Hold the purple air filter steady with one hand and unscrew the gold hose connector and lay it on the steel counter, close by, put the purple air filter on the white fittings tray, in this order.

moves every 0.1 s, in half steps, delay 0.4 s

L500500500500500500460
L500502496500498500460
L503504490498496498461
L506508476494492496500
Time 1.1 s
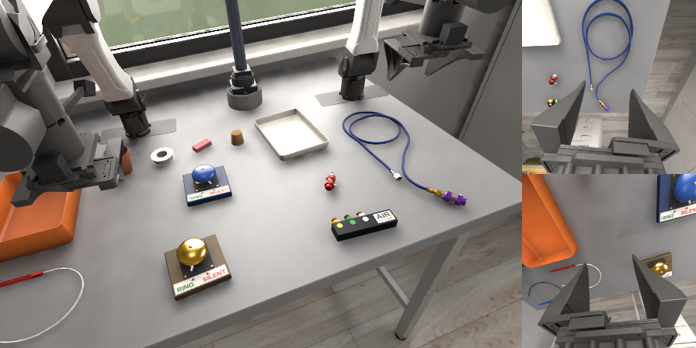C541 R429582344500600499598500521075 L568571400500600500598500521075

L509514460490486493500
L512524445486478493500
L514530435485472491500
L515536427481470489500
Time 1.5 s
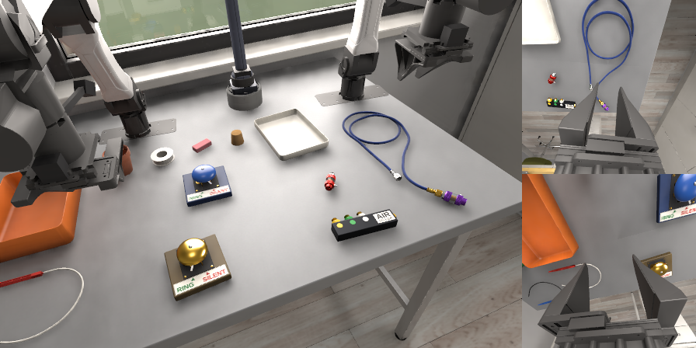C541 R429582344501600499598500521075 L569571398501600499597499523034

L515538425481468487500
L515540429481466487500
L515542431481466487500
L514544437479466487500
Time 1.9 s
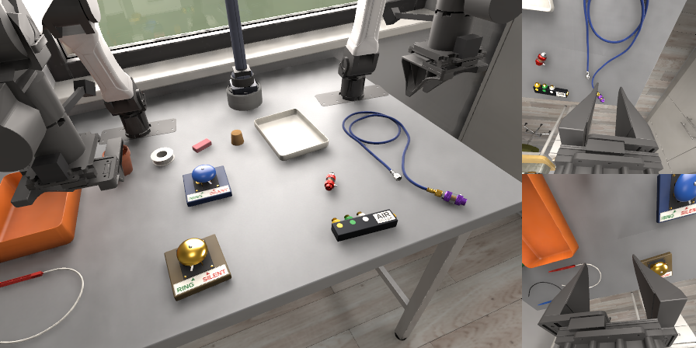C541 R429582344501600499598500521075 L570576388506599491593497536034

L514544441479466487500
L514544445481466487500
L511546449481466487500
L509544457483468487500
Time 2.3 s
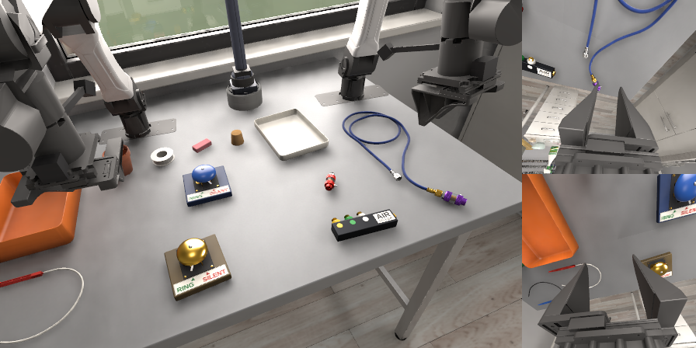C541 R429582344501600499598500521075 L573583375518597481583496555034

L508540464485472489500
L508536470487480491500
L506536474490486493500
L505530480
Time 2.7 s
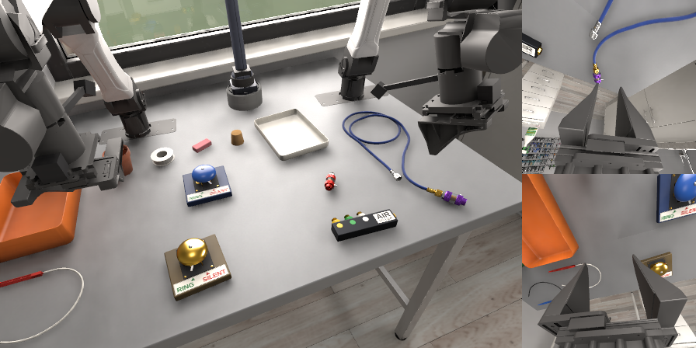C541 R429582344501600499598500521075 L575591365531592474569498573034

L503524486
L501514492
hold
hold
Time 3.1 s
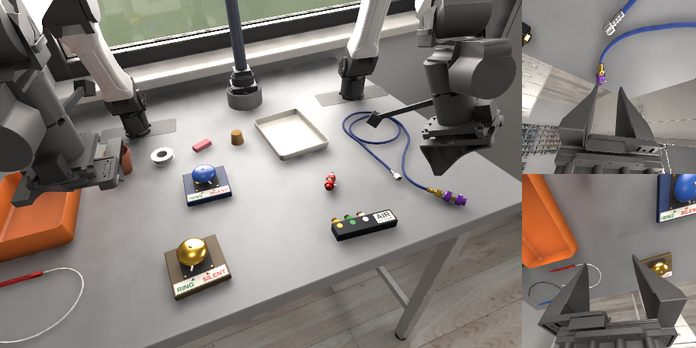C541 R429582344501600499598500521075 L577598360539588472559500581034

hold
R508500501500500498467 L501508492498496498494
R518500501500500496500 L499514488496494496500
R536500500501500492500 L497524484495492492500
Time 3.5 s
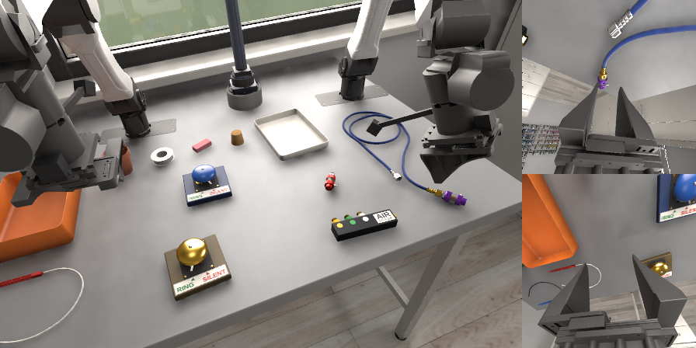C541 R429582344501600499598500521075 L577600358539588472559500581034

R556500502501498488500 L497532486495492490500
R578500503501498482500 L499536490496494494500
R598500503501498478500 L500532494
R620500502500498472500 L498524496
R638500501500496466500 L500518498498498498472
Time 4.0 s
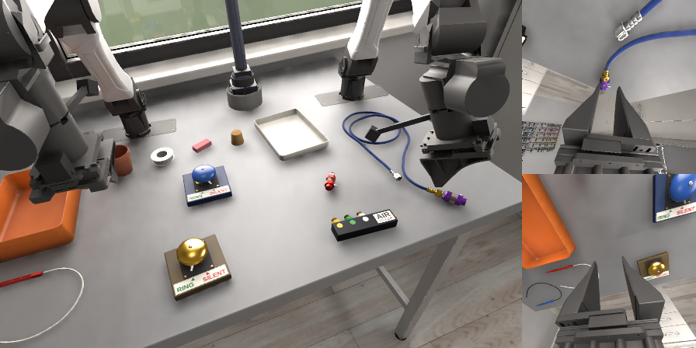C541 R432582344503600499598497521042 L577603357542586471557500582028

R648500504501496462500
R650500506503496462500 L502506500500500500500
R652500506503496460500 L503504508
R654500506501494458500 L503498508
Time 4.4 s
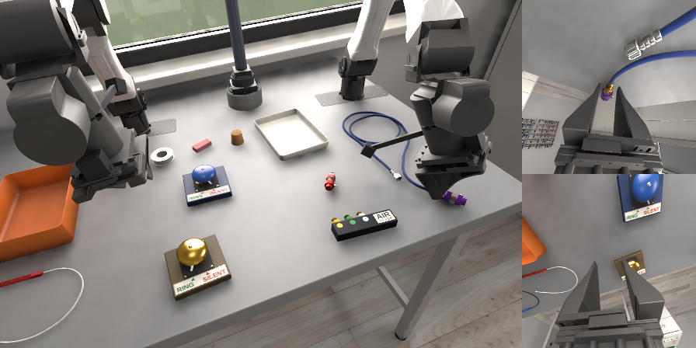C541 R449582345516599500596484522042 L576609355545585471555500584028

R652502506501494456500 L503490510
R652502508501494454500 L502482506502502498500
R654504506501494450500 L500476502500510496500
R652504508501494448500 L500478500498518494500
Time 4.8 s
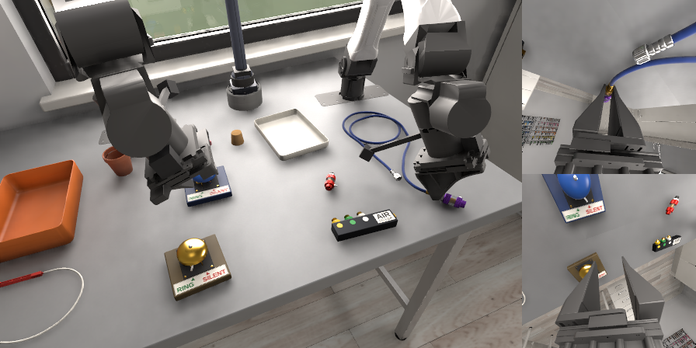C541 R481582345544590501587457525042 L576609354545584469554502584012

R652508508504492444500 L500480500497526492500
R650508508504492440500 L498480498495532492500
R640510509502492440500 L498478498495538492500
R625512512502492440500 L496478498495540492500
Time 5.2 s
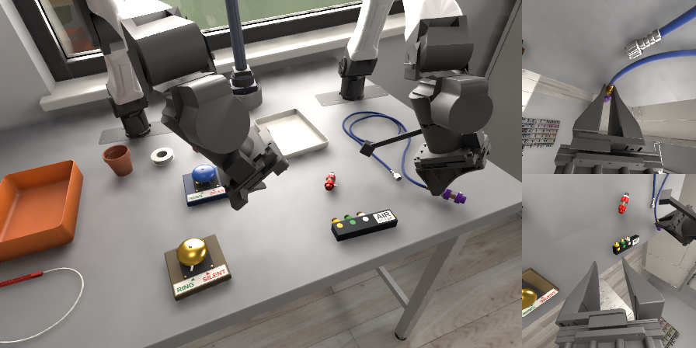C541 R505582346565576503572436527042 L576606355544584469556500583012

R603512513502492444500 L494480500495540492500
R583512514503492450500 L494480500495538490500
R565512512503494458500 L494480500495540490500
R549512509502494464500 L494480500495540490500
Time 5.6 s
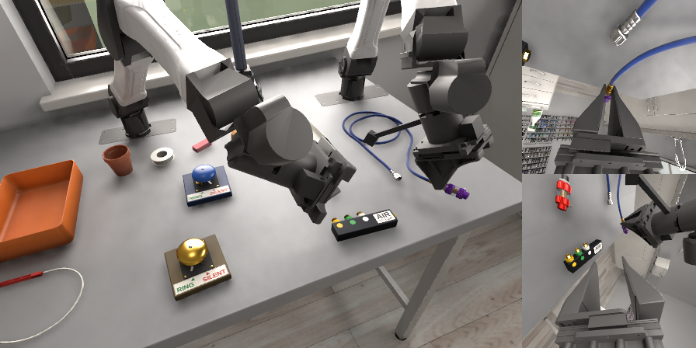C541 R536584347591542507538412529042 L576602355541581458573499568012

R536510506502496470500 L492480499495540492500
R528508506502496476500 L492480499495540492500
R518506505501496482500 L492480499493540491500
R510504505 L490480501493540491500
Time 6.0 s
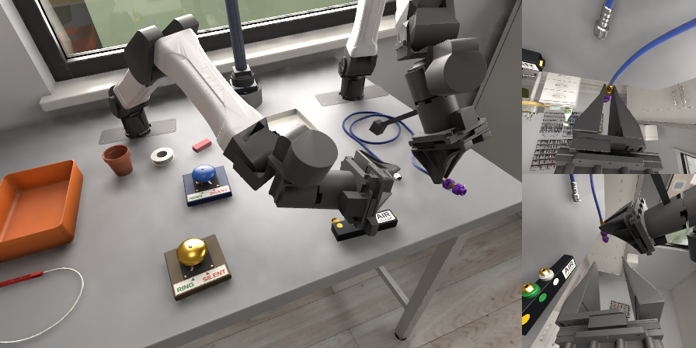C541 R550586349598515511511405529042 L575599355535578447586496550012

R504504504500498494500 L490482501495538492500
L490482501495538490500
L490484503495536492500
L490484503495536492500
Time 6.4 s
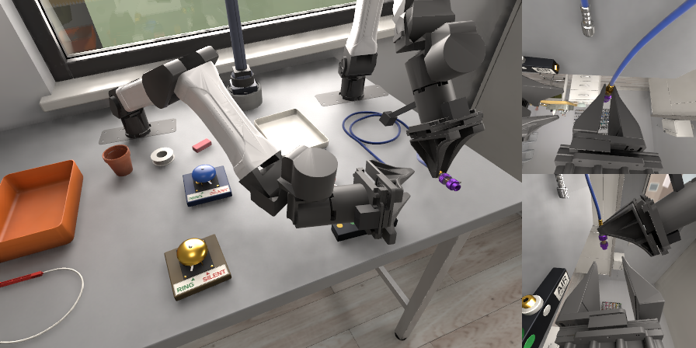C541 R556587349599498513495404529042 L573596356524574437596492527012

L490486501494532494500
L492486501494528494500
L494488502494524494500
L494490500494522494500
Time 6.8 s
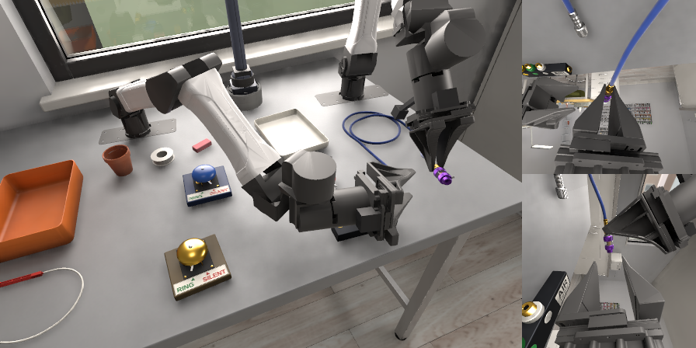C541 R557588350599496513492405529042 L571593356511572431599487503012

L494490500496518496500
L496492500496514498500
L496494500498510498500
hold
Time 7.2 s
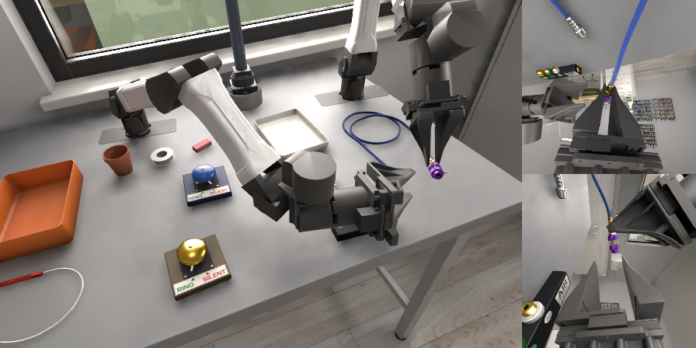C541 R557588350599496513492405529042 L569591357501570428597483485012

hold
R504496506500500500494
R509494513500504500500
R519488519502508500500
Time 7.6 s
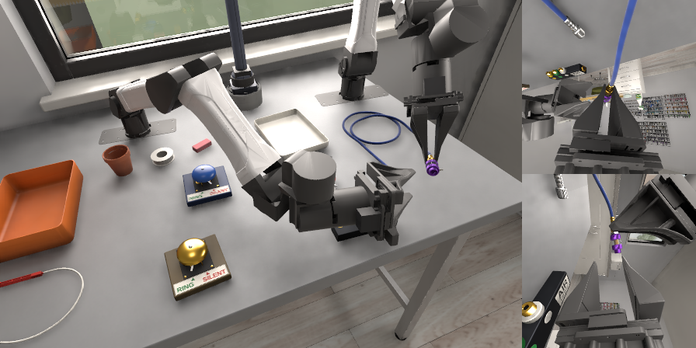C541 R557588350599496513492405529042 L568590358495569428595481476012

R528484524502510498500
R537482523502510498500
R539484519502510498500
R537488515
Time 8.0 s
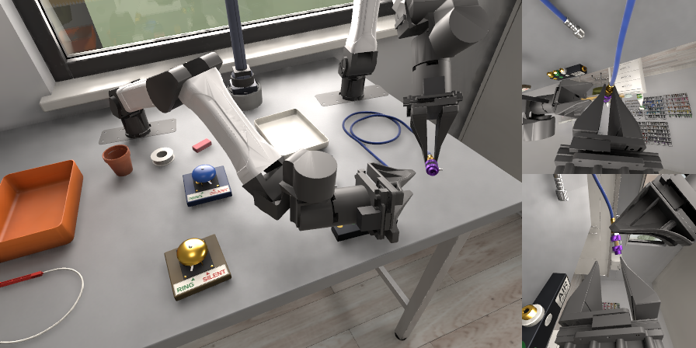C541 R557587351599496512493404529036 L568590358495569428595481476012

R532492508500504498500
R524498506
R516502503500500500464
R510500501
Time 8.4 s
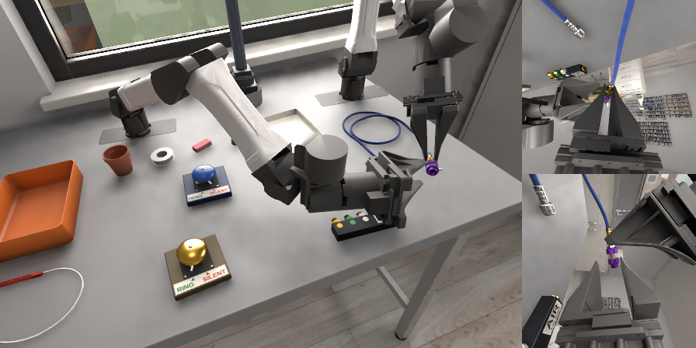C541 R563585355600496506494404527036 L568590358495569428595481476012

hold
R502502498
hold
hold
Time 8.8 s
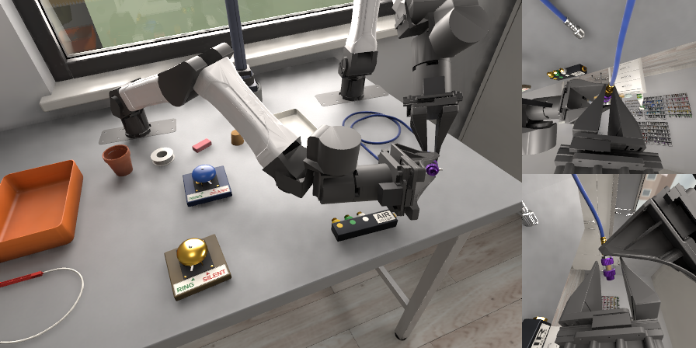C541 R568584356600495504494404528036 L568590358495569428595481476012

hold
hold
hold
hold
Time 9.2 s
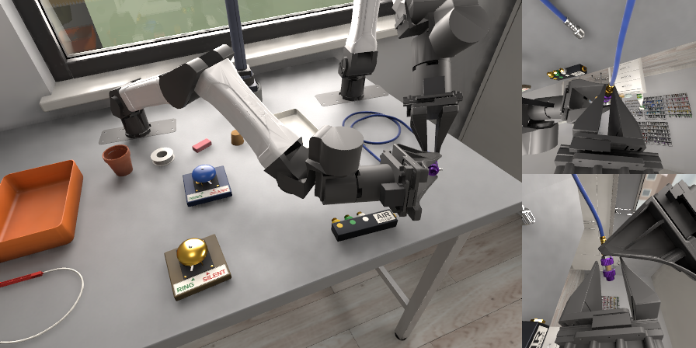C541 R569584356600494505493404528030 L568590358495569428595481476012

L500496498501504510500
L500496498507508522500
L496498498513516545500
L496498498518520563500
L494496500523524582500
L496494502528526590500
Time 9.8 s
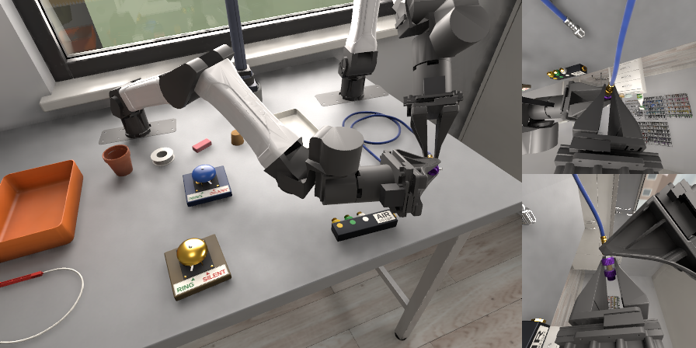C541 R569584356600495504494404528018 L569590358494569428595482475012

L498494502528526594500
L500494502526526590500
L500492498519520575500
L500492496512514555513
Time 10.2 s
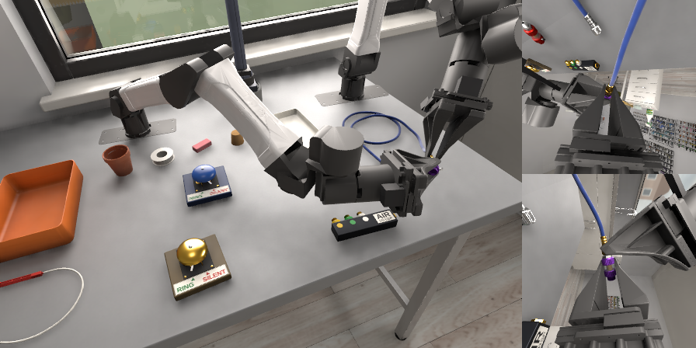C541 R569584356600495504494404528018 L568590358461569439591521464012

L500492494504506530500
L500494494499502514500
hold
L500500498498500502500
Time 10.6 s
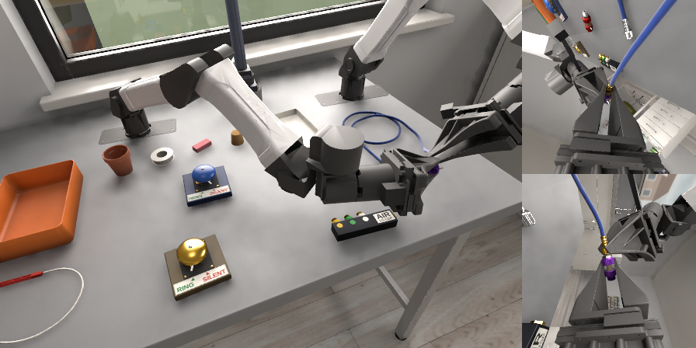C541 R569584356600495504494404528018 L568590359420545461559571461012

hold
hold
L498506504493492491500
L495512510483484479500
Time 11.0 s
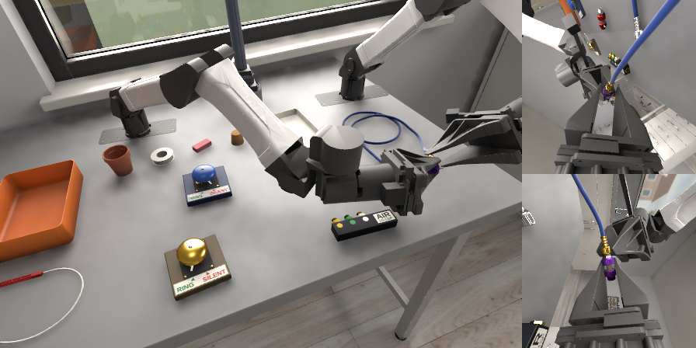C541 R569584356600494504493404528018 L568590359413535464548579462025

L497512508474476444500
L502508500468470412500
L507502492461466389500
L509500491460464383500
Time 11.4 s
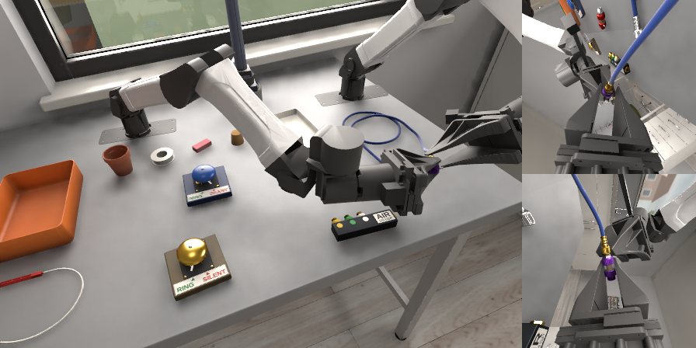C541 R569584356600494504493404528018 L568590360415537461551576461025

L513500493460462383500
L510498495460464383500
L512496497460464383500
L510492499463466389500
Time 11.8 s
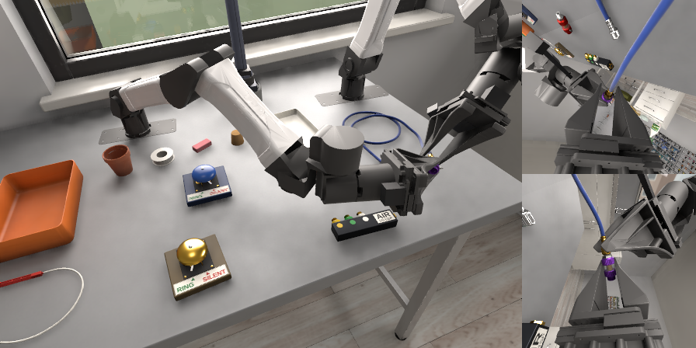C541 R569584356600494504494404528018 L567592359446560441584536460025

L508490503470472410500
L504492504478480436500
L502494504488490465500
L500498502
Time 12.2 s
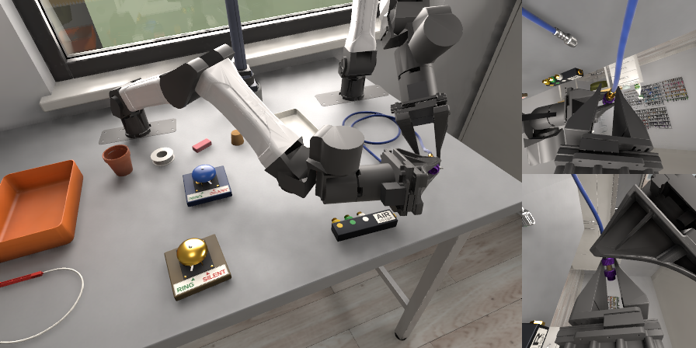C541 R569584356600494504493404528018 L569592358511558419589458482025

hold
hold
L502502504498500500500
L503502508
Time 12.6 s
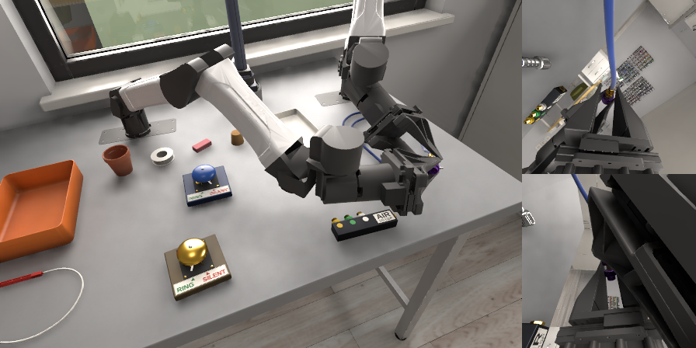C541 R569584356600494504493404528018 L570590358545532416562421503025

L504502506498500500500
L502500502498500500475
hold
hold
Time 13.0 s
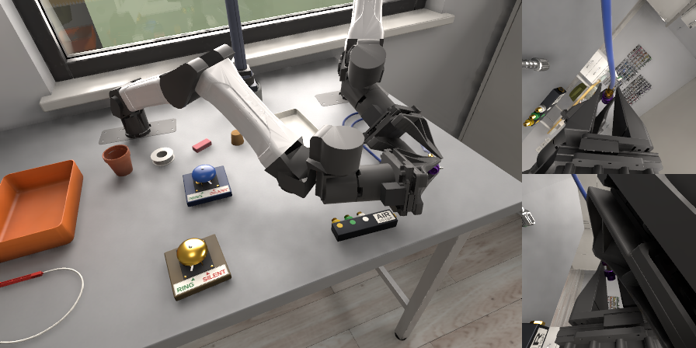C541 R569584356600494504494404528018 L570590358545531416561421503025

L500500500
L500500500500502504500
L498500500505506516500
L498502498512512535500
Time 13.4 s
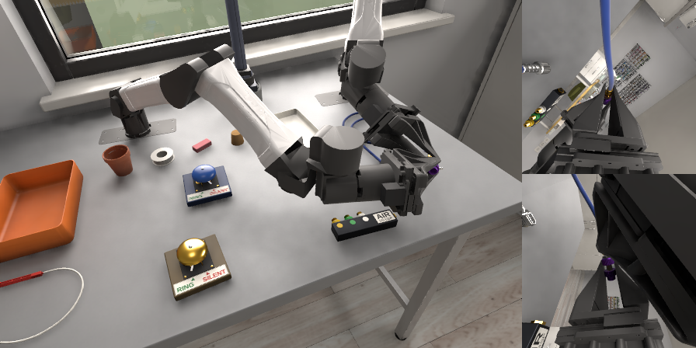C541 R569584356600495504494404528018 L571591359545530416561421505012

L496506498524522566500
L494508502532530594500
L489508507539534611500
L487506511540534617500
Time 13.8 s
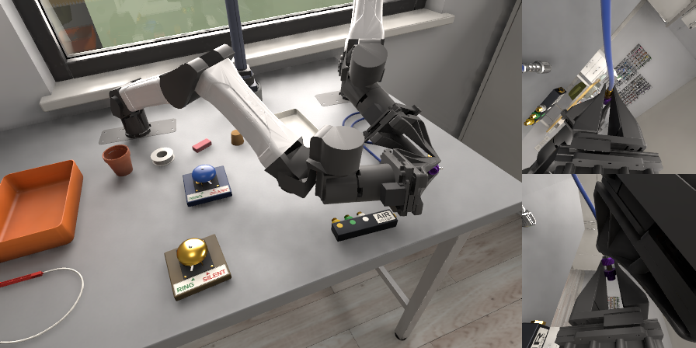C541 R569584356600495504494404528018 L571590359543532416564423503012

L491502511542534619500
R500500502502500500500 L491500511542536621500
L491498511542536617500
L493494510539534611500
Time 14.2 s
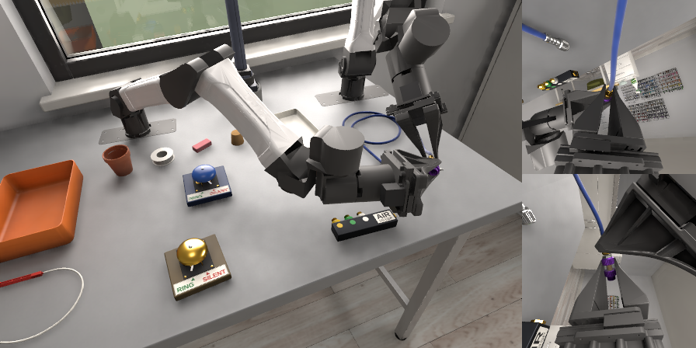C541 R569584355600495504494404528018 L570592358503560420592467478012

L496490504528526592500
R498498498 L500490500518516565513
L500490496506508536500
L500494496
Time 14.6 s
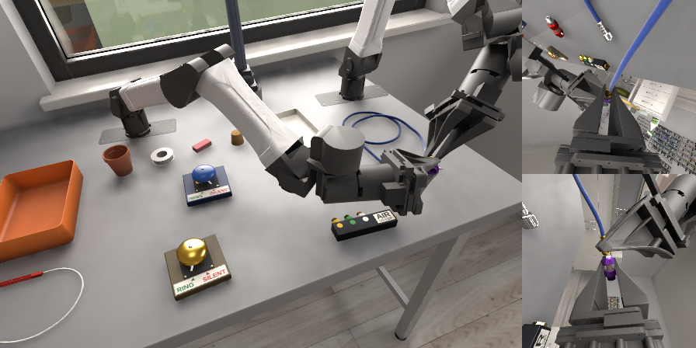C541 R569584356600495504494404528018 L568593360439557444579545459012

hold
L500500498498500498500
L500500498495494486500
L502502498488488465500
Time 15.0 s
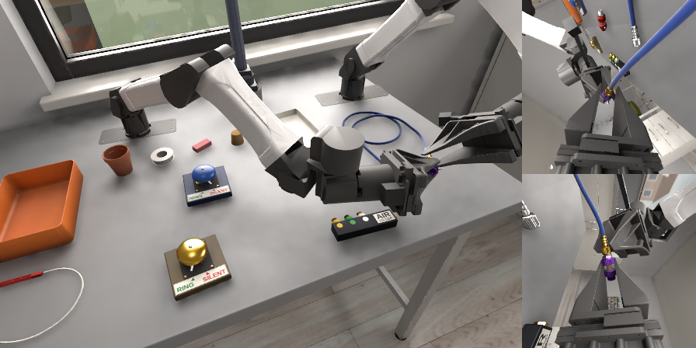C541 R569584356600495504494404528018 L567591361413529461544581461025

L502504498478480434500
L504504494470472406500
L509502493463464389500
L511500493460462385500
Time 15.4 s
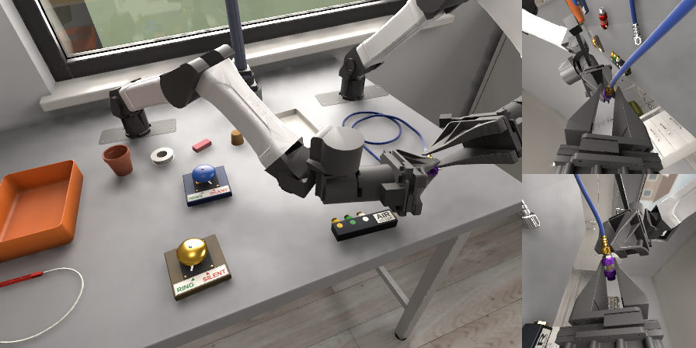C541 R569584356600495504494404528018 L567591361413530460546579460025

L512500497460462383500
L512498497460462383500
L514496497460462385500
L510492499461464389500
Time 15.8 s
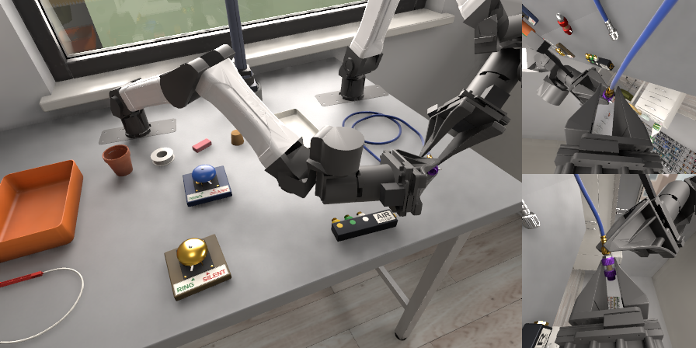C541 R569585356600495504494404528018 L568592360446559440584536460025

L506488502468470410500
L502490504478480438500
L502494504488490465500
hold
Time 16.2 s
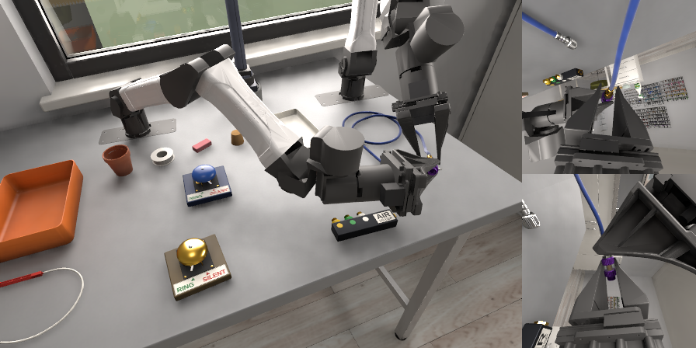C541 R569584356600495504494404528018 L570592359518553417586450486025

hold
L500502500
hold
L502504502
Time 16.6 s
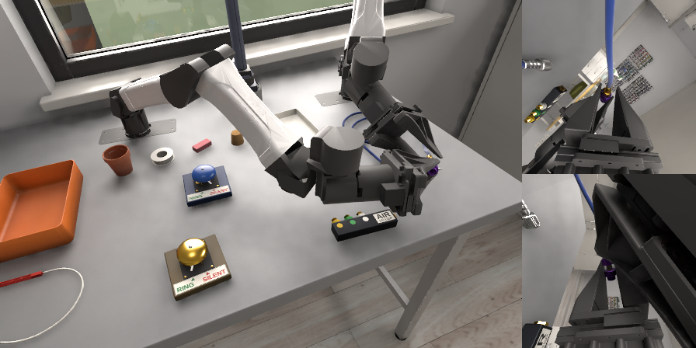C541 R569584356600495504494404528018 L571590359544531416563422504025

L502508504498500500500
L500506502
L500502500498500500475
hold
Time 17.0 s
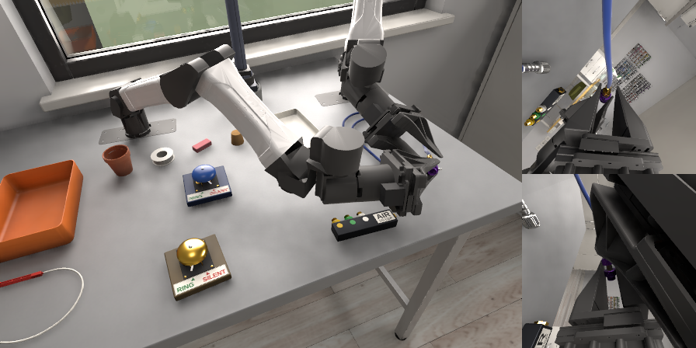C541 R569585356600495504494404528018 L571590359544530416562421504025

hold
hold
L500502500502500504500
L500502500505504516500
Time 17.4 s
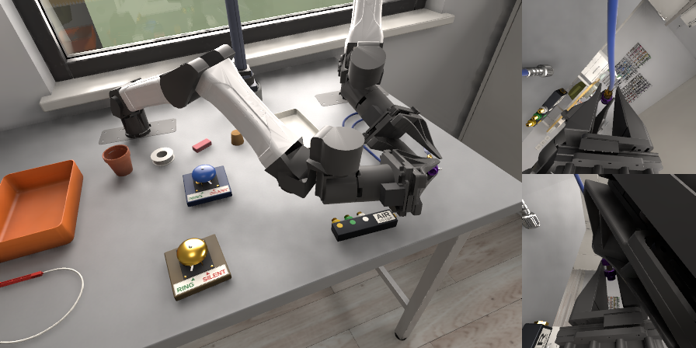C541 R569584356600495504494404528018 L571591360544529415562421505023

L498504500512512535500
L496508500522522566500
L492508501532530592500
L489508507541536611500
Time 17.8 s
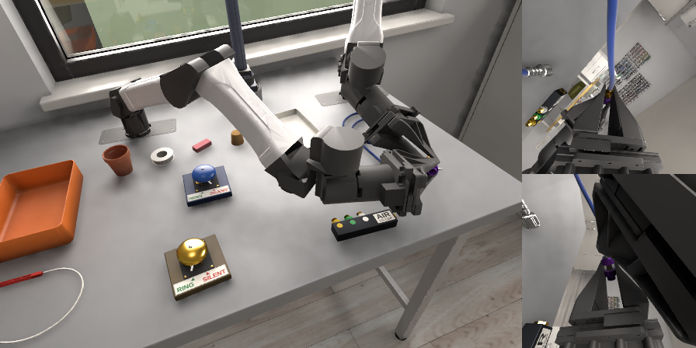C541 R569585356600495504494404528018 L571591360544530415562422505012

L489506511542536617500
L491502513542536619500
L491500513542538621500
L491498511542538619500
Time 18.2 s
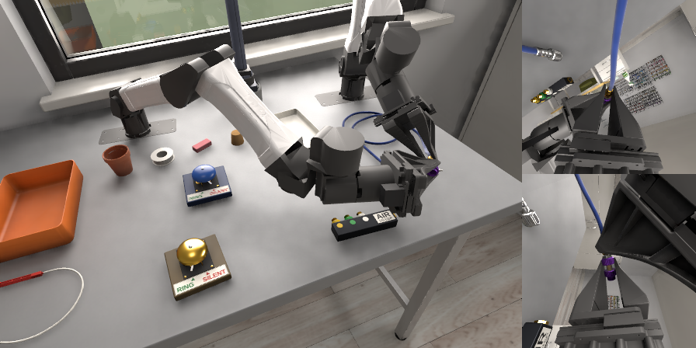C541 R569585356600495503495404528018 L570592359518551416585449487012

L493494510539536611500
L496492506530528590500
L498492504518518563513
L500494500508510535500
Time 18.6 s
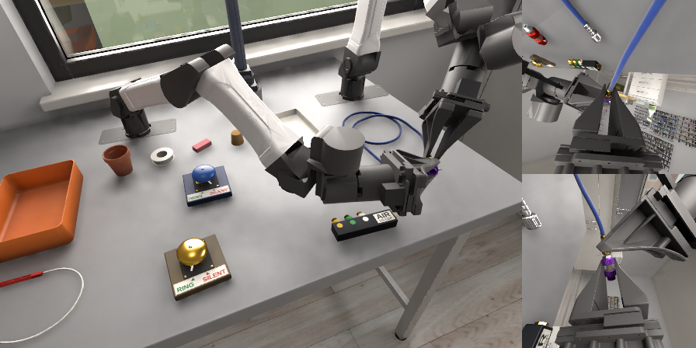C541 R569585356600495504495404528018 L568593360453561436588527461012

L500496496499504516500
hold
L500500498498498498500
L500500498495494486500
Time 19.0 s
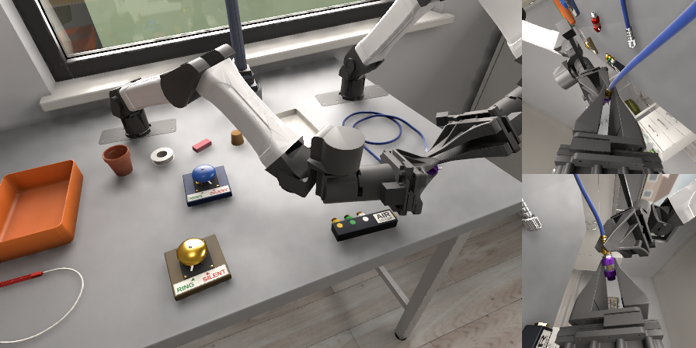C541 R569585356600495504494404529018 L567592362415533460549578460014

L502502498488490465500
L504504498478480434500
L506506494468470406500
L509502493461462389500
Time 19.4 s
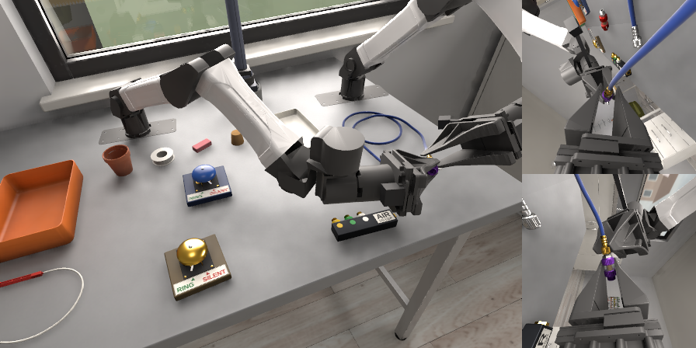C541 R569585356600495504494404528018 L567592361412527461543581459025

L511500493460460385500
L510500497460460383500
L510498497460460383500
L512496499460460385500
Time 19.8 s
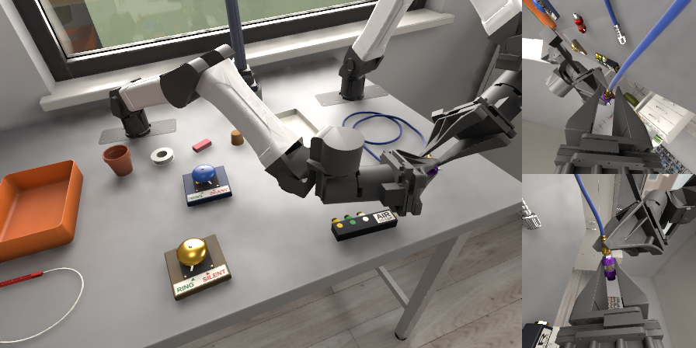C541 R569585356600495504494404528018 L567593361432551447573553457025

L512492501461462389500
L508490503470470412500
L504492504478480438475
L502496502488490467500
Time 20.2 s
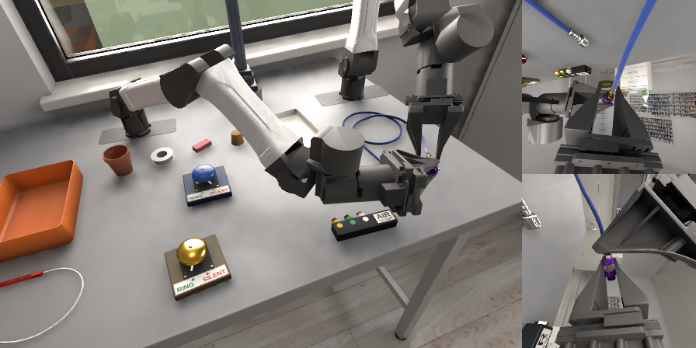C541 R569585356600495504494404528018 L569593359494562422594477475025

hold
hold
hold
L500502500505504514500
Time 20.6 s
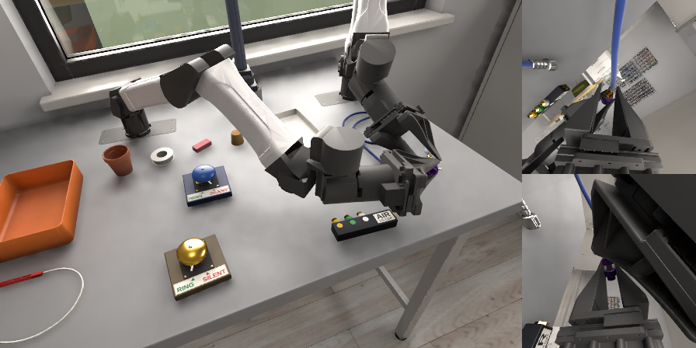C541 R569585356600495504494404528018 L571592359541534415567425502021

L498504500512512535500
L496506500524522566500
L494508504534530592500
L489508507541536611500
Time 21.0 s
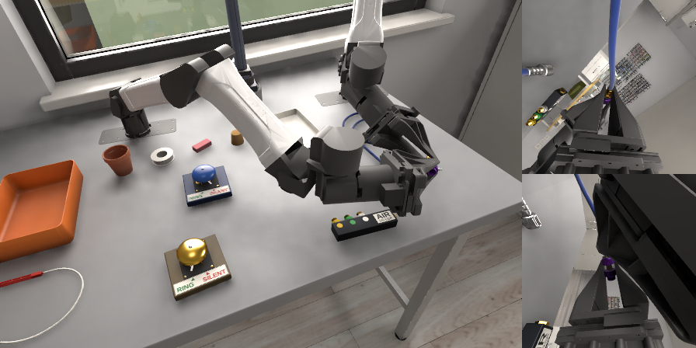C541 R569585356600495504494404528018 L571592360544530415562422505012

L487506511542536617500
L491502513542536619500
L491498513542536619500
L493496514542536617500
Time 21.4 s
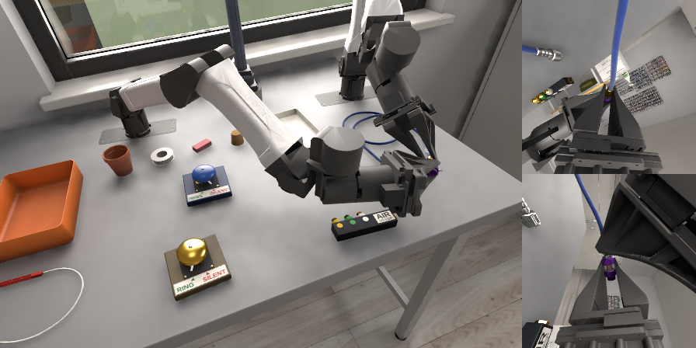C541 R569585356600496503495404528018 L570592359518552416585449487012

L493494510539536613500
L496492506530528592500
L498492502520518565513
L500494500508510537500
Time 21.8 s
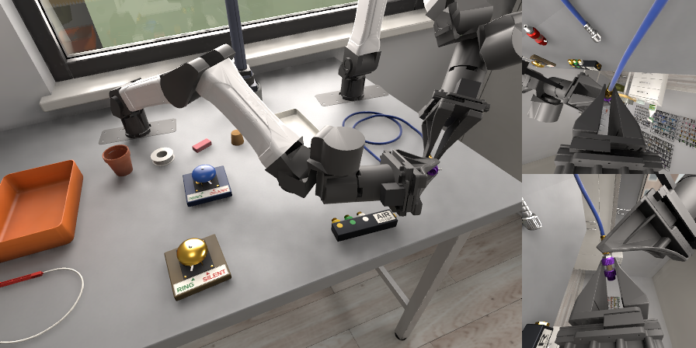C541 R569585356600496504495404528018 L568593360454561436588526461012

hold
L500498498
L500500498498500498500
L500502498495494484500
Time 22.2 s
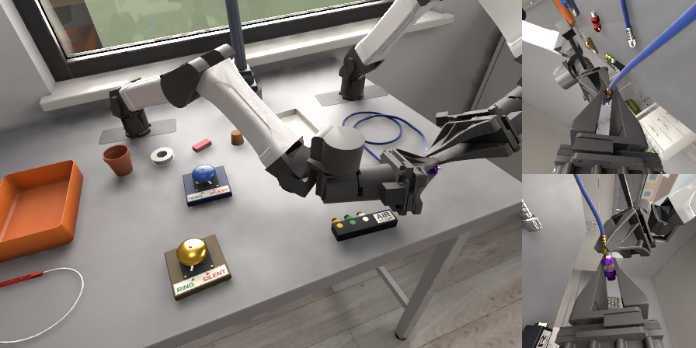C541 R569585356600495504494404528018 L567592362414532459548578460025

L502502498488488465500
L504504496478480434500
L506506494468470408500
L509502493461462391500
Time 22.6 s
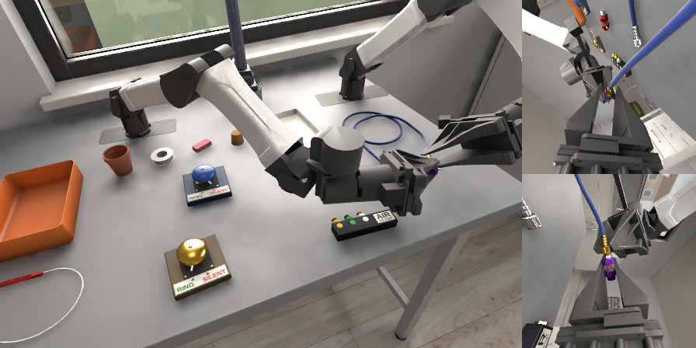C541 R569585356600495504494404528018 L567592361412527461542581459025

L510500495460458383500
L512500495460460383500
L512500497460460383500
L512496499460462385500
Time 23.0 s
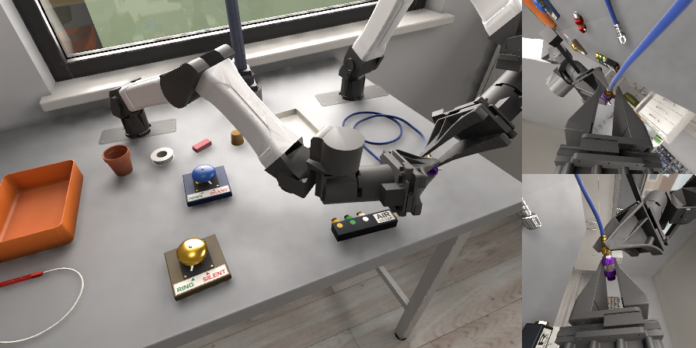C541 R569585356600495504494404528018 L567593361431550448572554457025

L512492501461464389500
L508490503470470412500
L504492504478478438500
L500496504488488467500
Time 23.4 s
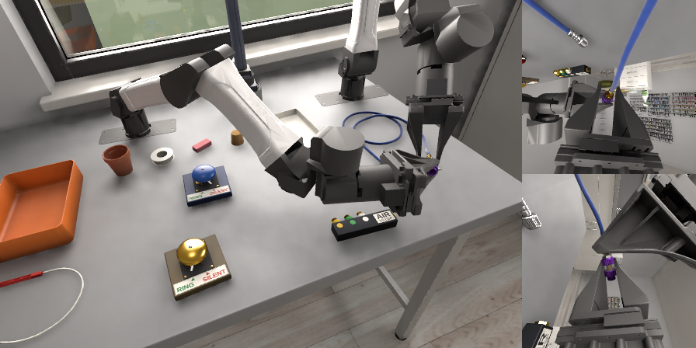C541 R569585356600495504494404528018 L569593359494562422594477475025

hold
hold
L500500500
L502500500500500500475
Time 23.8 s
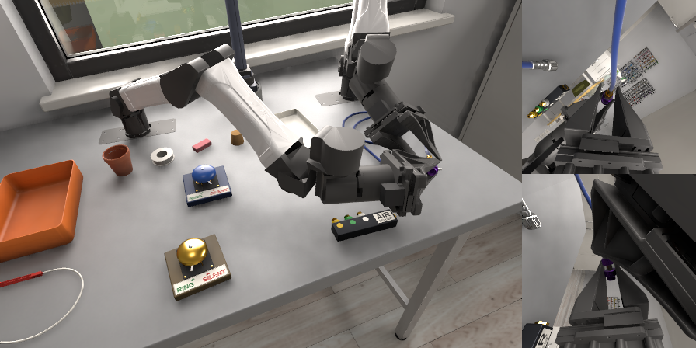C541 R569585356600495504494404528018 L571592359540534415567426502025

hold
hold
hold
L500500500
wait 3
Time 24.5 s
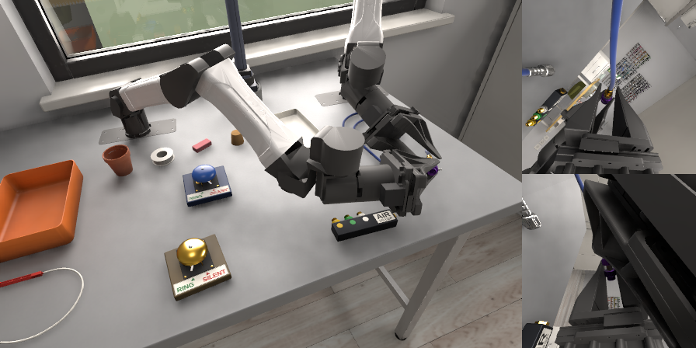C541 R569585356600495504494404528018 L571592360544530415562422505025

L500500500502502502500
L498502500505506514500
L498504500512512535500
L496506500522524566500
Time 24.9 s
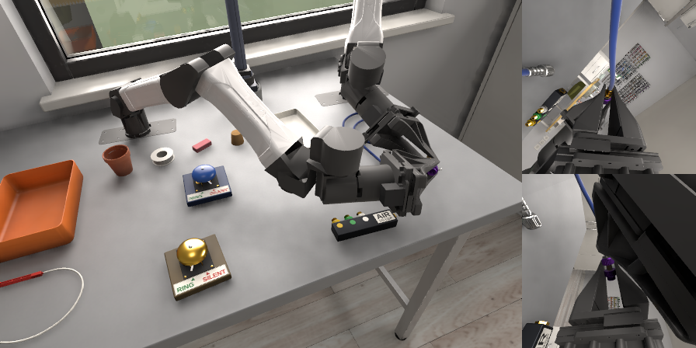C541 R569585356600495504494404528018 L571592360544530415562422505012

L494508502532532592500
L489508507539536611500
L487506511542538617500
L491502513544536617500
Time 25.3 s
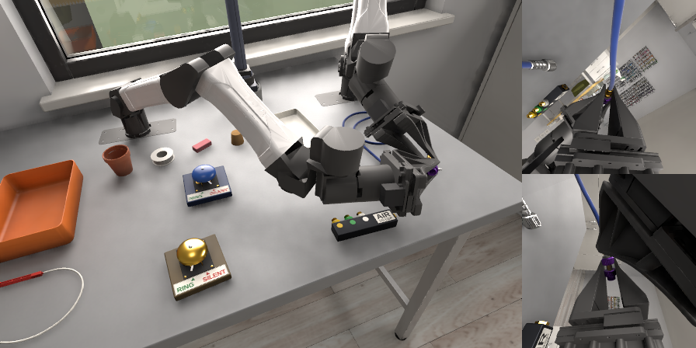C541 R569585356600495504495404528018 L571592359530542415576436495012

L491500511542538617500
L491496511542538619500
L493494510539538613500
L495492508530528590500
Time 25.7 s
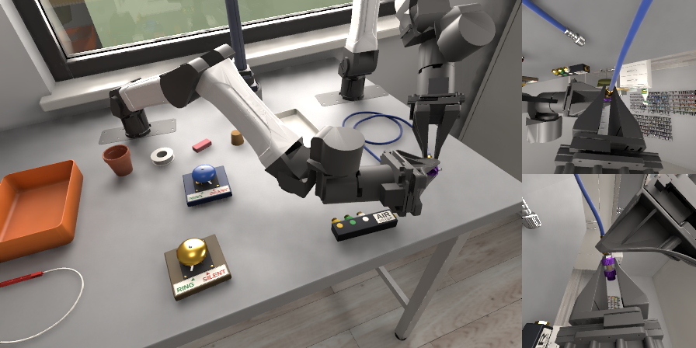C541 R569585356600496504495404528018 L569593360470563429593505465012

L498492504520518565513
L500492500508510537500
hold
hold
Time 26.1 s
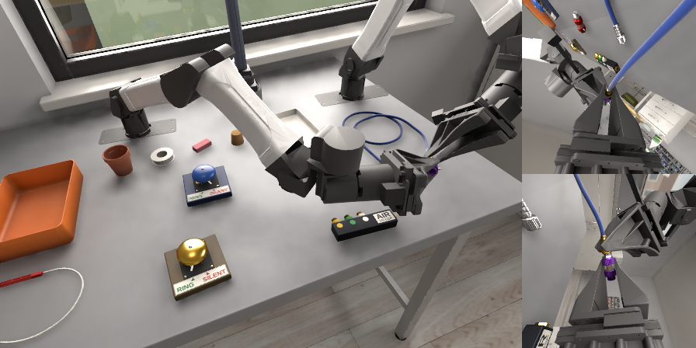C541 R569585356600496504495404528018 L567593361422542454561567457012

L500500498498500498500
L500502498495494486500
L502502498488488465500
L504504498478478434500
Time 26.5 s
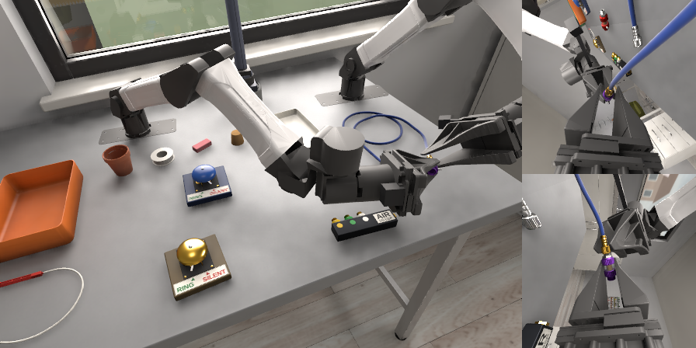C541 R569585356600495504494404528018 L567592361412526461542581459025

L506504494468470408500
L509504493461462389500
L510502495460458385500
L514500497460458385500
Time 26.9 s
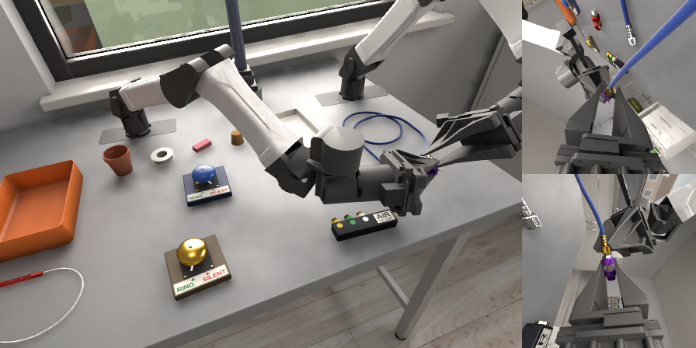C541 R569585356600495504494404528018 L567592361418536456555572457025

L512498497460460385500
L514496497460460385500
L510494499461462389500
L508490503468470412500
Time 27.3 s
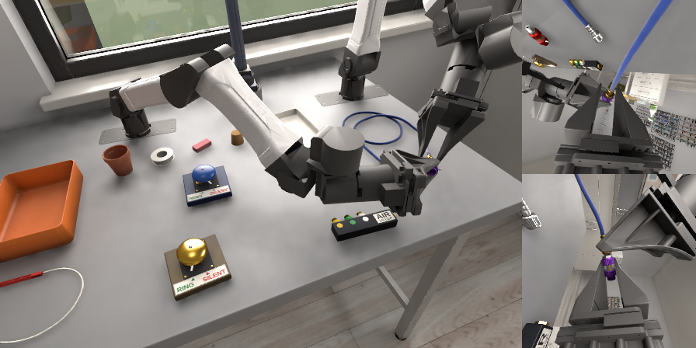C541 R569585356600495504494404528018 L568593360469563429593507465025

L504492504478478438475
L502496504488488467500
hold
L500500500500500496500
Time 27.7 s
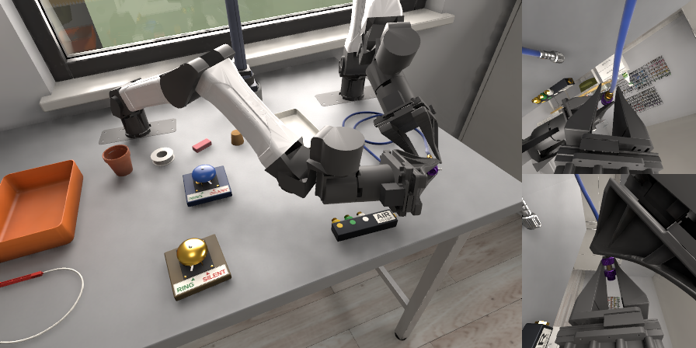C541 R569585356600495504494404528018 L571592359530543415577436495025

L500500500502500500500
L498500500505506514500
L498502500512512533500
L496506500524522564500
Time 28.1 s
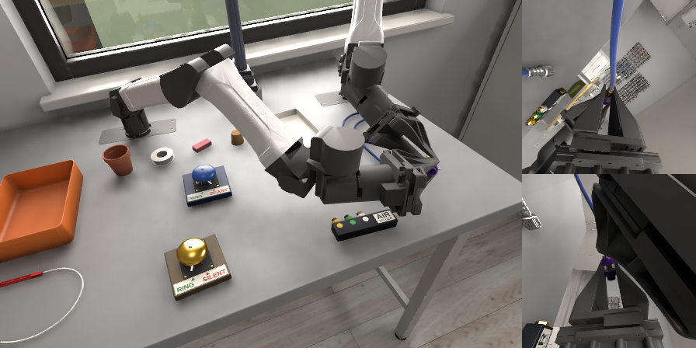C541 R569585356600495504494404528018 L571592360543529415563422505012

L494508502534532592500
L489508507541536611500
L489504511542538617500
L491502513544538619500
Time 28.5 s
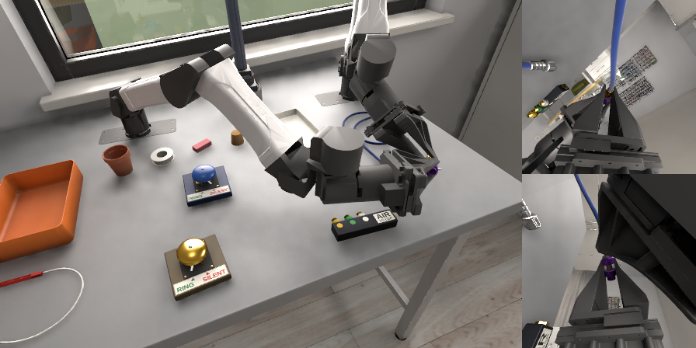C541 R569585356600495504494404528018 L571592359535538414572431499012

L491498511542538619500
L493496512540538617500
L495492510537536611500
L498490506528528590500
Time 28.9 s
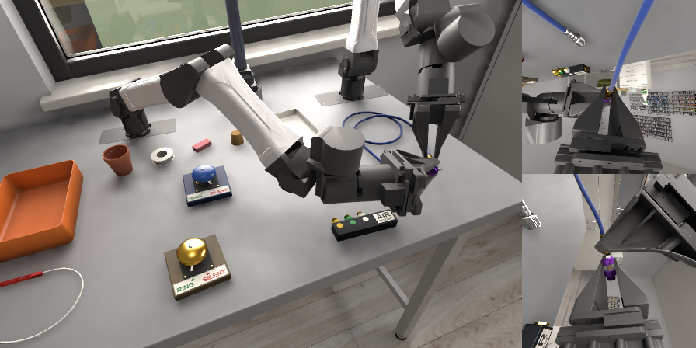C541 R569585356600495504494404528018 L569593359478564426595496468012

L500492500518520565513
L500492498508510535500
L500494496499504514500
L500498496498500504500
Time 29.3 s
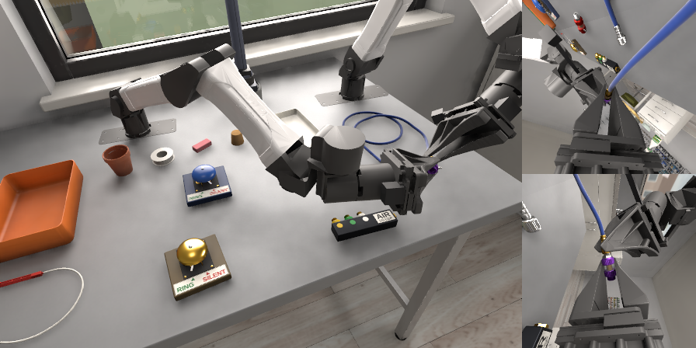C541 R569585357600495505494404528018 L567593362418538456556572458012

L500502498498500500500
L500502498493494485500
L502504498488488465500
L504504496478478432500
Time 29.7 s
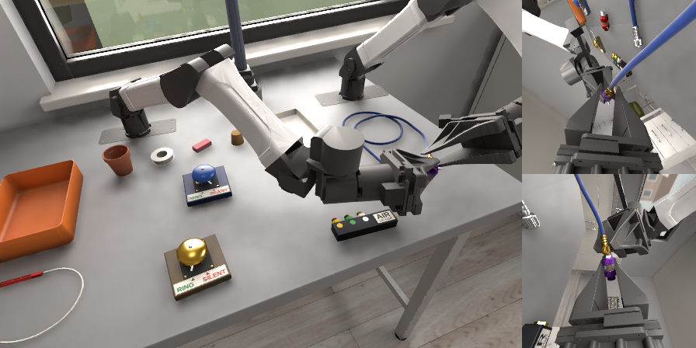C541 R569584356600495504494404528018 L567592361412526461542581459025

L506506494468470408500
L509504493461462391500
L510502495460460385500
L512500497460458383500
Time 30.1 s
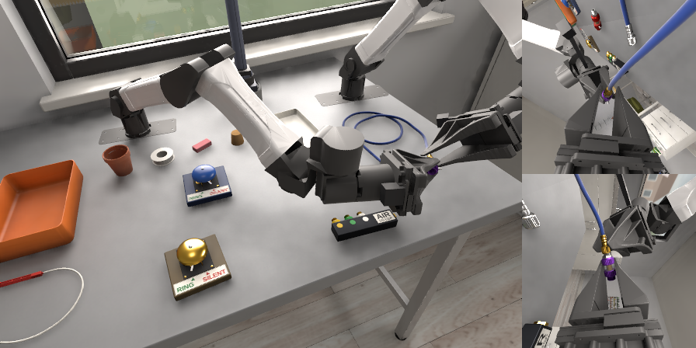C541 R569584356600495504494404528018 L567592361418536456555572457025

L512498497460458381500
L514496499460460385500
L510492501461464391500
L506490502468470414500
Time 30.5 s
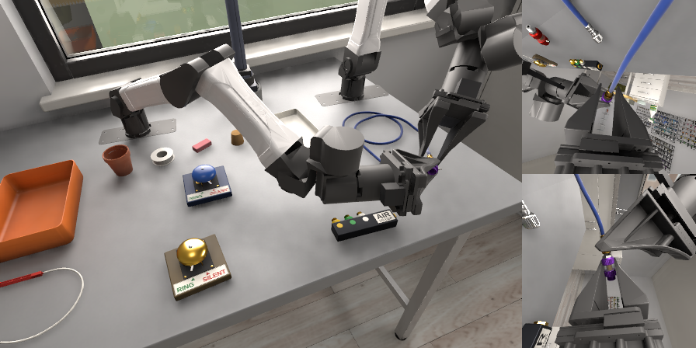C541 R569584356600495504494404528018 L569593360468563429593507465025

L502492504478478440500
L502496502488488467500
hold
hold
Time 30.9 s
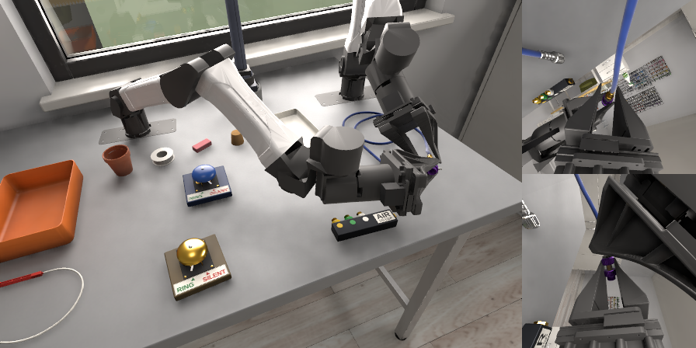C541 R569584356600495504494404528018 L571592359530543415577436495025

L500500500500500498500
hold
hold
L500500502500500500475
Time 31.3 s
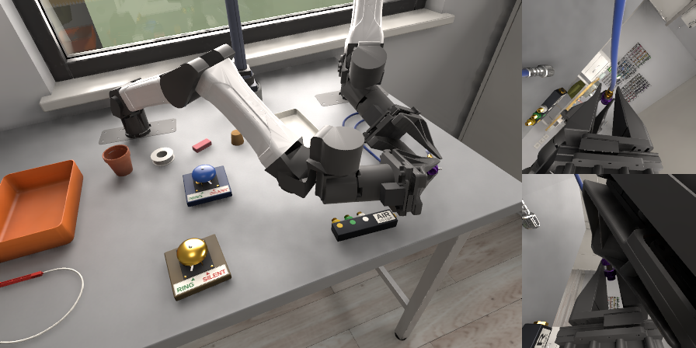C541 R569584356600495504494404528018 L571592360544529415563422505025

hold
L502500500
hold
L498500500500502502500
L498500500505506516500
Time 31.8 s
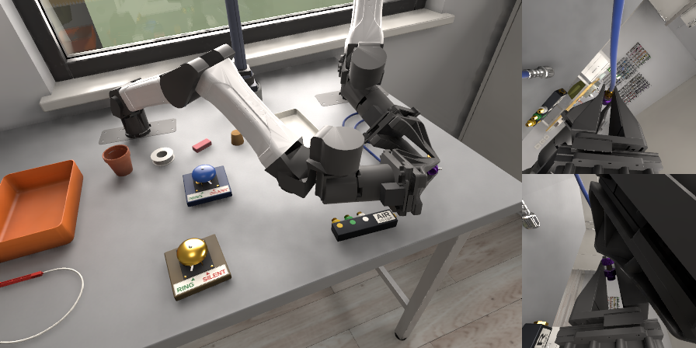C541 R569585356600495504494404528018 L571592360544529415562422505012

L496502498512514535500
L494506498522524566500
L492508501532534592500
L489508507539538611500
L487504511542538617500
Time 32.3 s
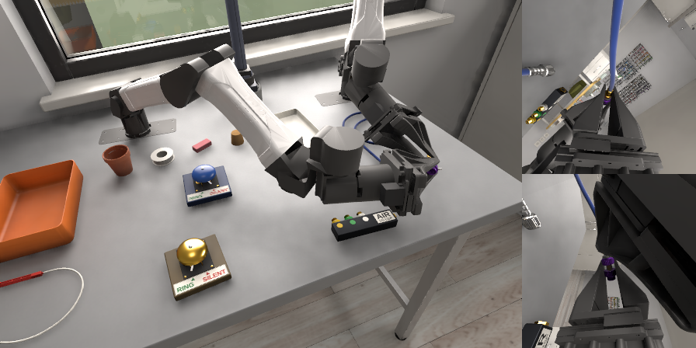C541 R569585356600495504494404528018 L571592360540533415567425503012

L491502511544538617500
L491498511544540617500
L493496510542540615500
L495492510539538611500
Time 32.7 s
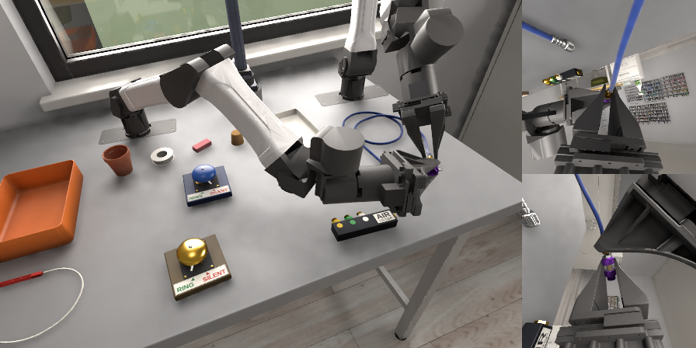C541 R569585356600495504495404528018 L570593359493560420594477474012

L498490506528528588500
L500490500518518563513
L500492496506510534500
L500496496499504516500
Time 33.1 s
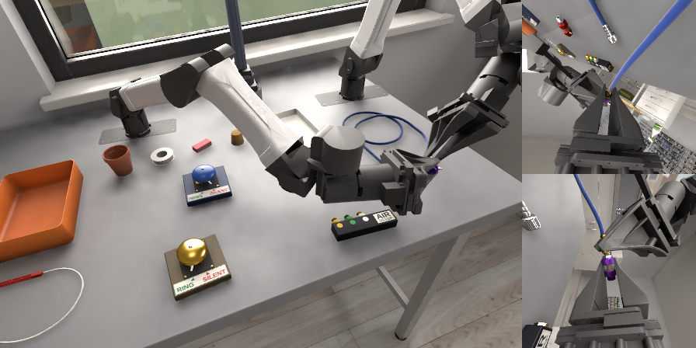C541 R569585356600495504494404528018 L568593361431551448572554457012

hold
L500500498498498498500
L500500498493494483500
L502500498486488465500
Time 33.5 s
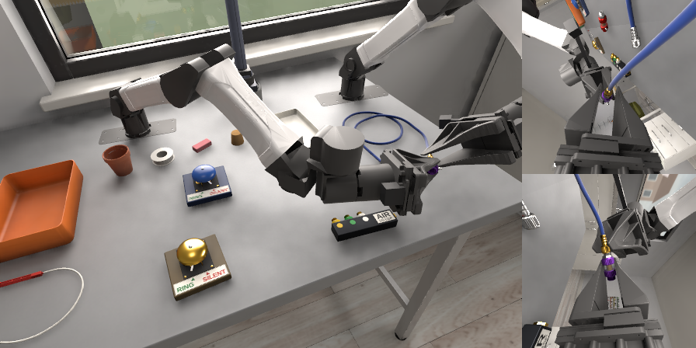C541 R569584356600495504494404528018 L568592362412527462542580458025

L502502498476480434500
L504504494468470408500
L509502493461460391500
L511502493459456387500
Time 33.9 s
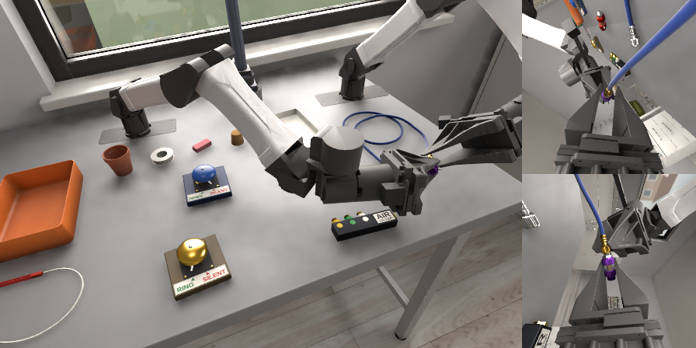C541 R569584356600495504494404528018 L567592361415533458551574456025

L512500495458458385500
L512498497460460385500
L512496499459460387500
L510492501461462391500
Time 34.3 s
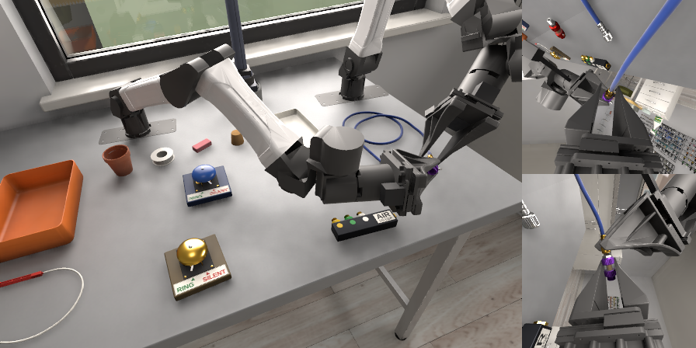C541 R569584356600495504494404528018 L568592360452560436587526459025

L506490502468470412500
L504492504476478438475
L502496502488488467500
hold
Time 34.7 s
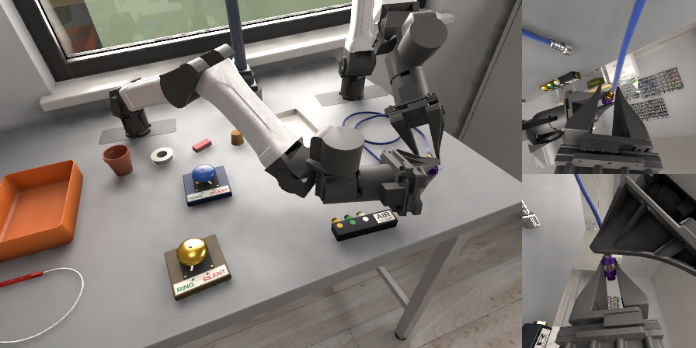C541 R569584356600495504494404528018 L570593359516552416586450486025

hold
L500500500500500502500
L500502500505506514500
L498502500512512533500
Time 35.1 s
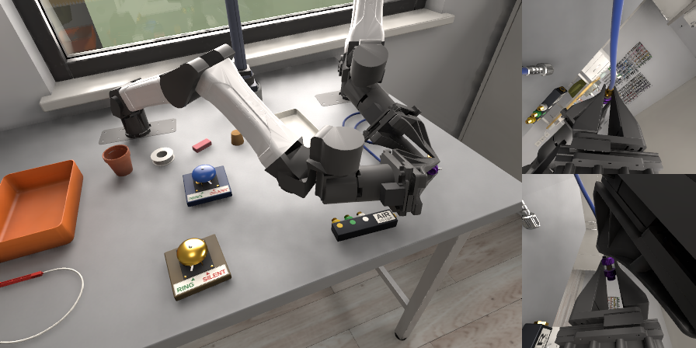C541 R569584356600495504494404528018 L571591360543529414563422505012

L496506500524522564500
L494508504534532592500
L489508507539536609500
L489504511542538617500
L491502511544538617500
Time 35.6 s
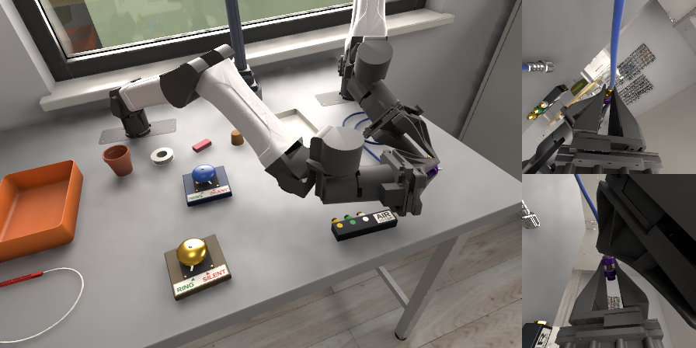C541 R569584356600495504494404528018 L571591359537535414569428500012

L491498511544538617500
L491496511542538615500
L493494510539538611500
L496492506530530592500
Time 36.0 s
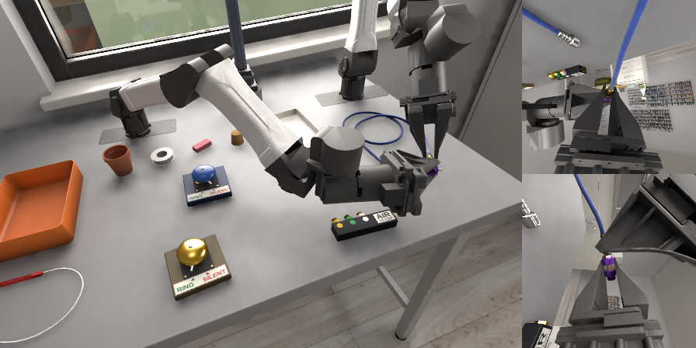C541 R569585356600495504494404528018 L569592359485562423594486470012

L498490504520518565513
L500492500508508535500
L500496498501504514500
hold
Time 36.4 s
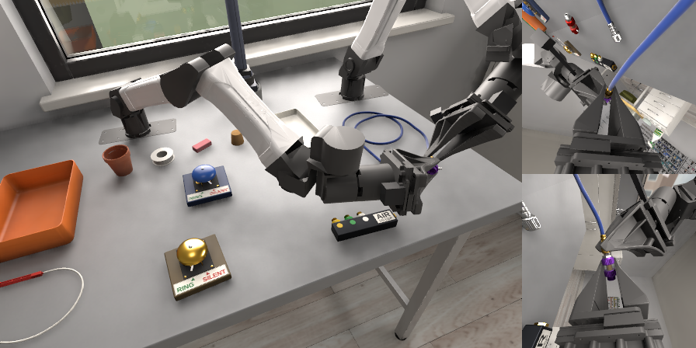C541 R569585356600495504494404528018 L568593361426546451567560456012

L500500498498500500500
L500500498493494485500
L500500498488488467500
L502502496476478434500
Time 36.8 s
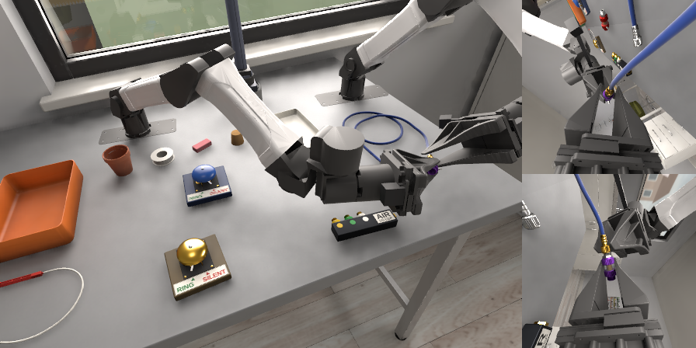C541 R569584356600495504494404528018 L567591362411526462542580458025

L506506494468468408500
L511504493461462391500
L510502495460458385500
L512500495458458385500
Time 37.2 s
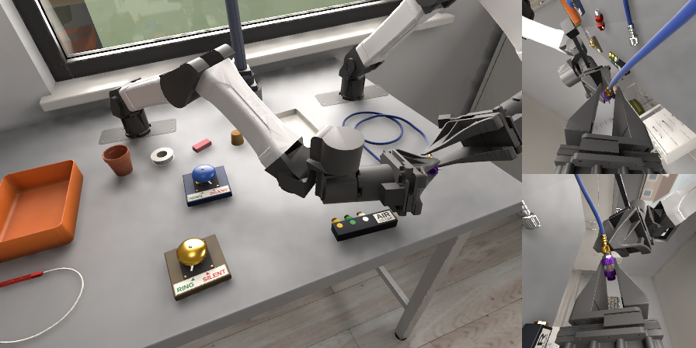C541 R569584356600495504494404528018 L567591362415533458550575457025

L512498497458458383500
L512496497458460385500
L510492501461462389500
L508490503468468412500
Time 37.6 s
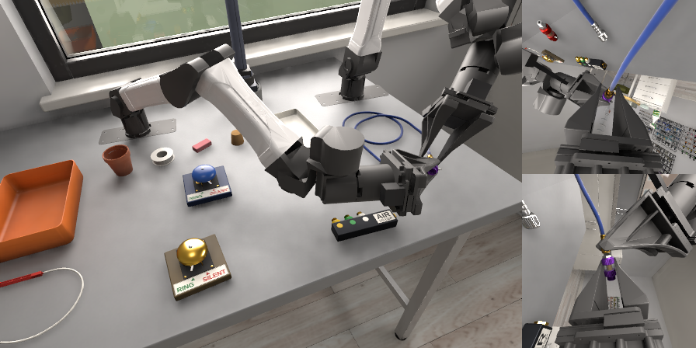C541 R569584356600495504494404528018 L568592360468563430593507464025

L504492504476478438500
L502496504488488467500
hold
hold
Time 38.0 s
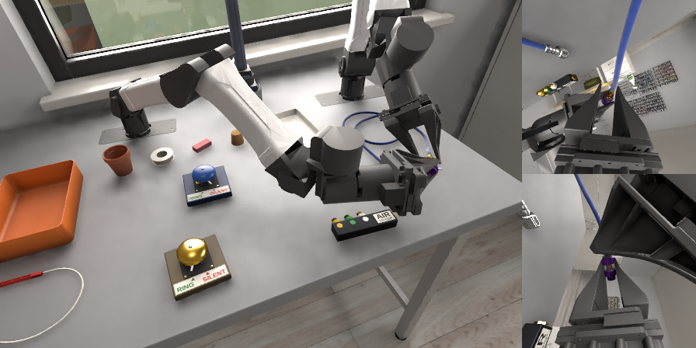C541 R569584356600495504494404528018 L570592359523547415581443490025

hold
L500502500500500498475
hold
hold
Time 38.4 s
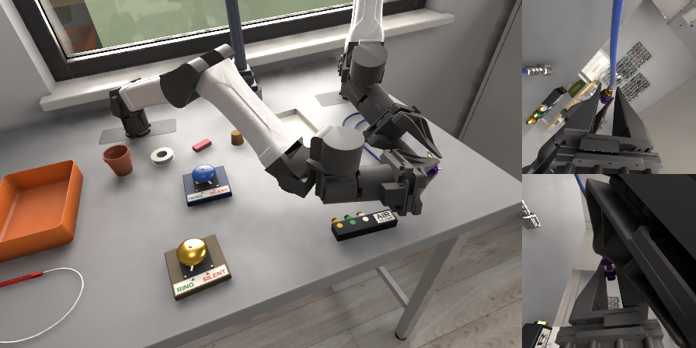C541 R569584356600495504494404528018 L571591360543529414563422505025

hold
L500500500500500502500
L500500500505506516500
L498502500512514535500
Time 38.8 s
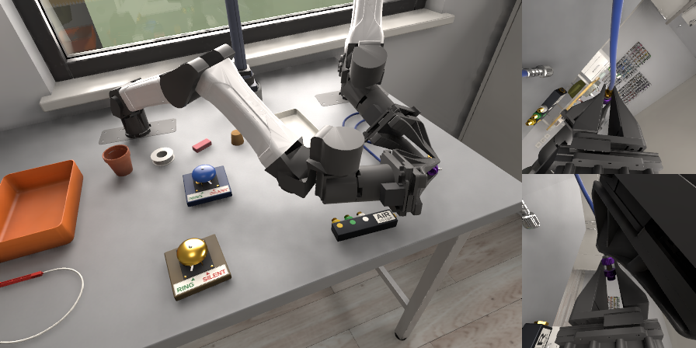C541 R569584356600495504494404528018 L571591360543529414562422505012

L494506498524524566500
L492506499534532592500
L490506505541538611500
L489504511542540617500
L491502513544538619500
L491498511544538617500
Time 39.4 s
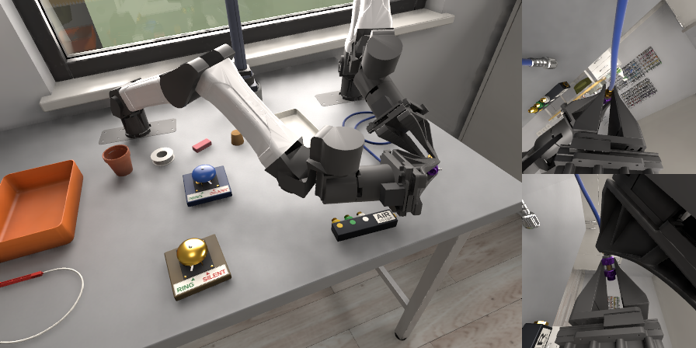C541 R569584356600495504494404528018 L571591359529542414576435495012

L491496511542538615500
L493492510539538609500
L496490506528530590500
L498490502518520565513
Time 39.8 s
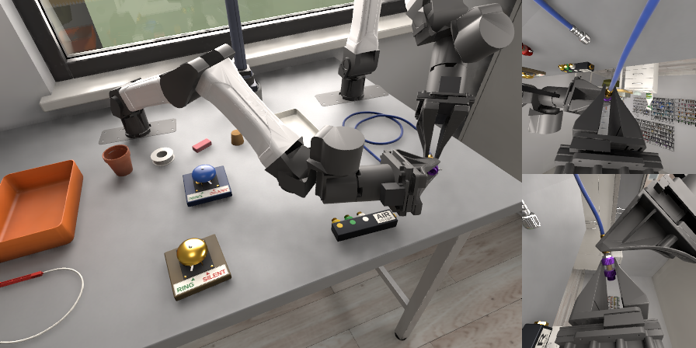C541 R569585356600495504494404528018 L569593360467563429593507463012

L500492498508510537500
L500494496
hold
L498500498498500498500
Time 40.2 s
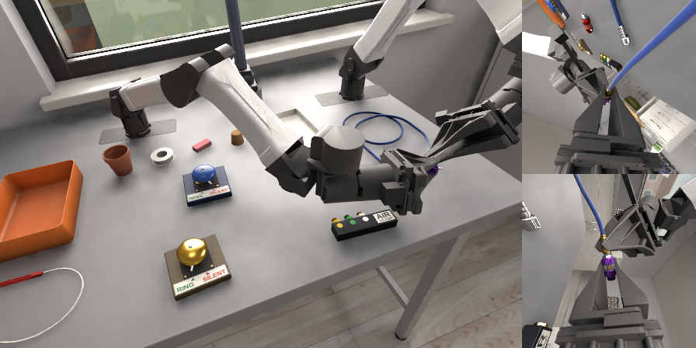C541 R569584356600495504494404528018 L568592362418538457555571457012

L500502498493494485500
L502504496486488467500
L504506496476478434500
L507506492468468408500
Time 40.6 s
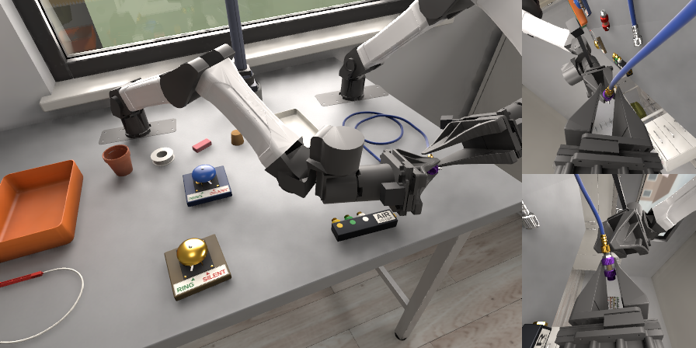C541 R569584356600495504494404528018 L568591362411526462541580457025

L509504493461460391500
L511500493457458387500
L512500497458458385500
L512498497458458385500
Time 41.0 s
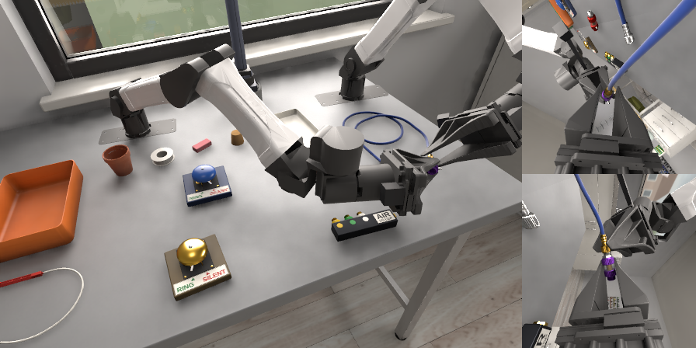C541 R569584356600495504494404528018 L568592361425545452566560454025

L512498499458458385500
L510492499459462391500
L508490503468470414500
L504492504476478438475
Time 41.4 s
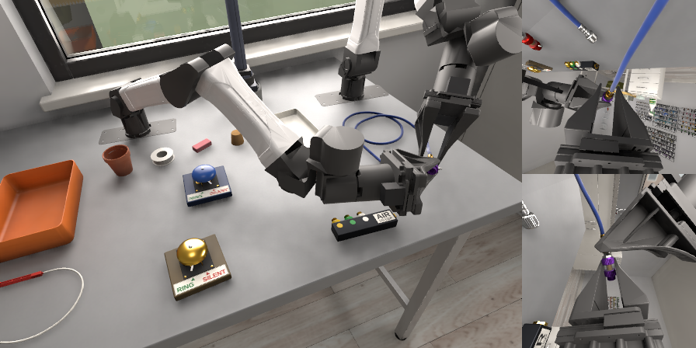C541 R569584356600495504494404528018 L569593359475563426594497466025

L502496504488488465500
L500498502495494486500
hold
hold
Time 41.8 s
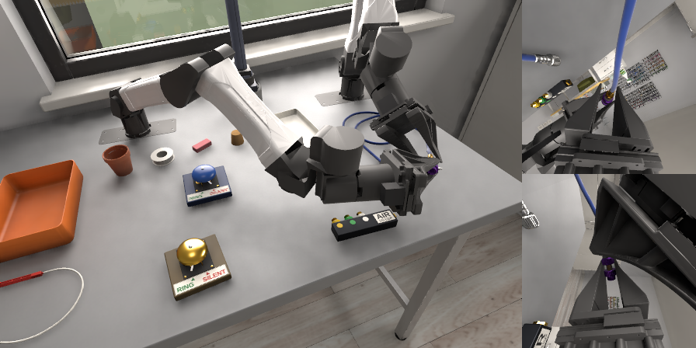C541 R569584356600495504494404528018 L571592359532539414573432497025

hold
hold
hold
L500502500502502502500
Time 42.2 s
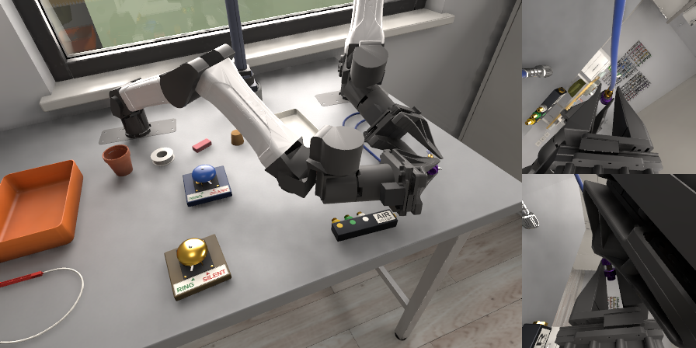C541 R569584356600495504494404528018 L571591359542528414563422505024

L498502500507506515500
L496504500514512535500
L494506500524524566500
L492508501534534590500
L489508507541538609500
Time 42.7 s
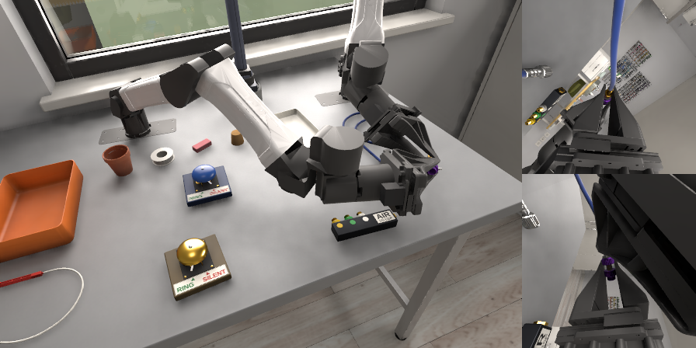C541 R569584356600495504494404528018 L571591359542529414563423505012

L489506511544538615500
L491502513544538617500
L491498511544538617500
L493496512542540617500
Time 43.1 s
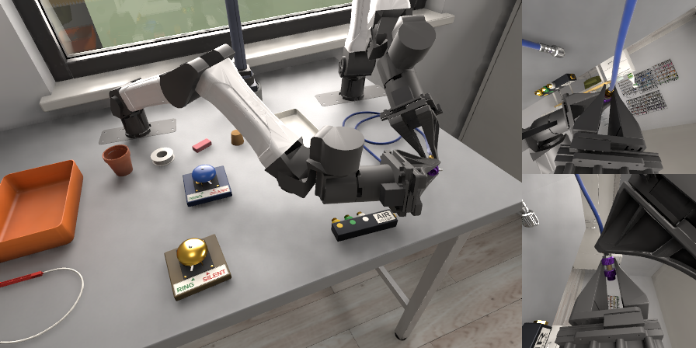C541 R569584356600495503494404528018 L570592359508554416589458481012

L495494508539538611500
L498490504530530590500
L500490502518518563513
L500492498506510534500
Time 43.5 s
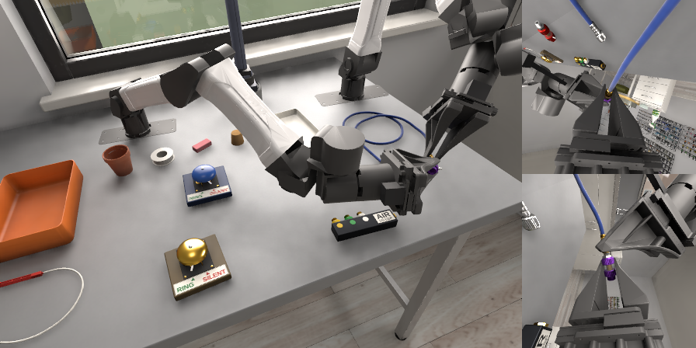C541 R569585356600495504494404528018 L568593360445558440583536458012

hold
hold
L500502498498498498500
L500502498493494485500
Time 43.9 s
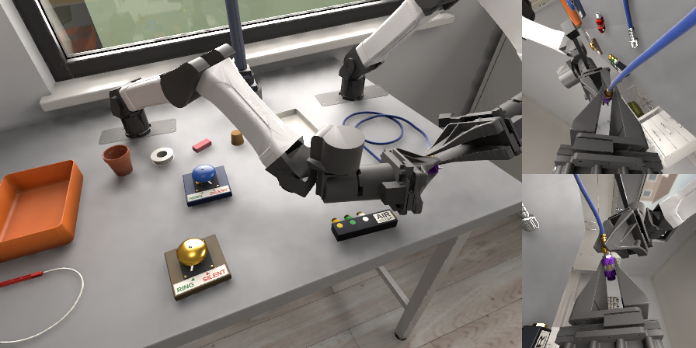C541 R569584356600495504494404528018 L567592362412528462544579458025

L502502498486488465500
L504504498476478434500
L506506494468468408500
L509504493461460391500
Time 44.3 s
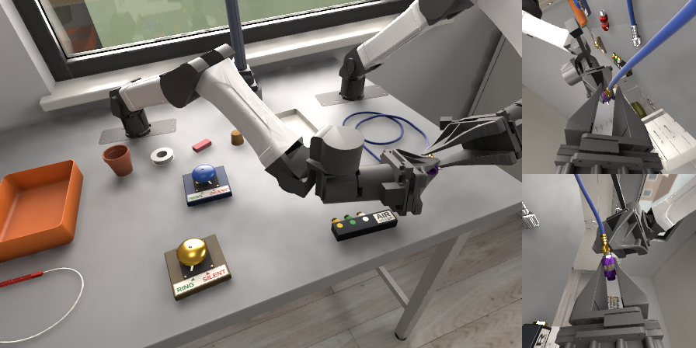C541 R569584356600495504494404528018 L567592361411526462542580457025

L511500493459458387500
L512500495458458385500
L512498497458458385500
L514496499458458385500
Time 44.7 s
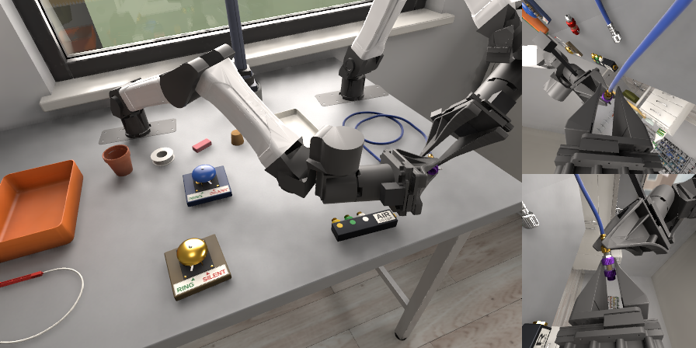C541 R569584356600495504494404528018 L568592361437554444578544455025

L512492499459462391500
L508490503468470414500
L502492504476478438500
L500496504488488467500
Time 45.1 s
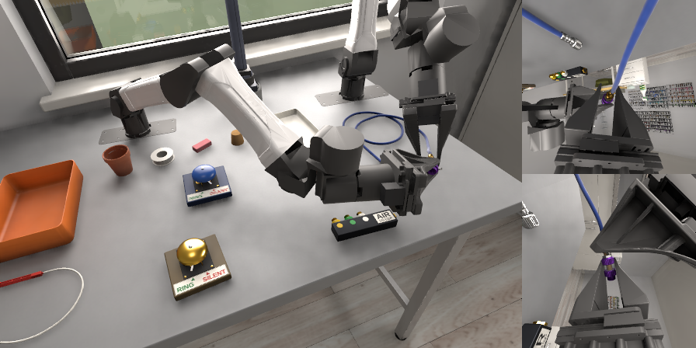C541 R569584356600495504494404528018 L570593359501558419592468478025

L500498502495494486500
hold
hold
L500502500500500500475
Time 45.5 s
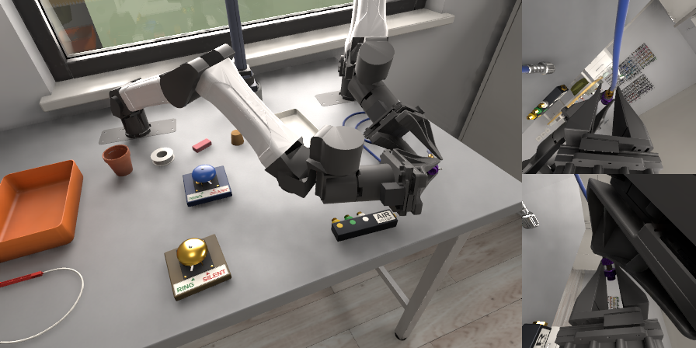C541 R569584356600495504494404528018 L571591360541530414564423504025

hold
hold
hold
L500500500502502502500
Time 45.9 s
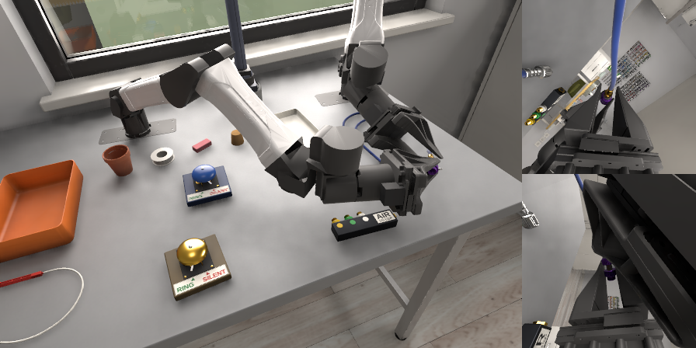C541 R569584356600495504494404528018 L571591360543528414562422505025

L498502500507508517500
L496504500514516535500
L494506500524526564500
L492508501534534590500
L489508507541538609500
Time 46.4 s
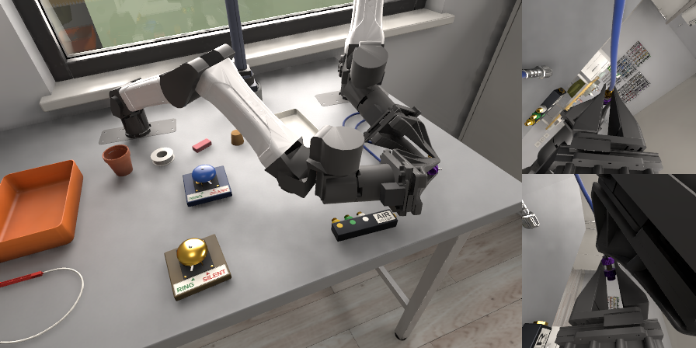C541 R569584356600495504494404528018 L571591360542529414563423505012

L489506511544540615500
L491502513546540617500
L491498511544540617500
L493496512544540615500
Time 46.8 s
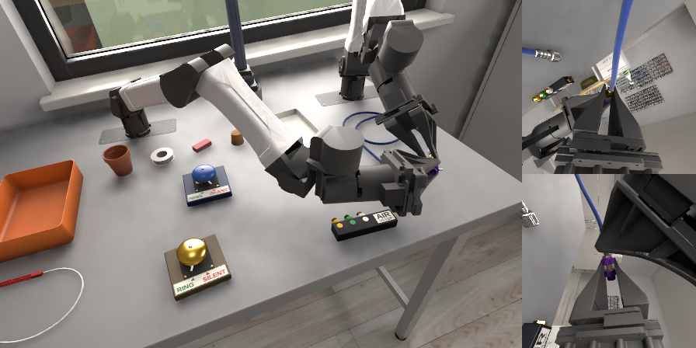C541 R569584356600495503494404528018 L571592359516550415585449486012

L493494510539538609500
L498492506530530590500
L500490502520518563513
L502492498508510533500
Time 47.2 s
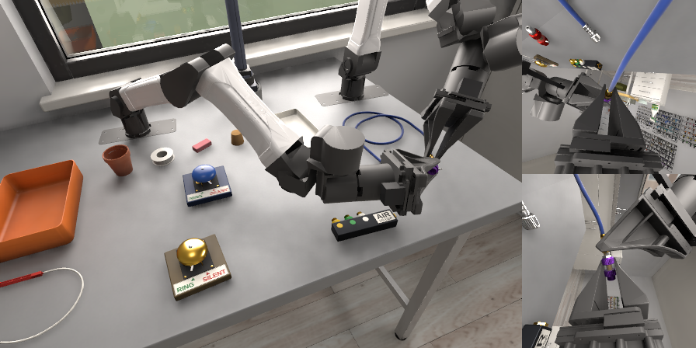C541 R569585356600495504494404528018 L568593360451560437587527458012

L500496494499504514500
hold
L500500498498500498500
L502500498493494485500
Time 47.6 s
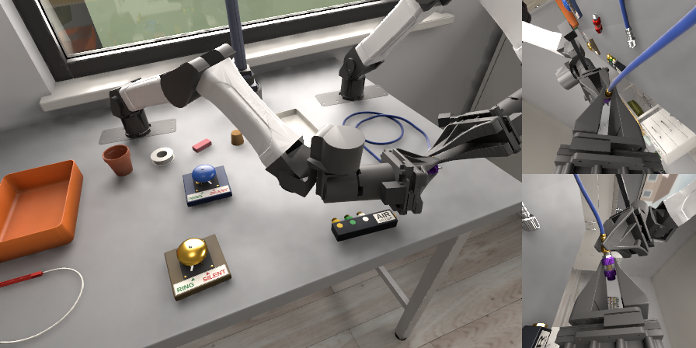C541 R569584356600495504494404529018 L568592362413531461546578458019

L504500498486488465500
L504504498476478434500
L506504494466468408500
L509504493459460393500
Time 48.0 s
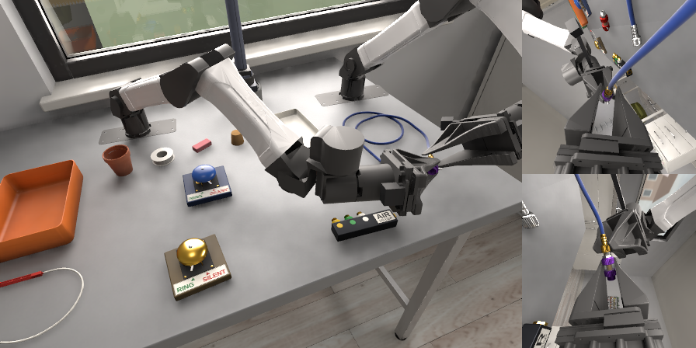C541 R569584356600495504494404528018 L568592361411526463541580457025

L511500493457458389500
L510500495458458385500
L510498497458458385500
L512496499457458387500
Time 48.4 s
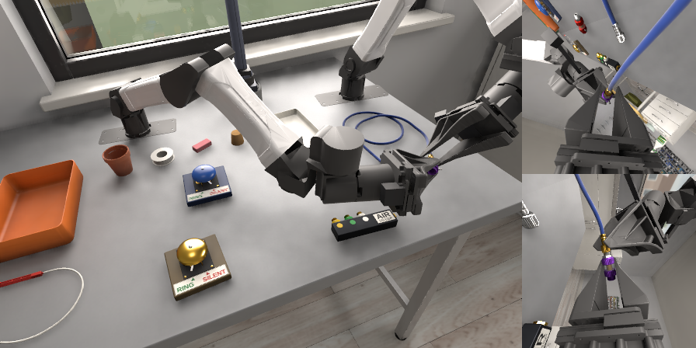C541 R569584356600495504494404528018 L568592361430550448571553454025

L512494501457460391500
L508490503466468414500
L504492504476478440475
L500496502488488467500
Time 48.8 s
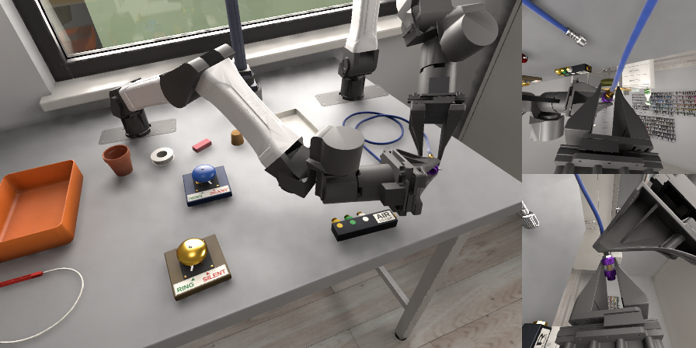C541 R569584356600495504494404528018 L570593359500558419592468477025

L500500502
hold
L500500500502502502500
L500502500505506514500
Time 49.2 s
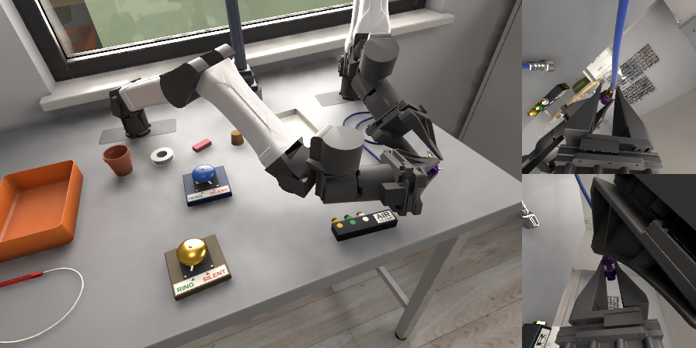C541 R569584356600495504494404528018 L571591359538532413567426502023

L498504500514512533500
L496506500524524564500
L494508504534532590500
L491508507543538609500
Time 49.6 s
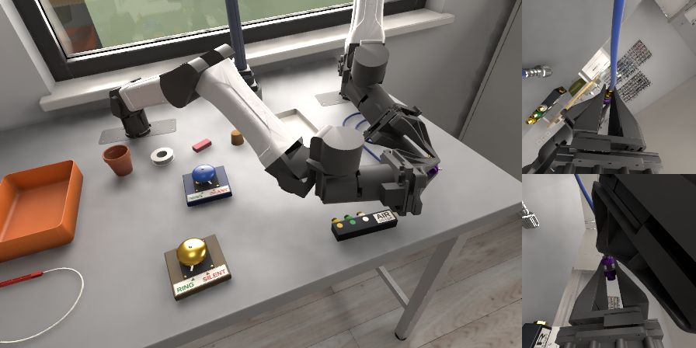C541 R569584356600495504494404528018 L571591360541529414563423504012

L489506511546538615500
L493502514546538615500
L493498514544538615500
L493496512544540615500
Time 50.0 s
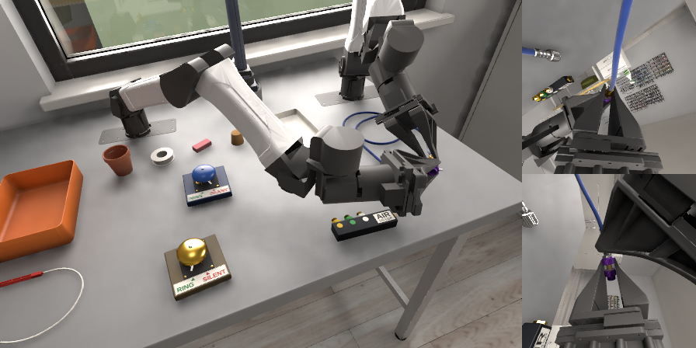C541 R569584356600495503494404528018 L571592359515550415585449486012

L495494510541538611500
L498492506530530590500
L500492502518518563513
L500494498508510533500
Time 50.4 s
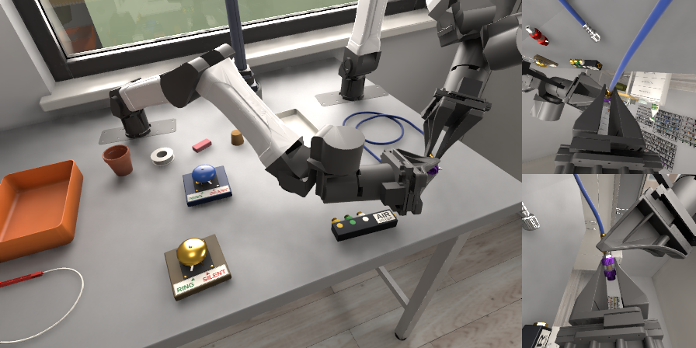C541 R569584356600495504494404528018 L568593360444558440583536457012

L500496496
hold
L500500498498498500500
L500502498493494485500
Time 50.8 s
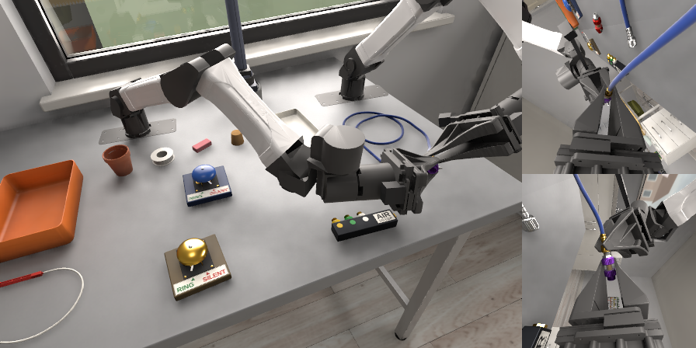C541 R569584356600495504494404528018 L568592362413530461546578457019

L500502498486488467500
L504502496474478434500
L506504494466468408500
L509502491459460391500
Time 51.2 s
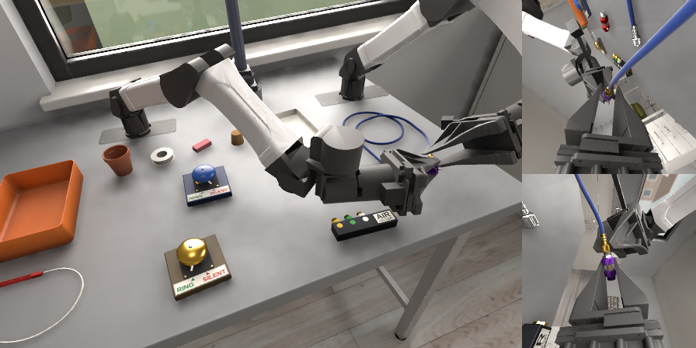C541 R569584356600495504494404528018 L568592362411526463541580457025

L511502493457458387500
L512500495457458387500
L512498497456458385500
L512496499456458385500
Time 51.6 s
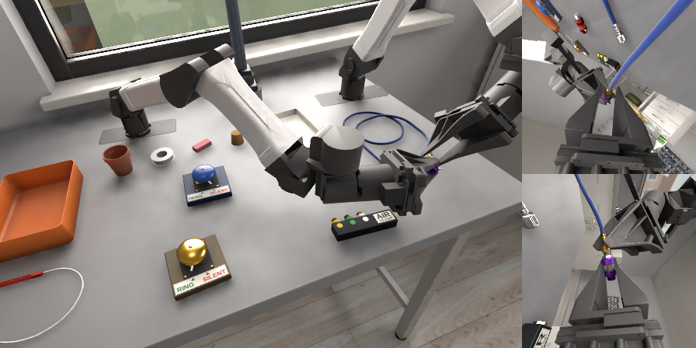C541 R569584356600495504494404528018 L568592361430549448571553454025

L510494501457460389500
L508490503468468414500
L504490504476478440500
L502494502488488467500
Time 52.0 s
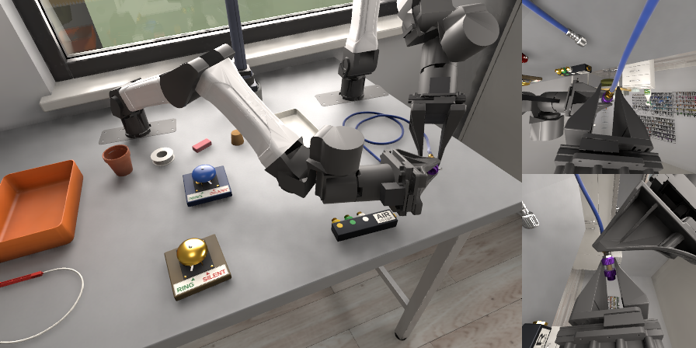C541 R569584356600495504494404528018 L570593359491561421594478472025

L500500502
hold
hold
L500500500500500500475
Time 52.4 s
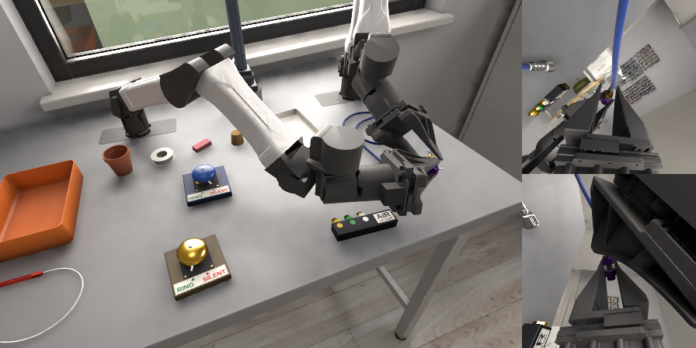C541 R569584356600495504494404528018 L571591360538533413567426502025

hold
hold
hold
L500502500503502508500
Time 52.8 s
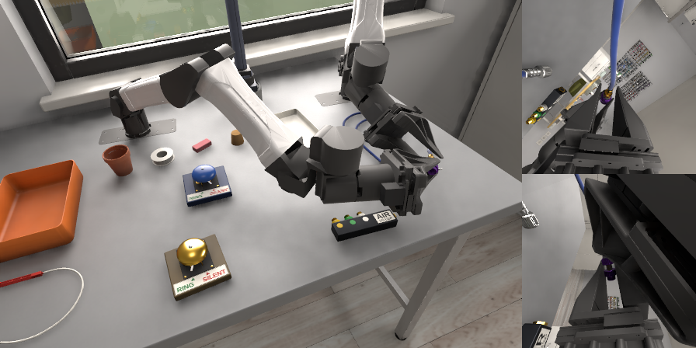C541 R569584356600495504494404528018 L571591360541529414563422504025

L500502500509508523500
L498506500519520549500
L494508502529530578500
L492508505539536601500
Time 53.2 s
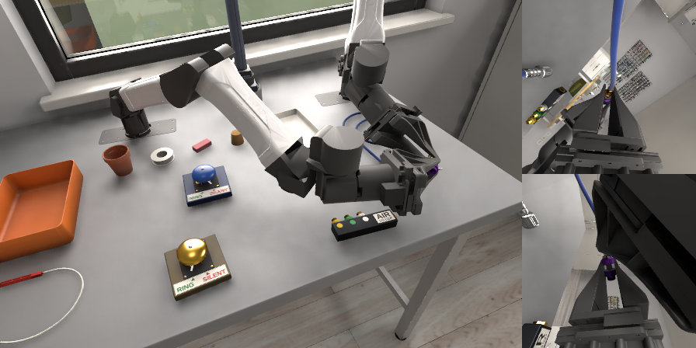C541 R569584356600495504494404528018 L571591360541529414563422504012

L489508509545538613500
L491504513546538617500
L491500513546538615500
L493498514544540615500
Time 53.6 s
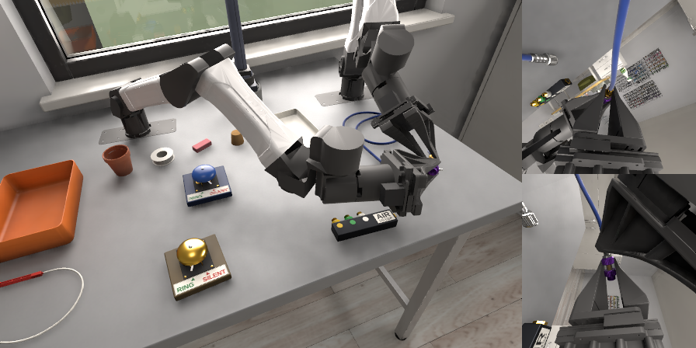C541 R569584356600495503494404528018 L571592359522546414581442490012

L493496512543540613500
L495492508535534601500
L498492504525524576500
L500492500513514547513
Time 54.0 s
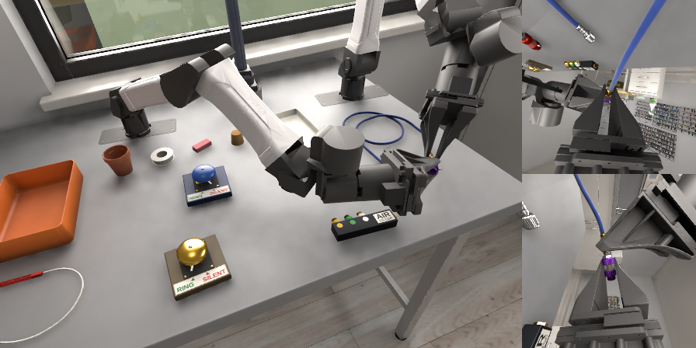C541 R569584356600495504494404528018 L569593360459562433590517460012

L500494496503508522500
hold
L500500498498500502500
L500500500497496492500
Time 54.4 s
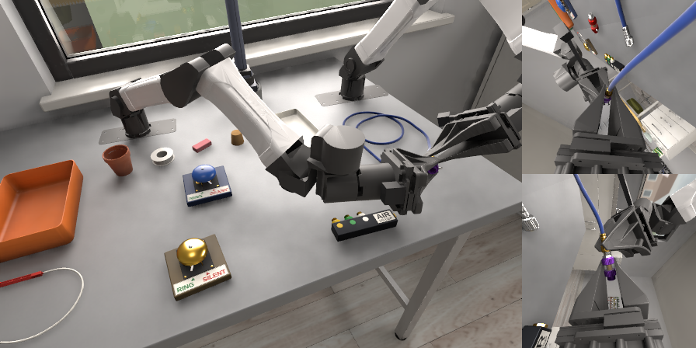C541 R569584356600495504494404528018 L568592362415533460549576457012

L500502500490492477500
L502504498479484449500
L504506496469472418500
L509504493461462397500
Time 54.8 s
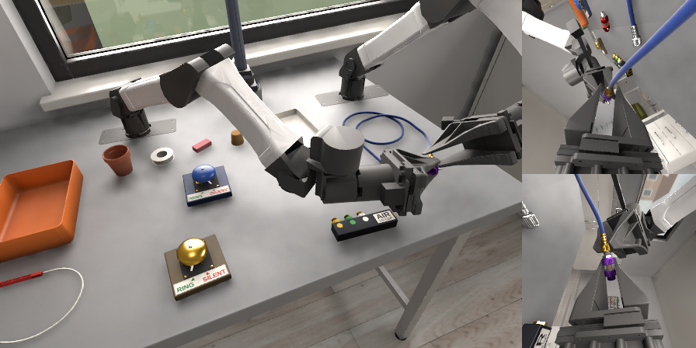C541 R569584356600495504494404528018 L568592362411526463541580457025

L511502491455456387500
L513500493456456385500
L512498497456456383500
L512496497456458383500
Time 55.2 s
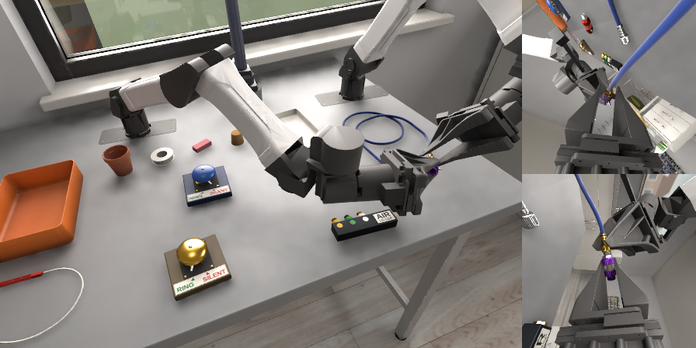C541 R569584356600495504494404528018 L568592361430550448572552453025

L512494499456458385500
L510490503461464399500
L506490504471472424500
L502494504481482453475
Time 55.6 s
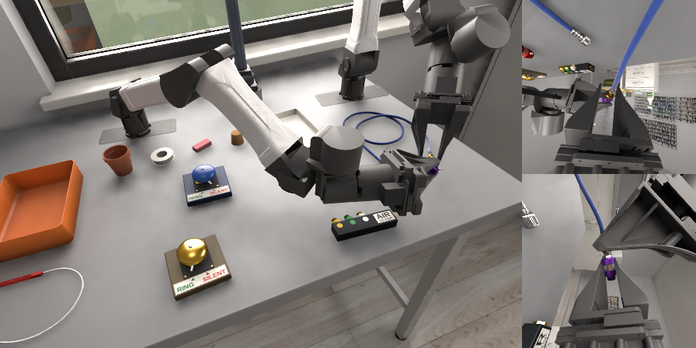C541 R569584356600495504494404528018 L569593360485562423594485469025

hold
L500500502
hold
L500502500503502508500
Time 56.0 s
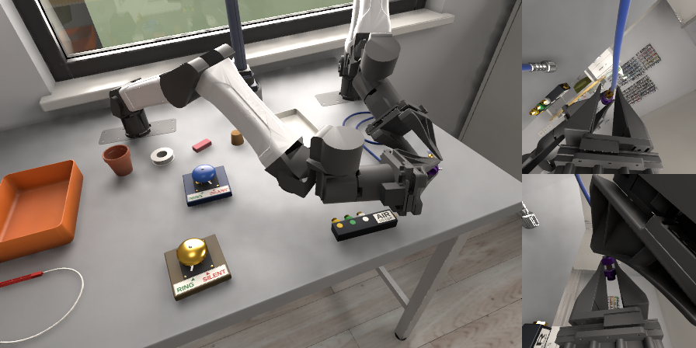C541 R569584356600495504494404528018 L571592360538532413567426501025

L498502500509508523500
L498504500519518549500
L496508500531530580500
L492510503541538605500
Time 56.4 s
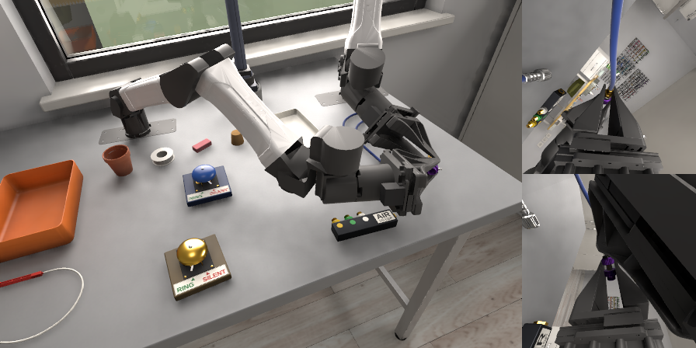C541 R569584356600495504494404528018 L571591360543525413559420507012

L489508509546540617500
L491506515548540619500
L493502520548540617500
L494502524546540617500
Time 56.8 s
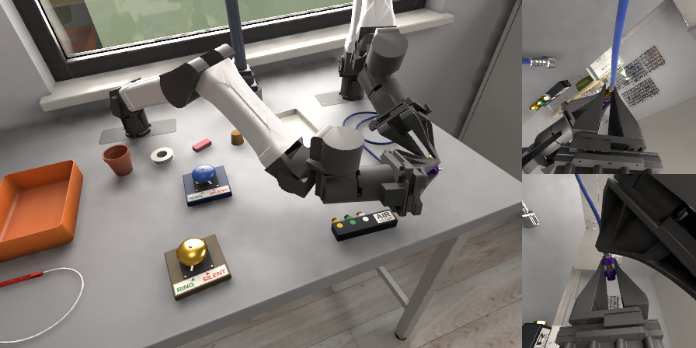C541 R569584356600495503494404528018 L571592359524543413579439492012

L498502528546540615500
L502500528539534601500
L504502526529524576500
L503500516517512547500
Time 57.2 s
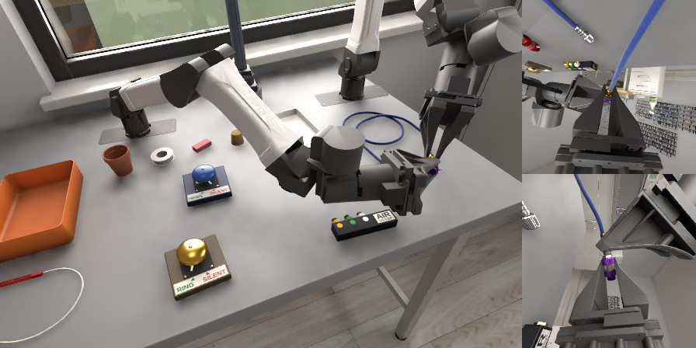C541 R569585356600495504494404528018 L569593360460561432590515460012

hold
hold
L500500500500500502500
hold
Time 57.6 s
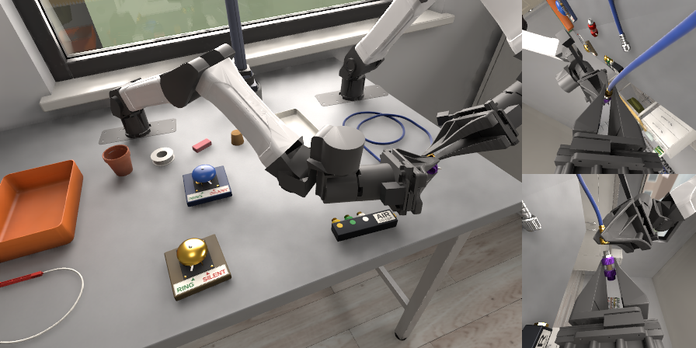C541 R569585356600495504494404528018 L569593365415533460550574456012

hold
L502498500502496498500
L506498500504492494500
L508498505509484483500
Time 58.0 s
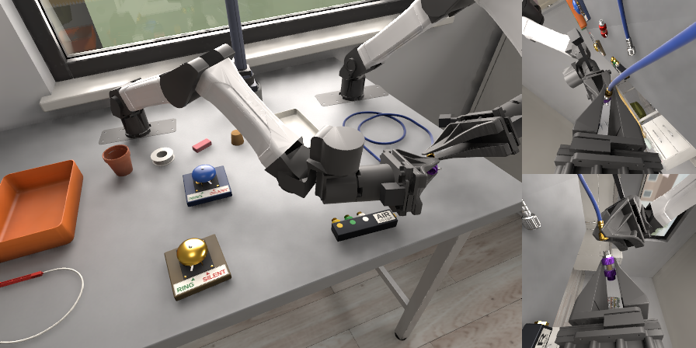C541 R569584356600495504494404528018 L569593366411526462542580457012

L510500507514474473500
L512502507521460463500
L514506505525452456500
L514506503525448452500
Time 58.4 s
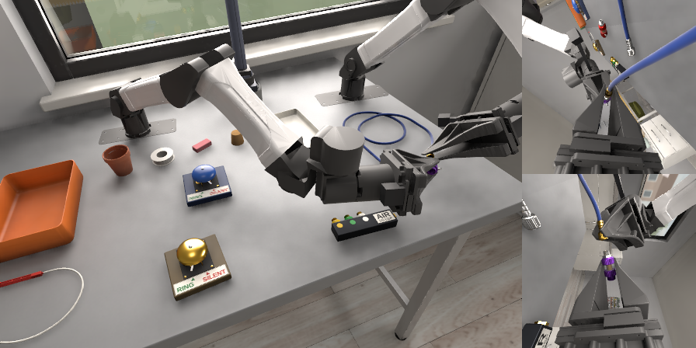C541 R569585356600495504494404528018 L569593366412528461544580459012

L512508503527446452500
L510512505527446452500
L510516505527448452500
L510518505527448452500
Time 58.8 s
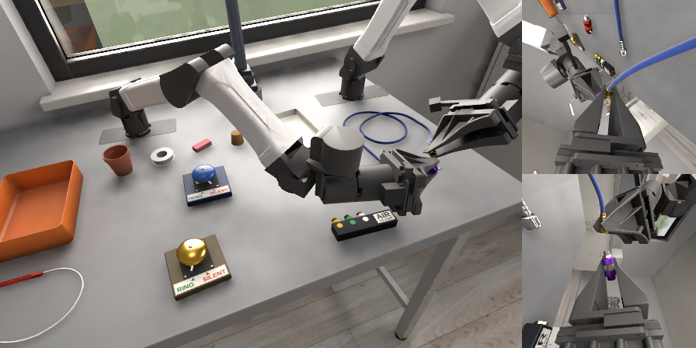C541 R569585356600495504494404528018 L571593367431550449567572480012

L510522503525450454500
L510524503525452456500
L510526501523456457500
L510526501521460461500
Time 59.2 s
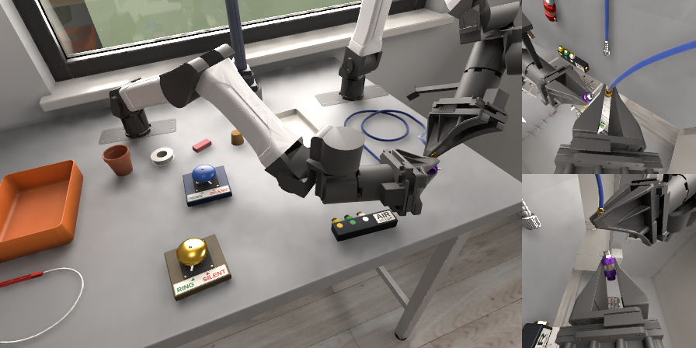C541 R569585356600495504494404528018 L573596368470576442586547518012

L508526499518466467500
L506528498511478479500
L504532496
L504530496502496498500
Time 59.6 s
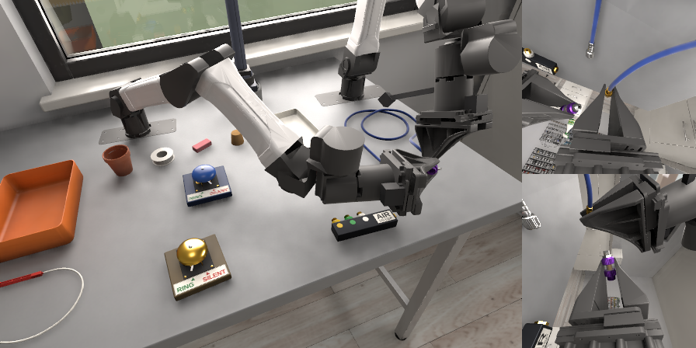C541 R569585356600495504494404528018 L575600368511588453585516550012

L504526494
L504518496
L502512498500500500515
hold
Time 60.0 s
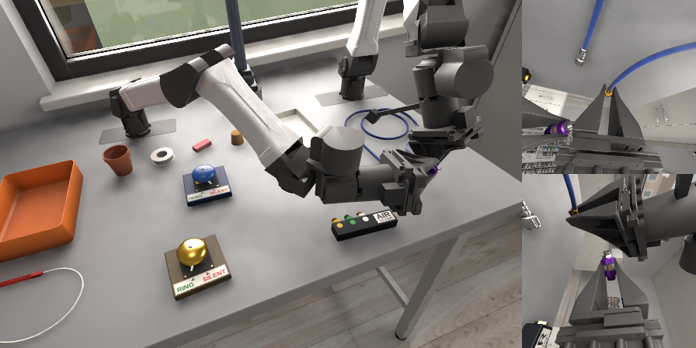C541 R569585356600495504494404528018 L576605368531588463577499563012

hold
hold
L496504496
hold
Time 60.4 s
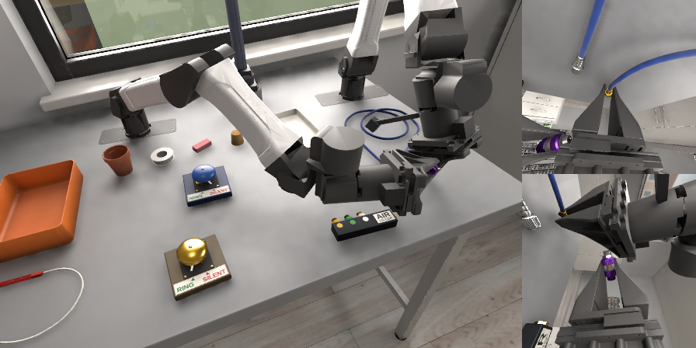C541 R569585356600495504494404528018 L577609367532588465577497564026

hold
R494494500504500504500 L494490500
R488492505507500511500 L492472505498500502508
R473490514510500523500 L493446522
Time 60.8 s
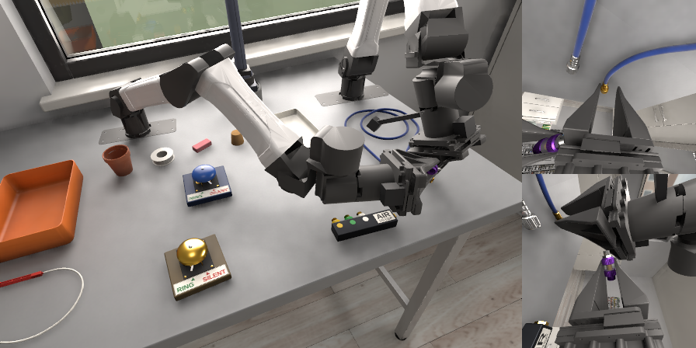C541 R569585356600495504494404528018 L577609367532588465577497564027

R456488527514500533500 L493428538498500502509
R435488550519498545500 L498420554
R415490570524498554500 L504422566500500502508
R402494586526498560500 L509432571
R397500597524498560500 L512446567502500500508
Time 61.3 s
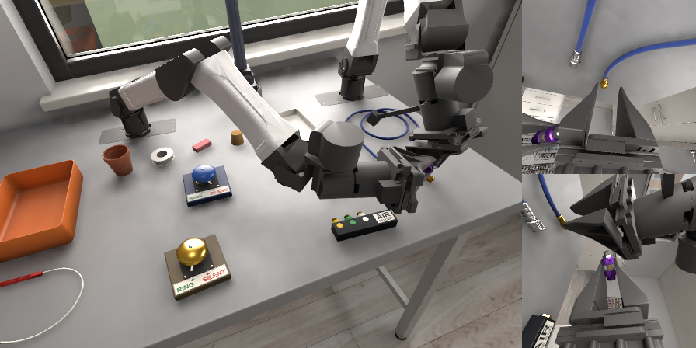C541 R565583358600505505504403523018 L577602370532588464577498564044

R399508605524498560500 L510462553
R401514608524498558500 L505476538500500500500
R402520610524498558500 L503488520
R402526610526498560500
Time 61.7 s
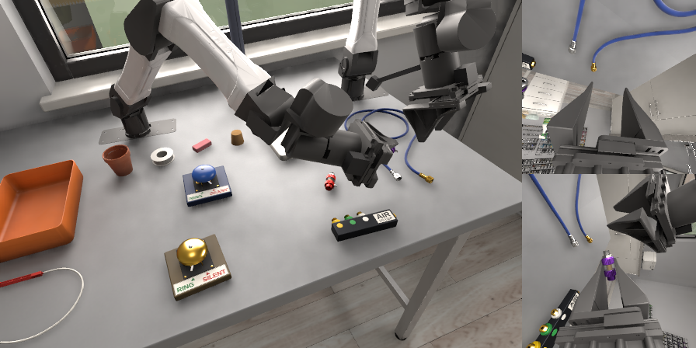C541 R552582369594533508532406510018 L578590380531588464577499564052

R409534606526498560500
R417542601526498560500
R432550586522498554500
R448552565517498543500
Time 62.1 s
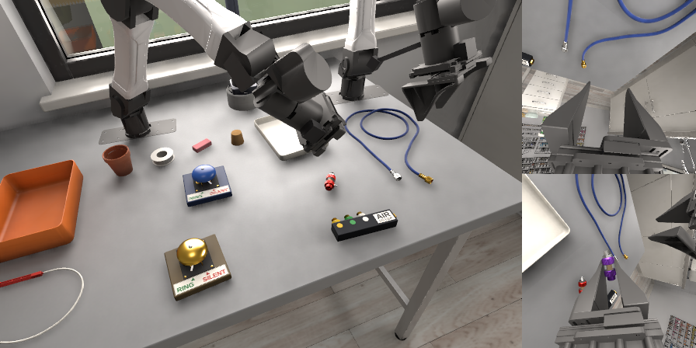C541 R534584389575564518565424497018 L579584388532588464577499564060

R465556546510498525500
R476554530
R487544515500500504500
R494530506
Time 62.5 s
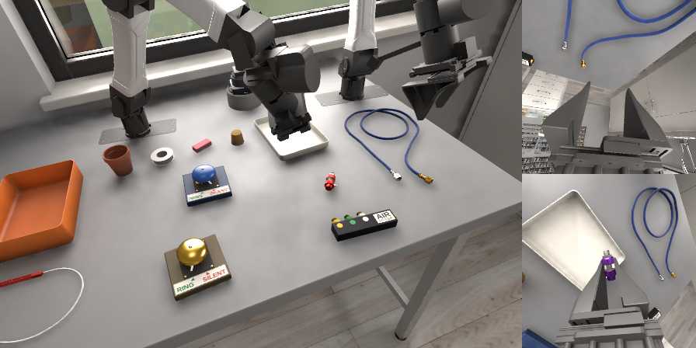C541 R517593409544584533590458488018 L579584388532588464577498564060

hold
hold
hold
R500504500
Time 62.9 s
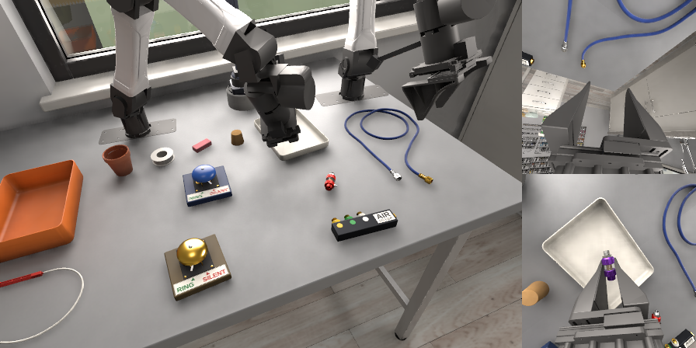C541 R513601414537586536593466487018 L579584388532588464577498564060

R500508500
R500512500
R500512500
R500512502
R500512500
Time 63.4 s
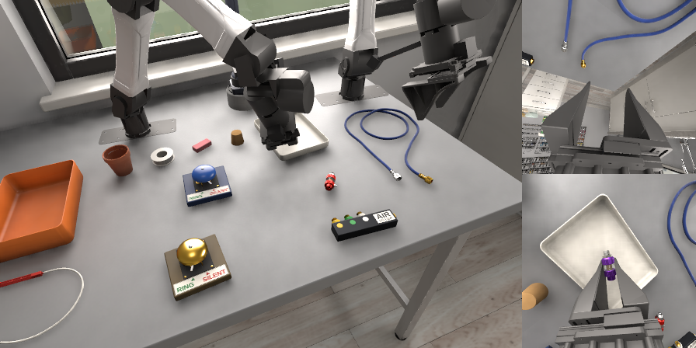C541 R513603414537586535593466487018 L579584388532588464577498564060

R500512500
R502512500
R500512500
R500500500500500500500 L500500500500500500500
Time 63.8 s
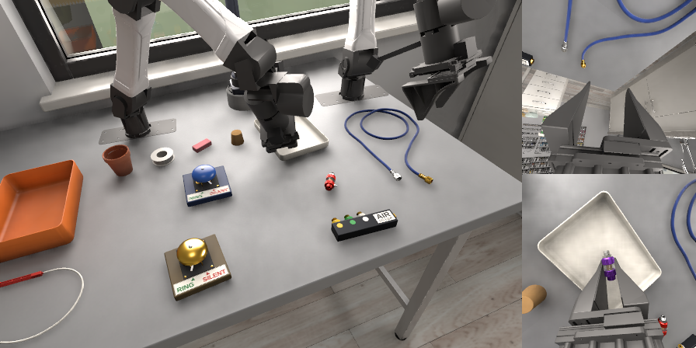C541 R513605415536586535593466487018 L579584388532588464577498564060

hold
hold
hold
hold
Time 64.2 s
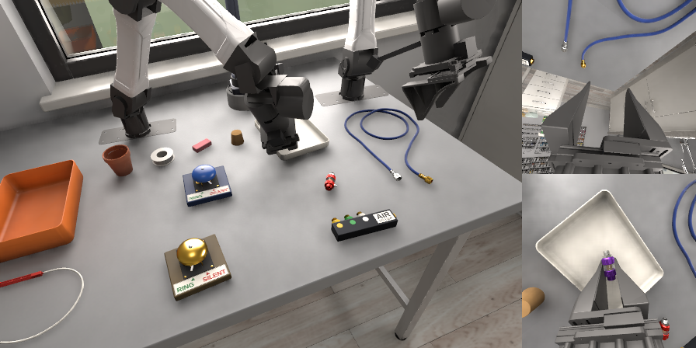C541 R513606415537586536593465487018 L579584388532588464577498564060

hold
R500498496498502502516
R500494496498502502520
R496496498
R496496500
R496484496
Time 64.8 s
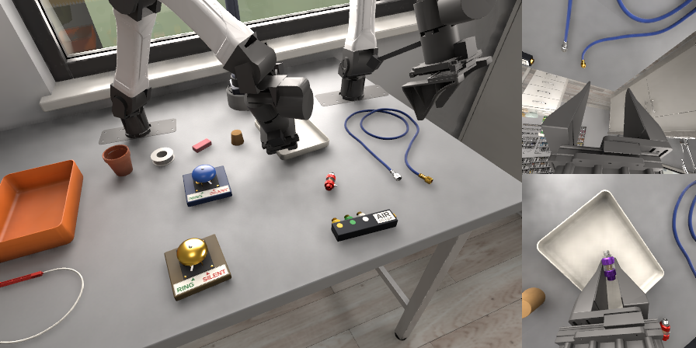C541 R513605415537585536593465487020 L579584388532588464577498564060

R491470491498500500505
R479448487
R467432478498500500506
R454422473
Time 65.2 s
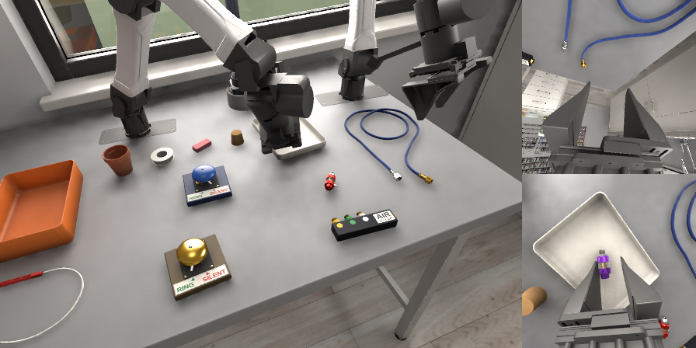C541 R513604415537586536593466486038 L579584388532588464577498564060

R444422474500500500506
R437430476
R439440476500500500505
R453458481
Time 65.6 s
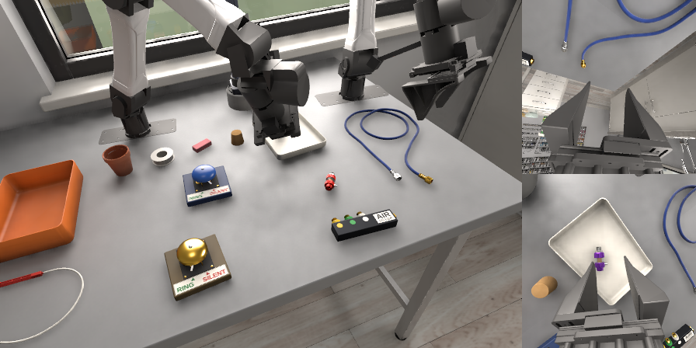C541 R510596413537586535593466487049 L579584388532588464577498564060

R467472488
R482486495
hold
hold
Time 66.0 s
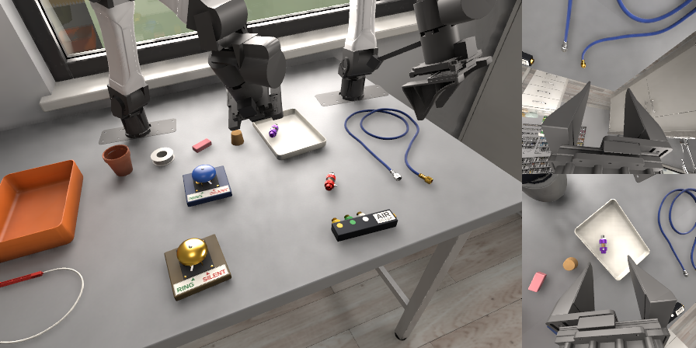C541 R499583408537586535593466487060 L579584388532588464577498564060

R500498500
hold
hold
hold
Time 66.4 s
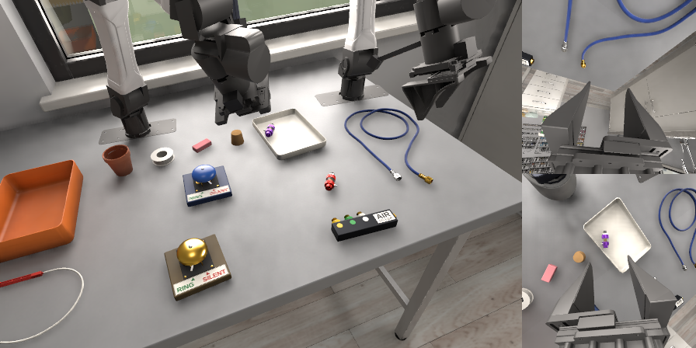C541 R494579406537586535593466486060 L579584388532588464577498564060

hold
hold
hold
hold
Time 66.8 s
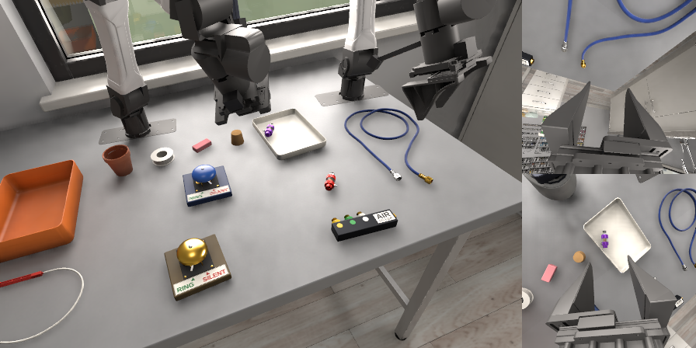C541 R494579406537586535593466486060 L579584388532588464577498564060

hold
hold
hold
hold
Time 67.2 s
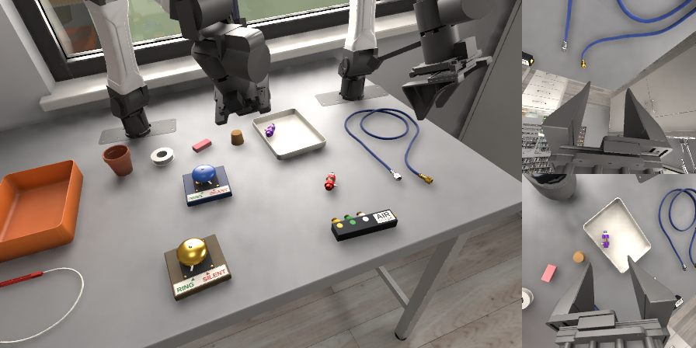C541 R494579406537586535593466486060 L579584388532588464577498564060

hold
hold
hold
hold
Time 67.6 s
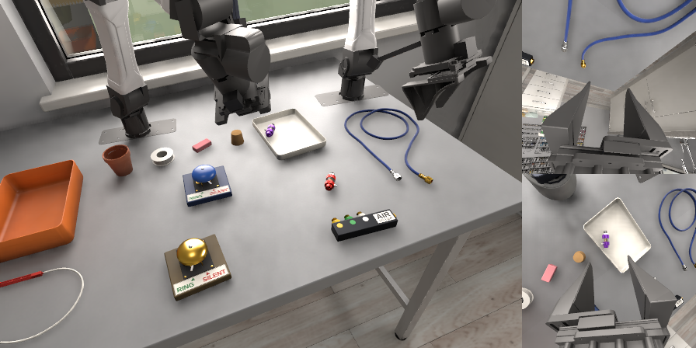C541 R494579406537586535593466486060 L579584388532588464577498564060

hold
hold
hold
hold
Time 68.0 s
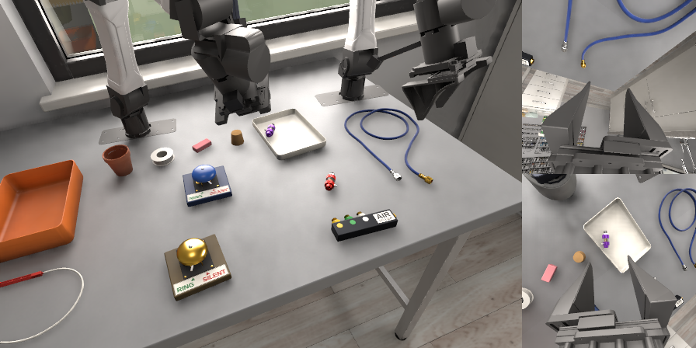C541 R494579406537586535593466486060 L579584388532588464577498564060

done
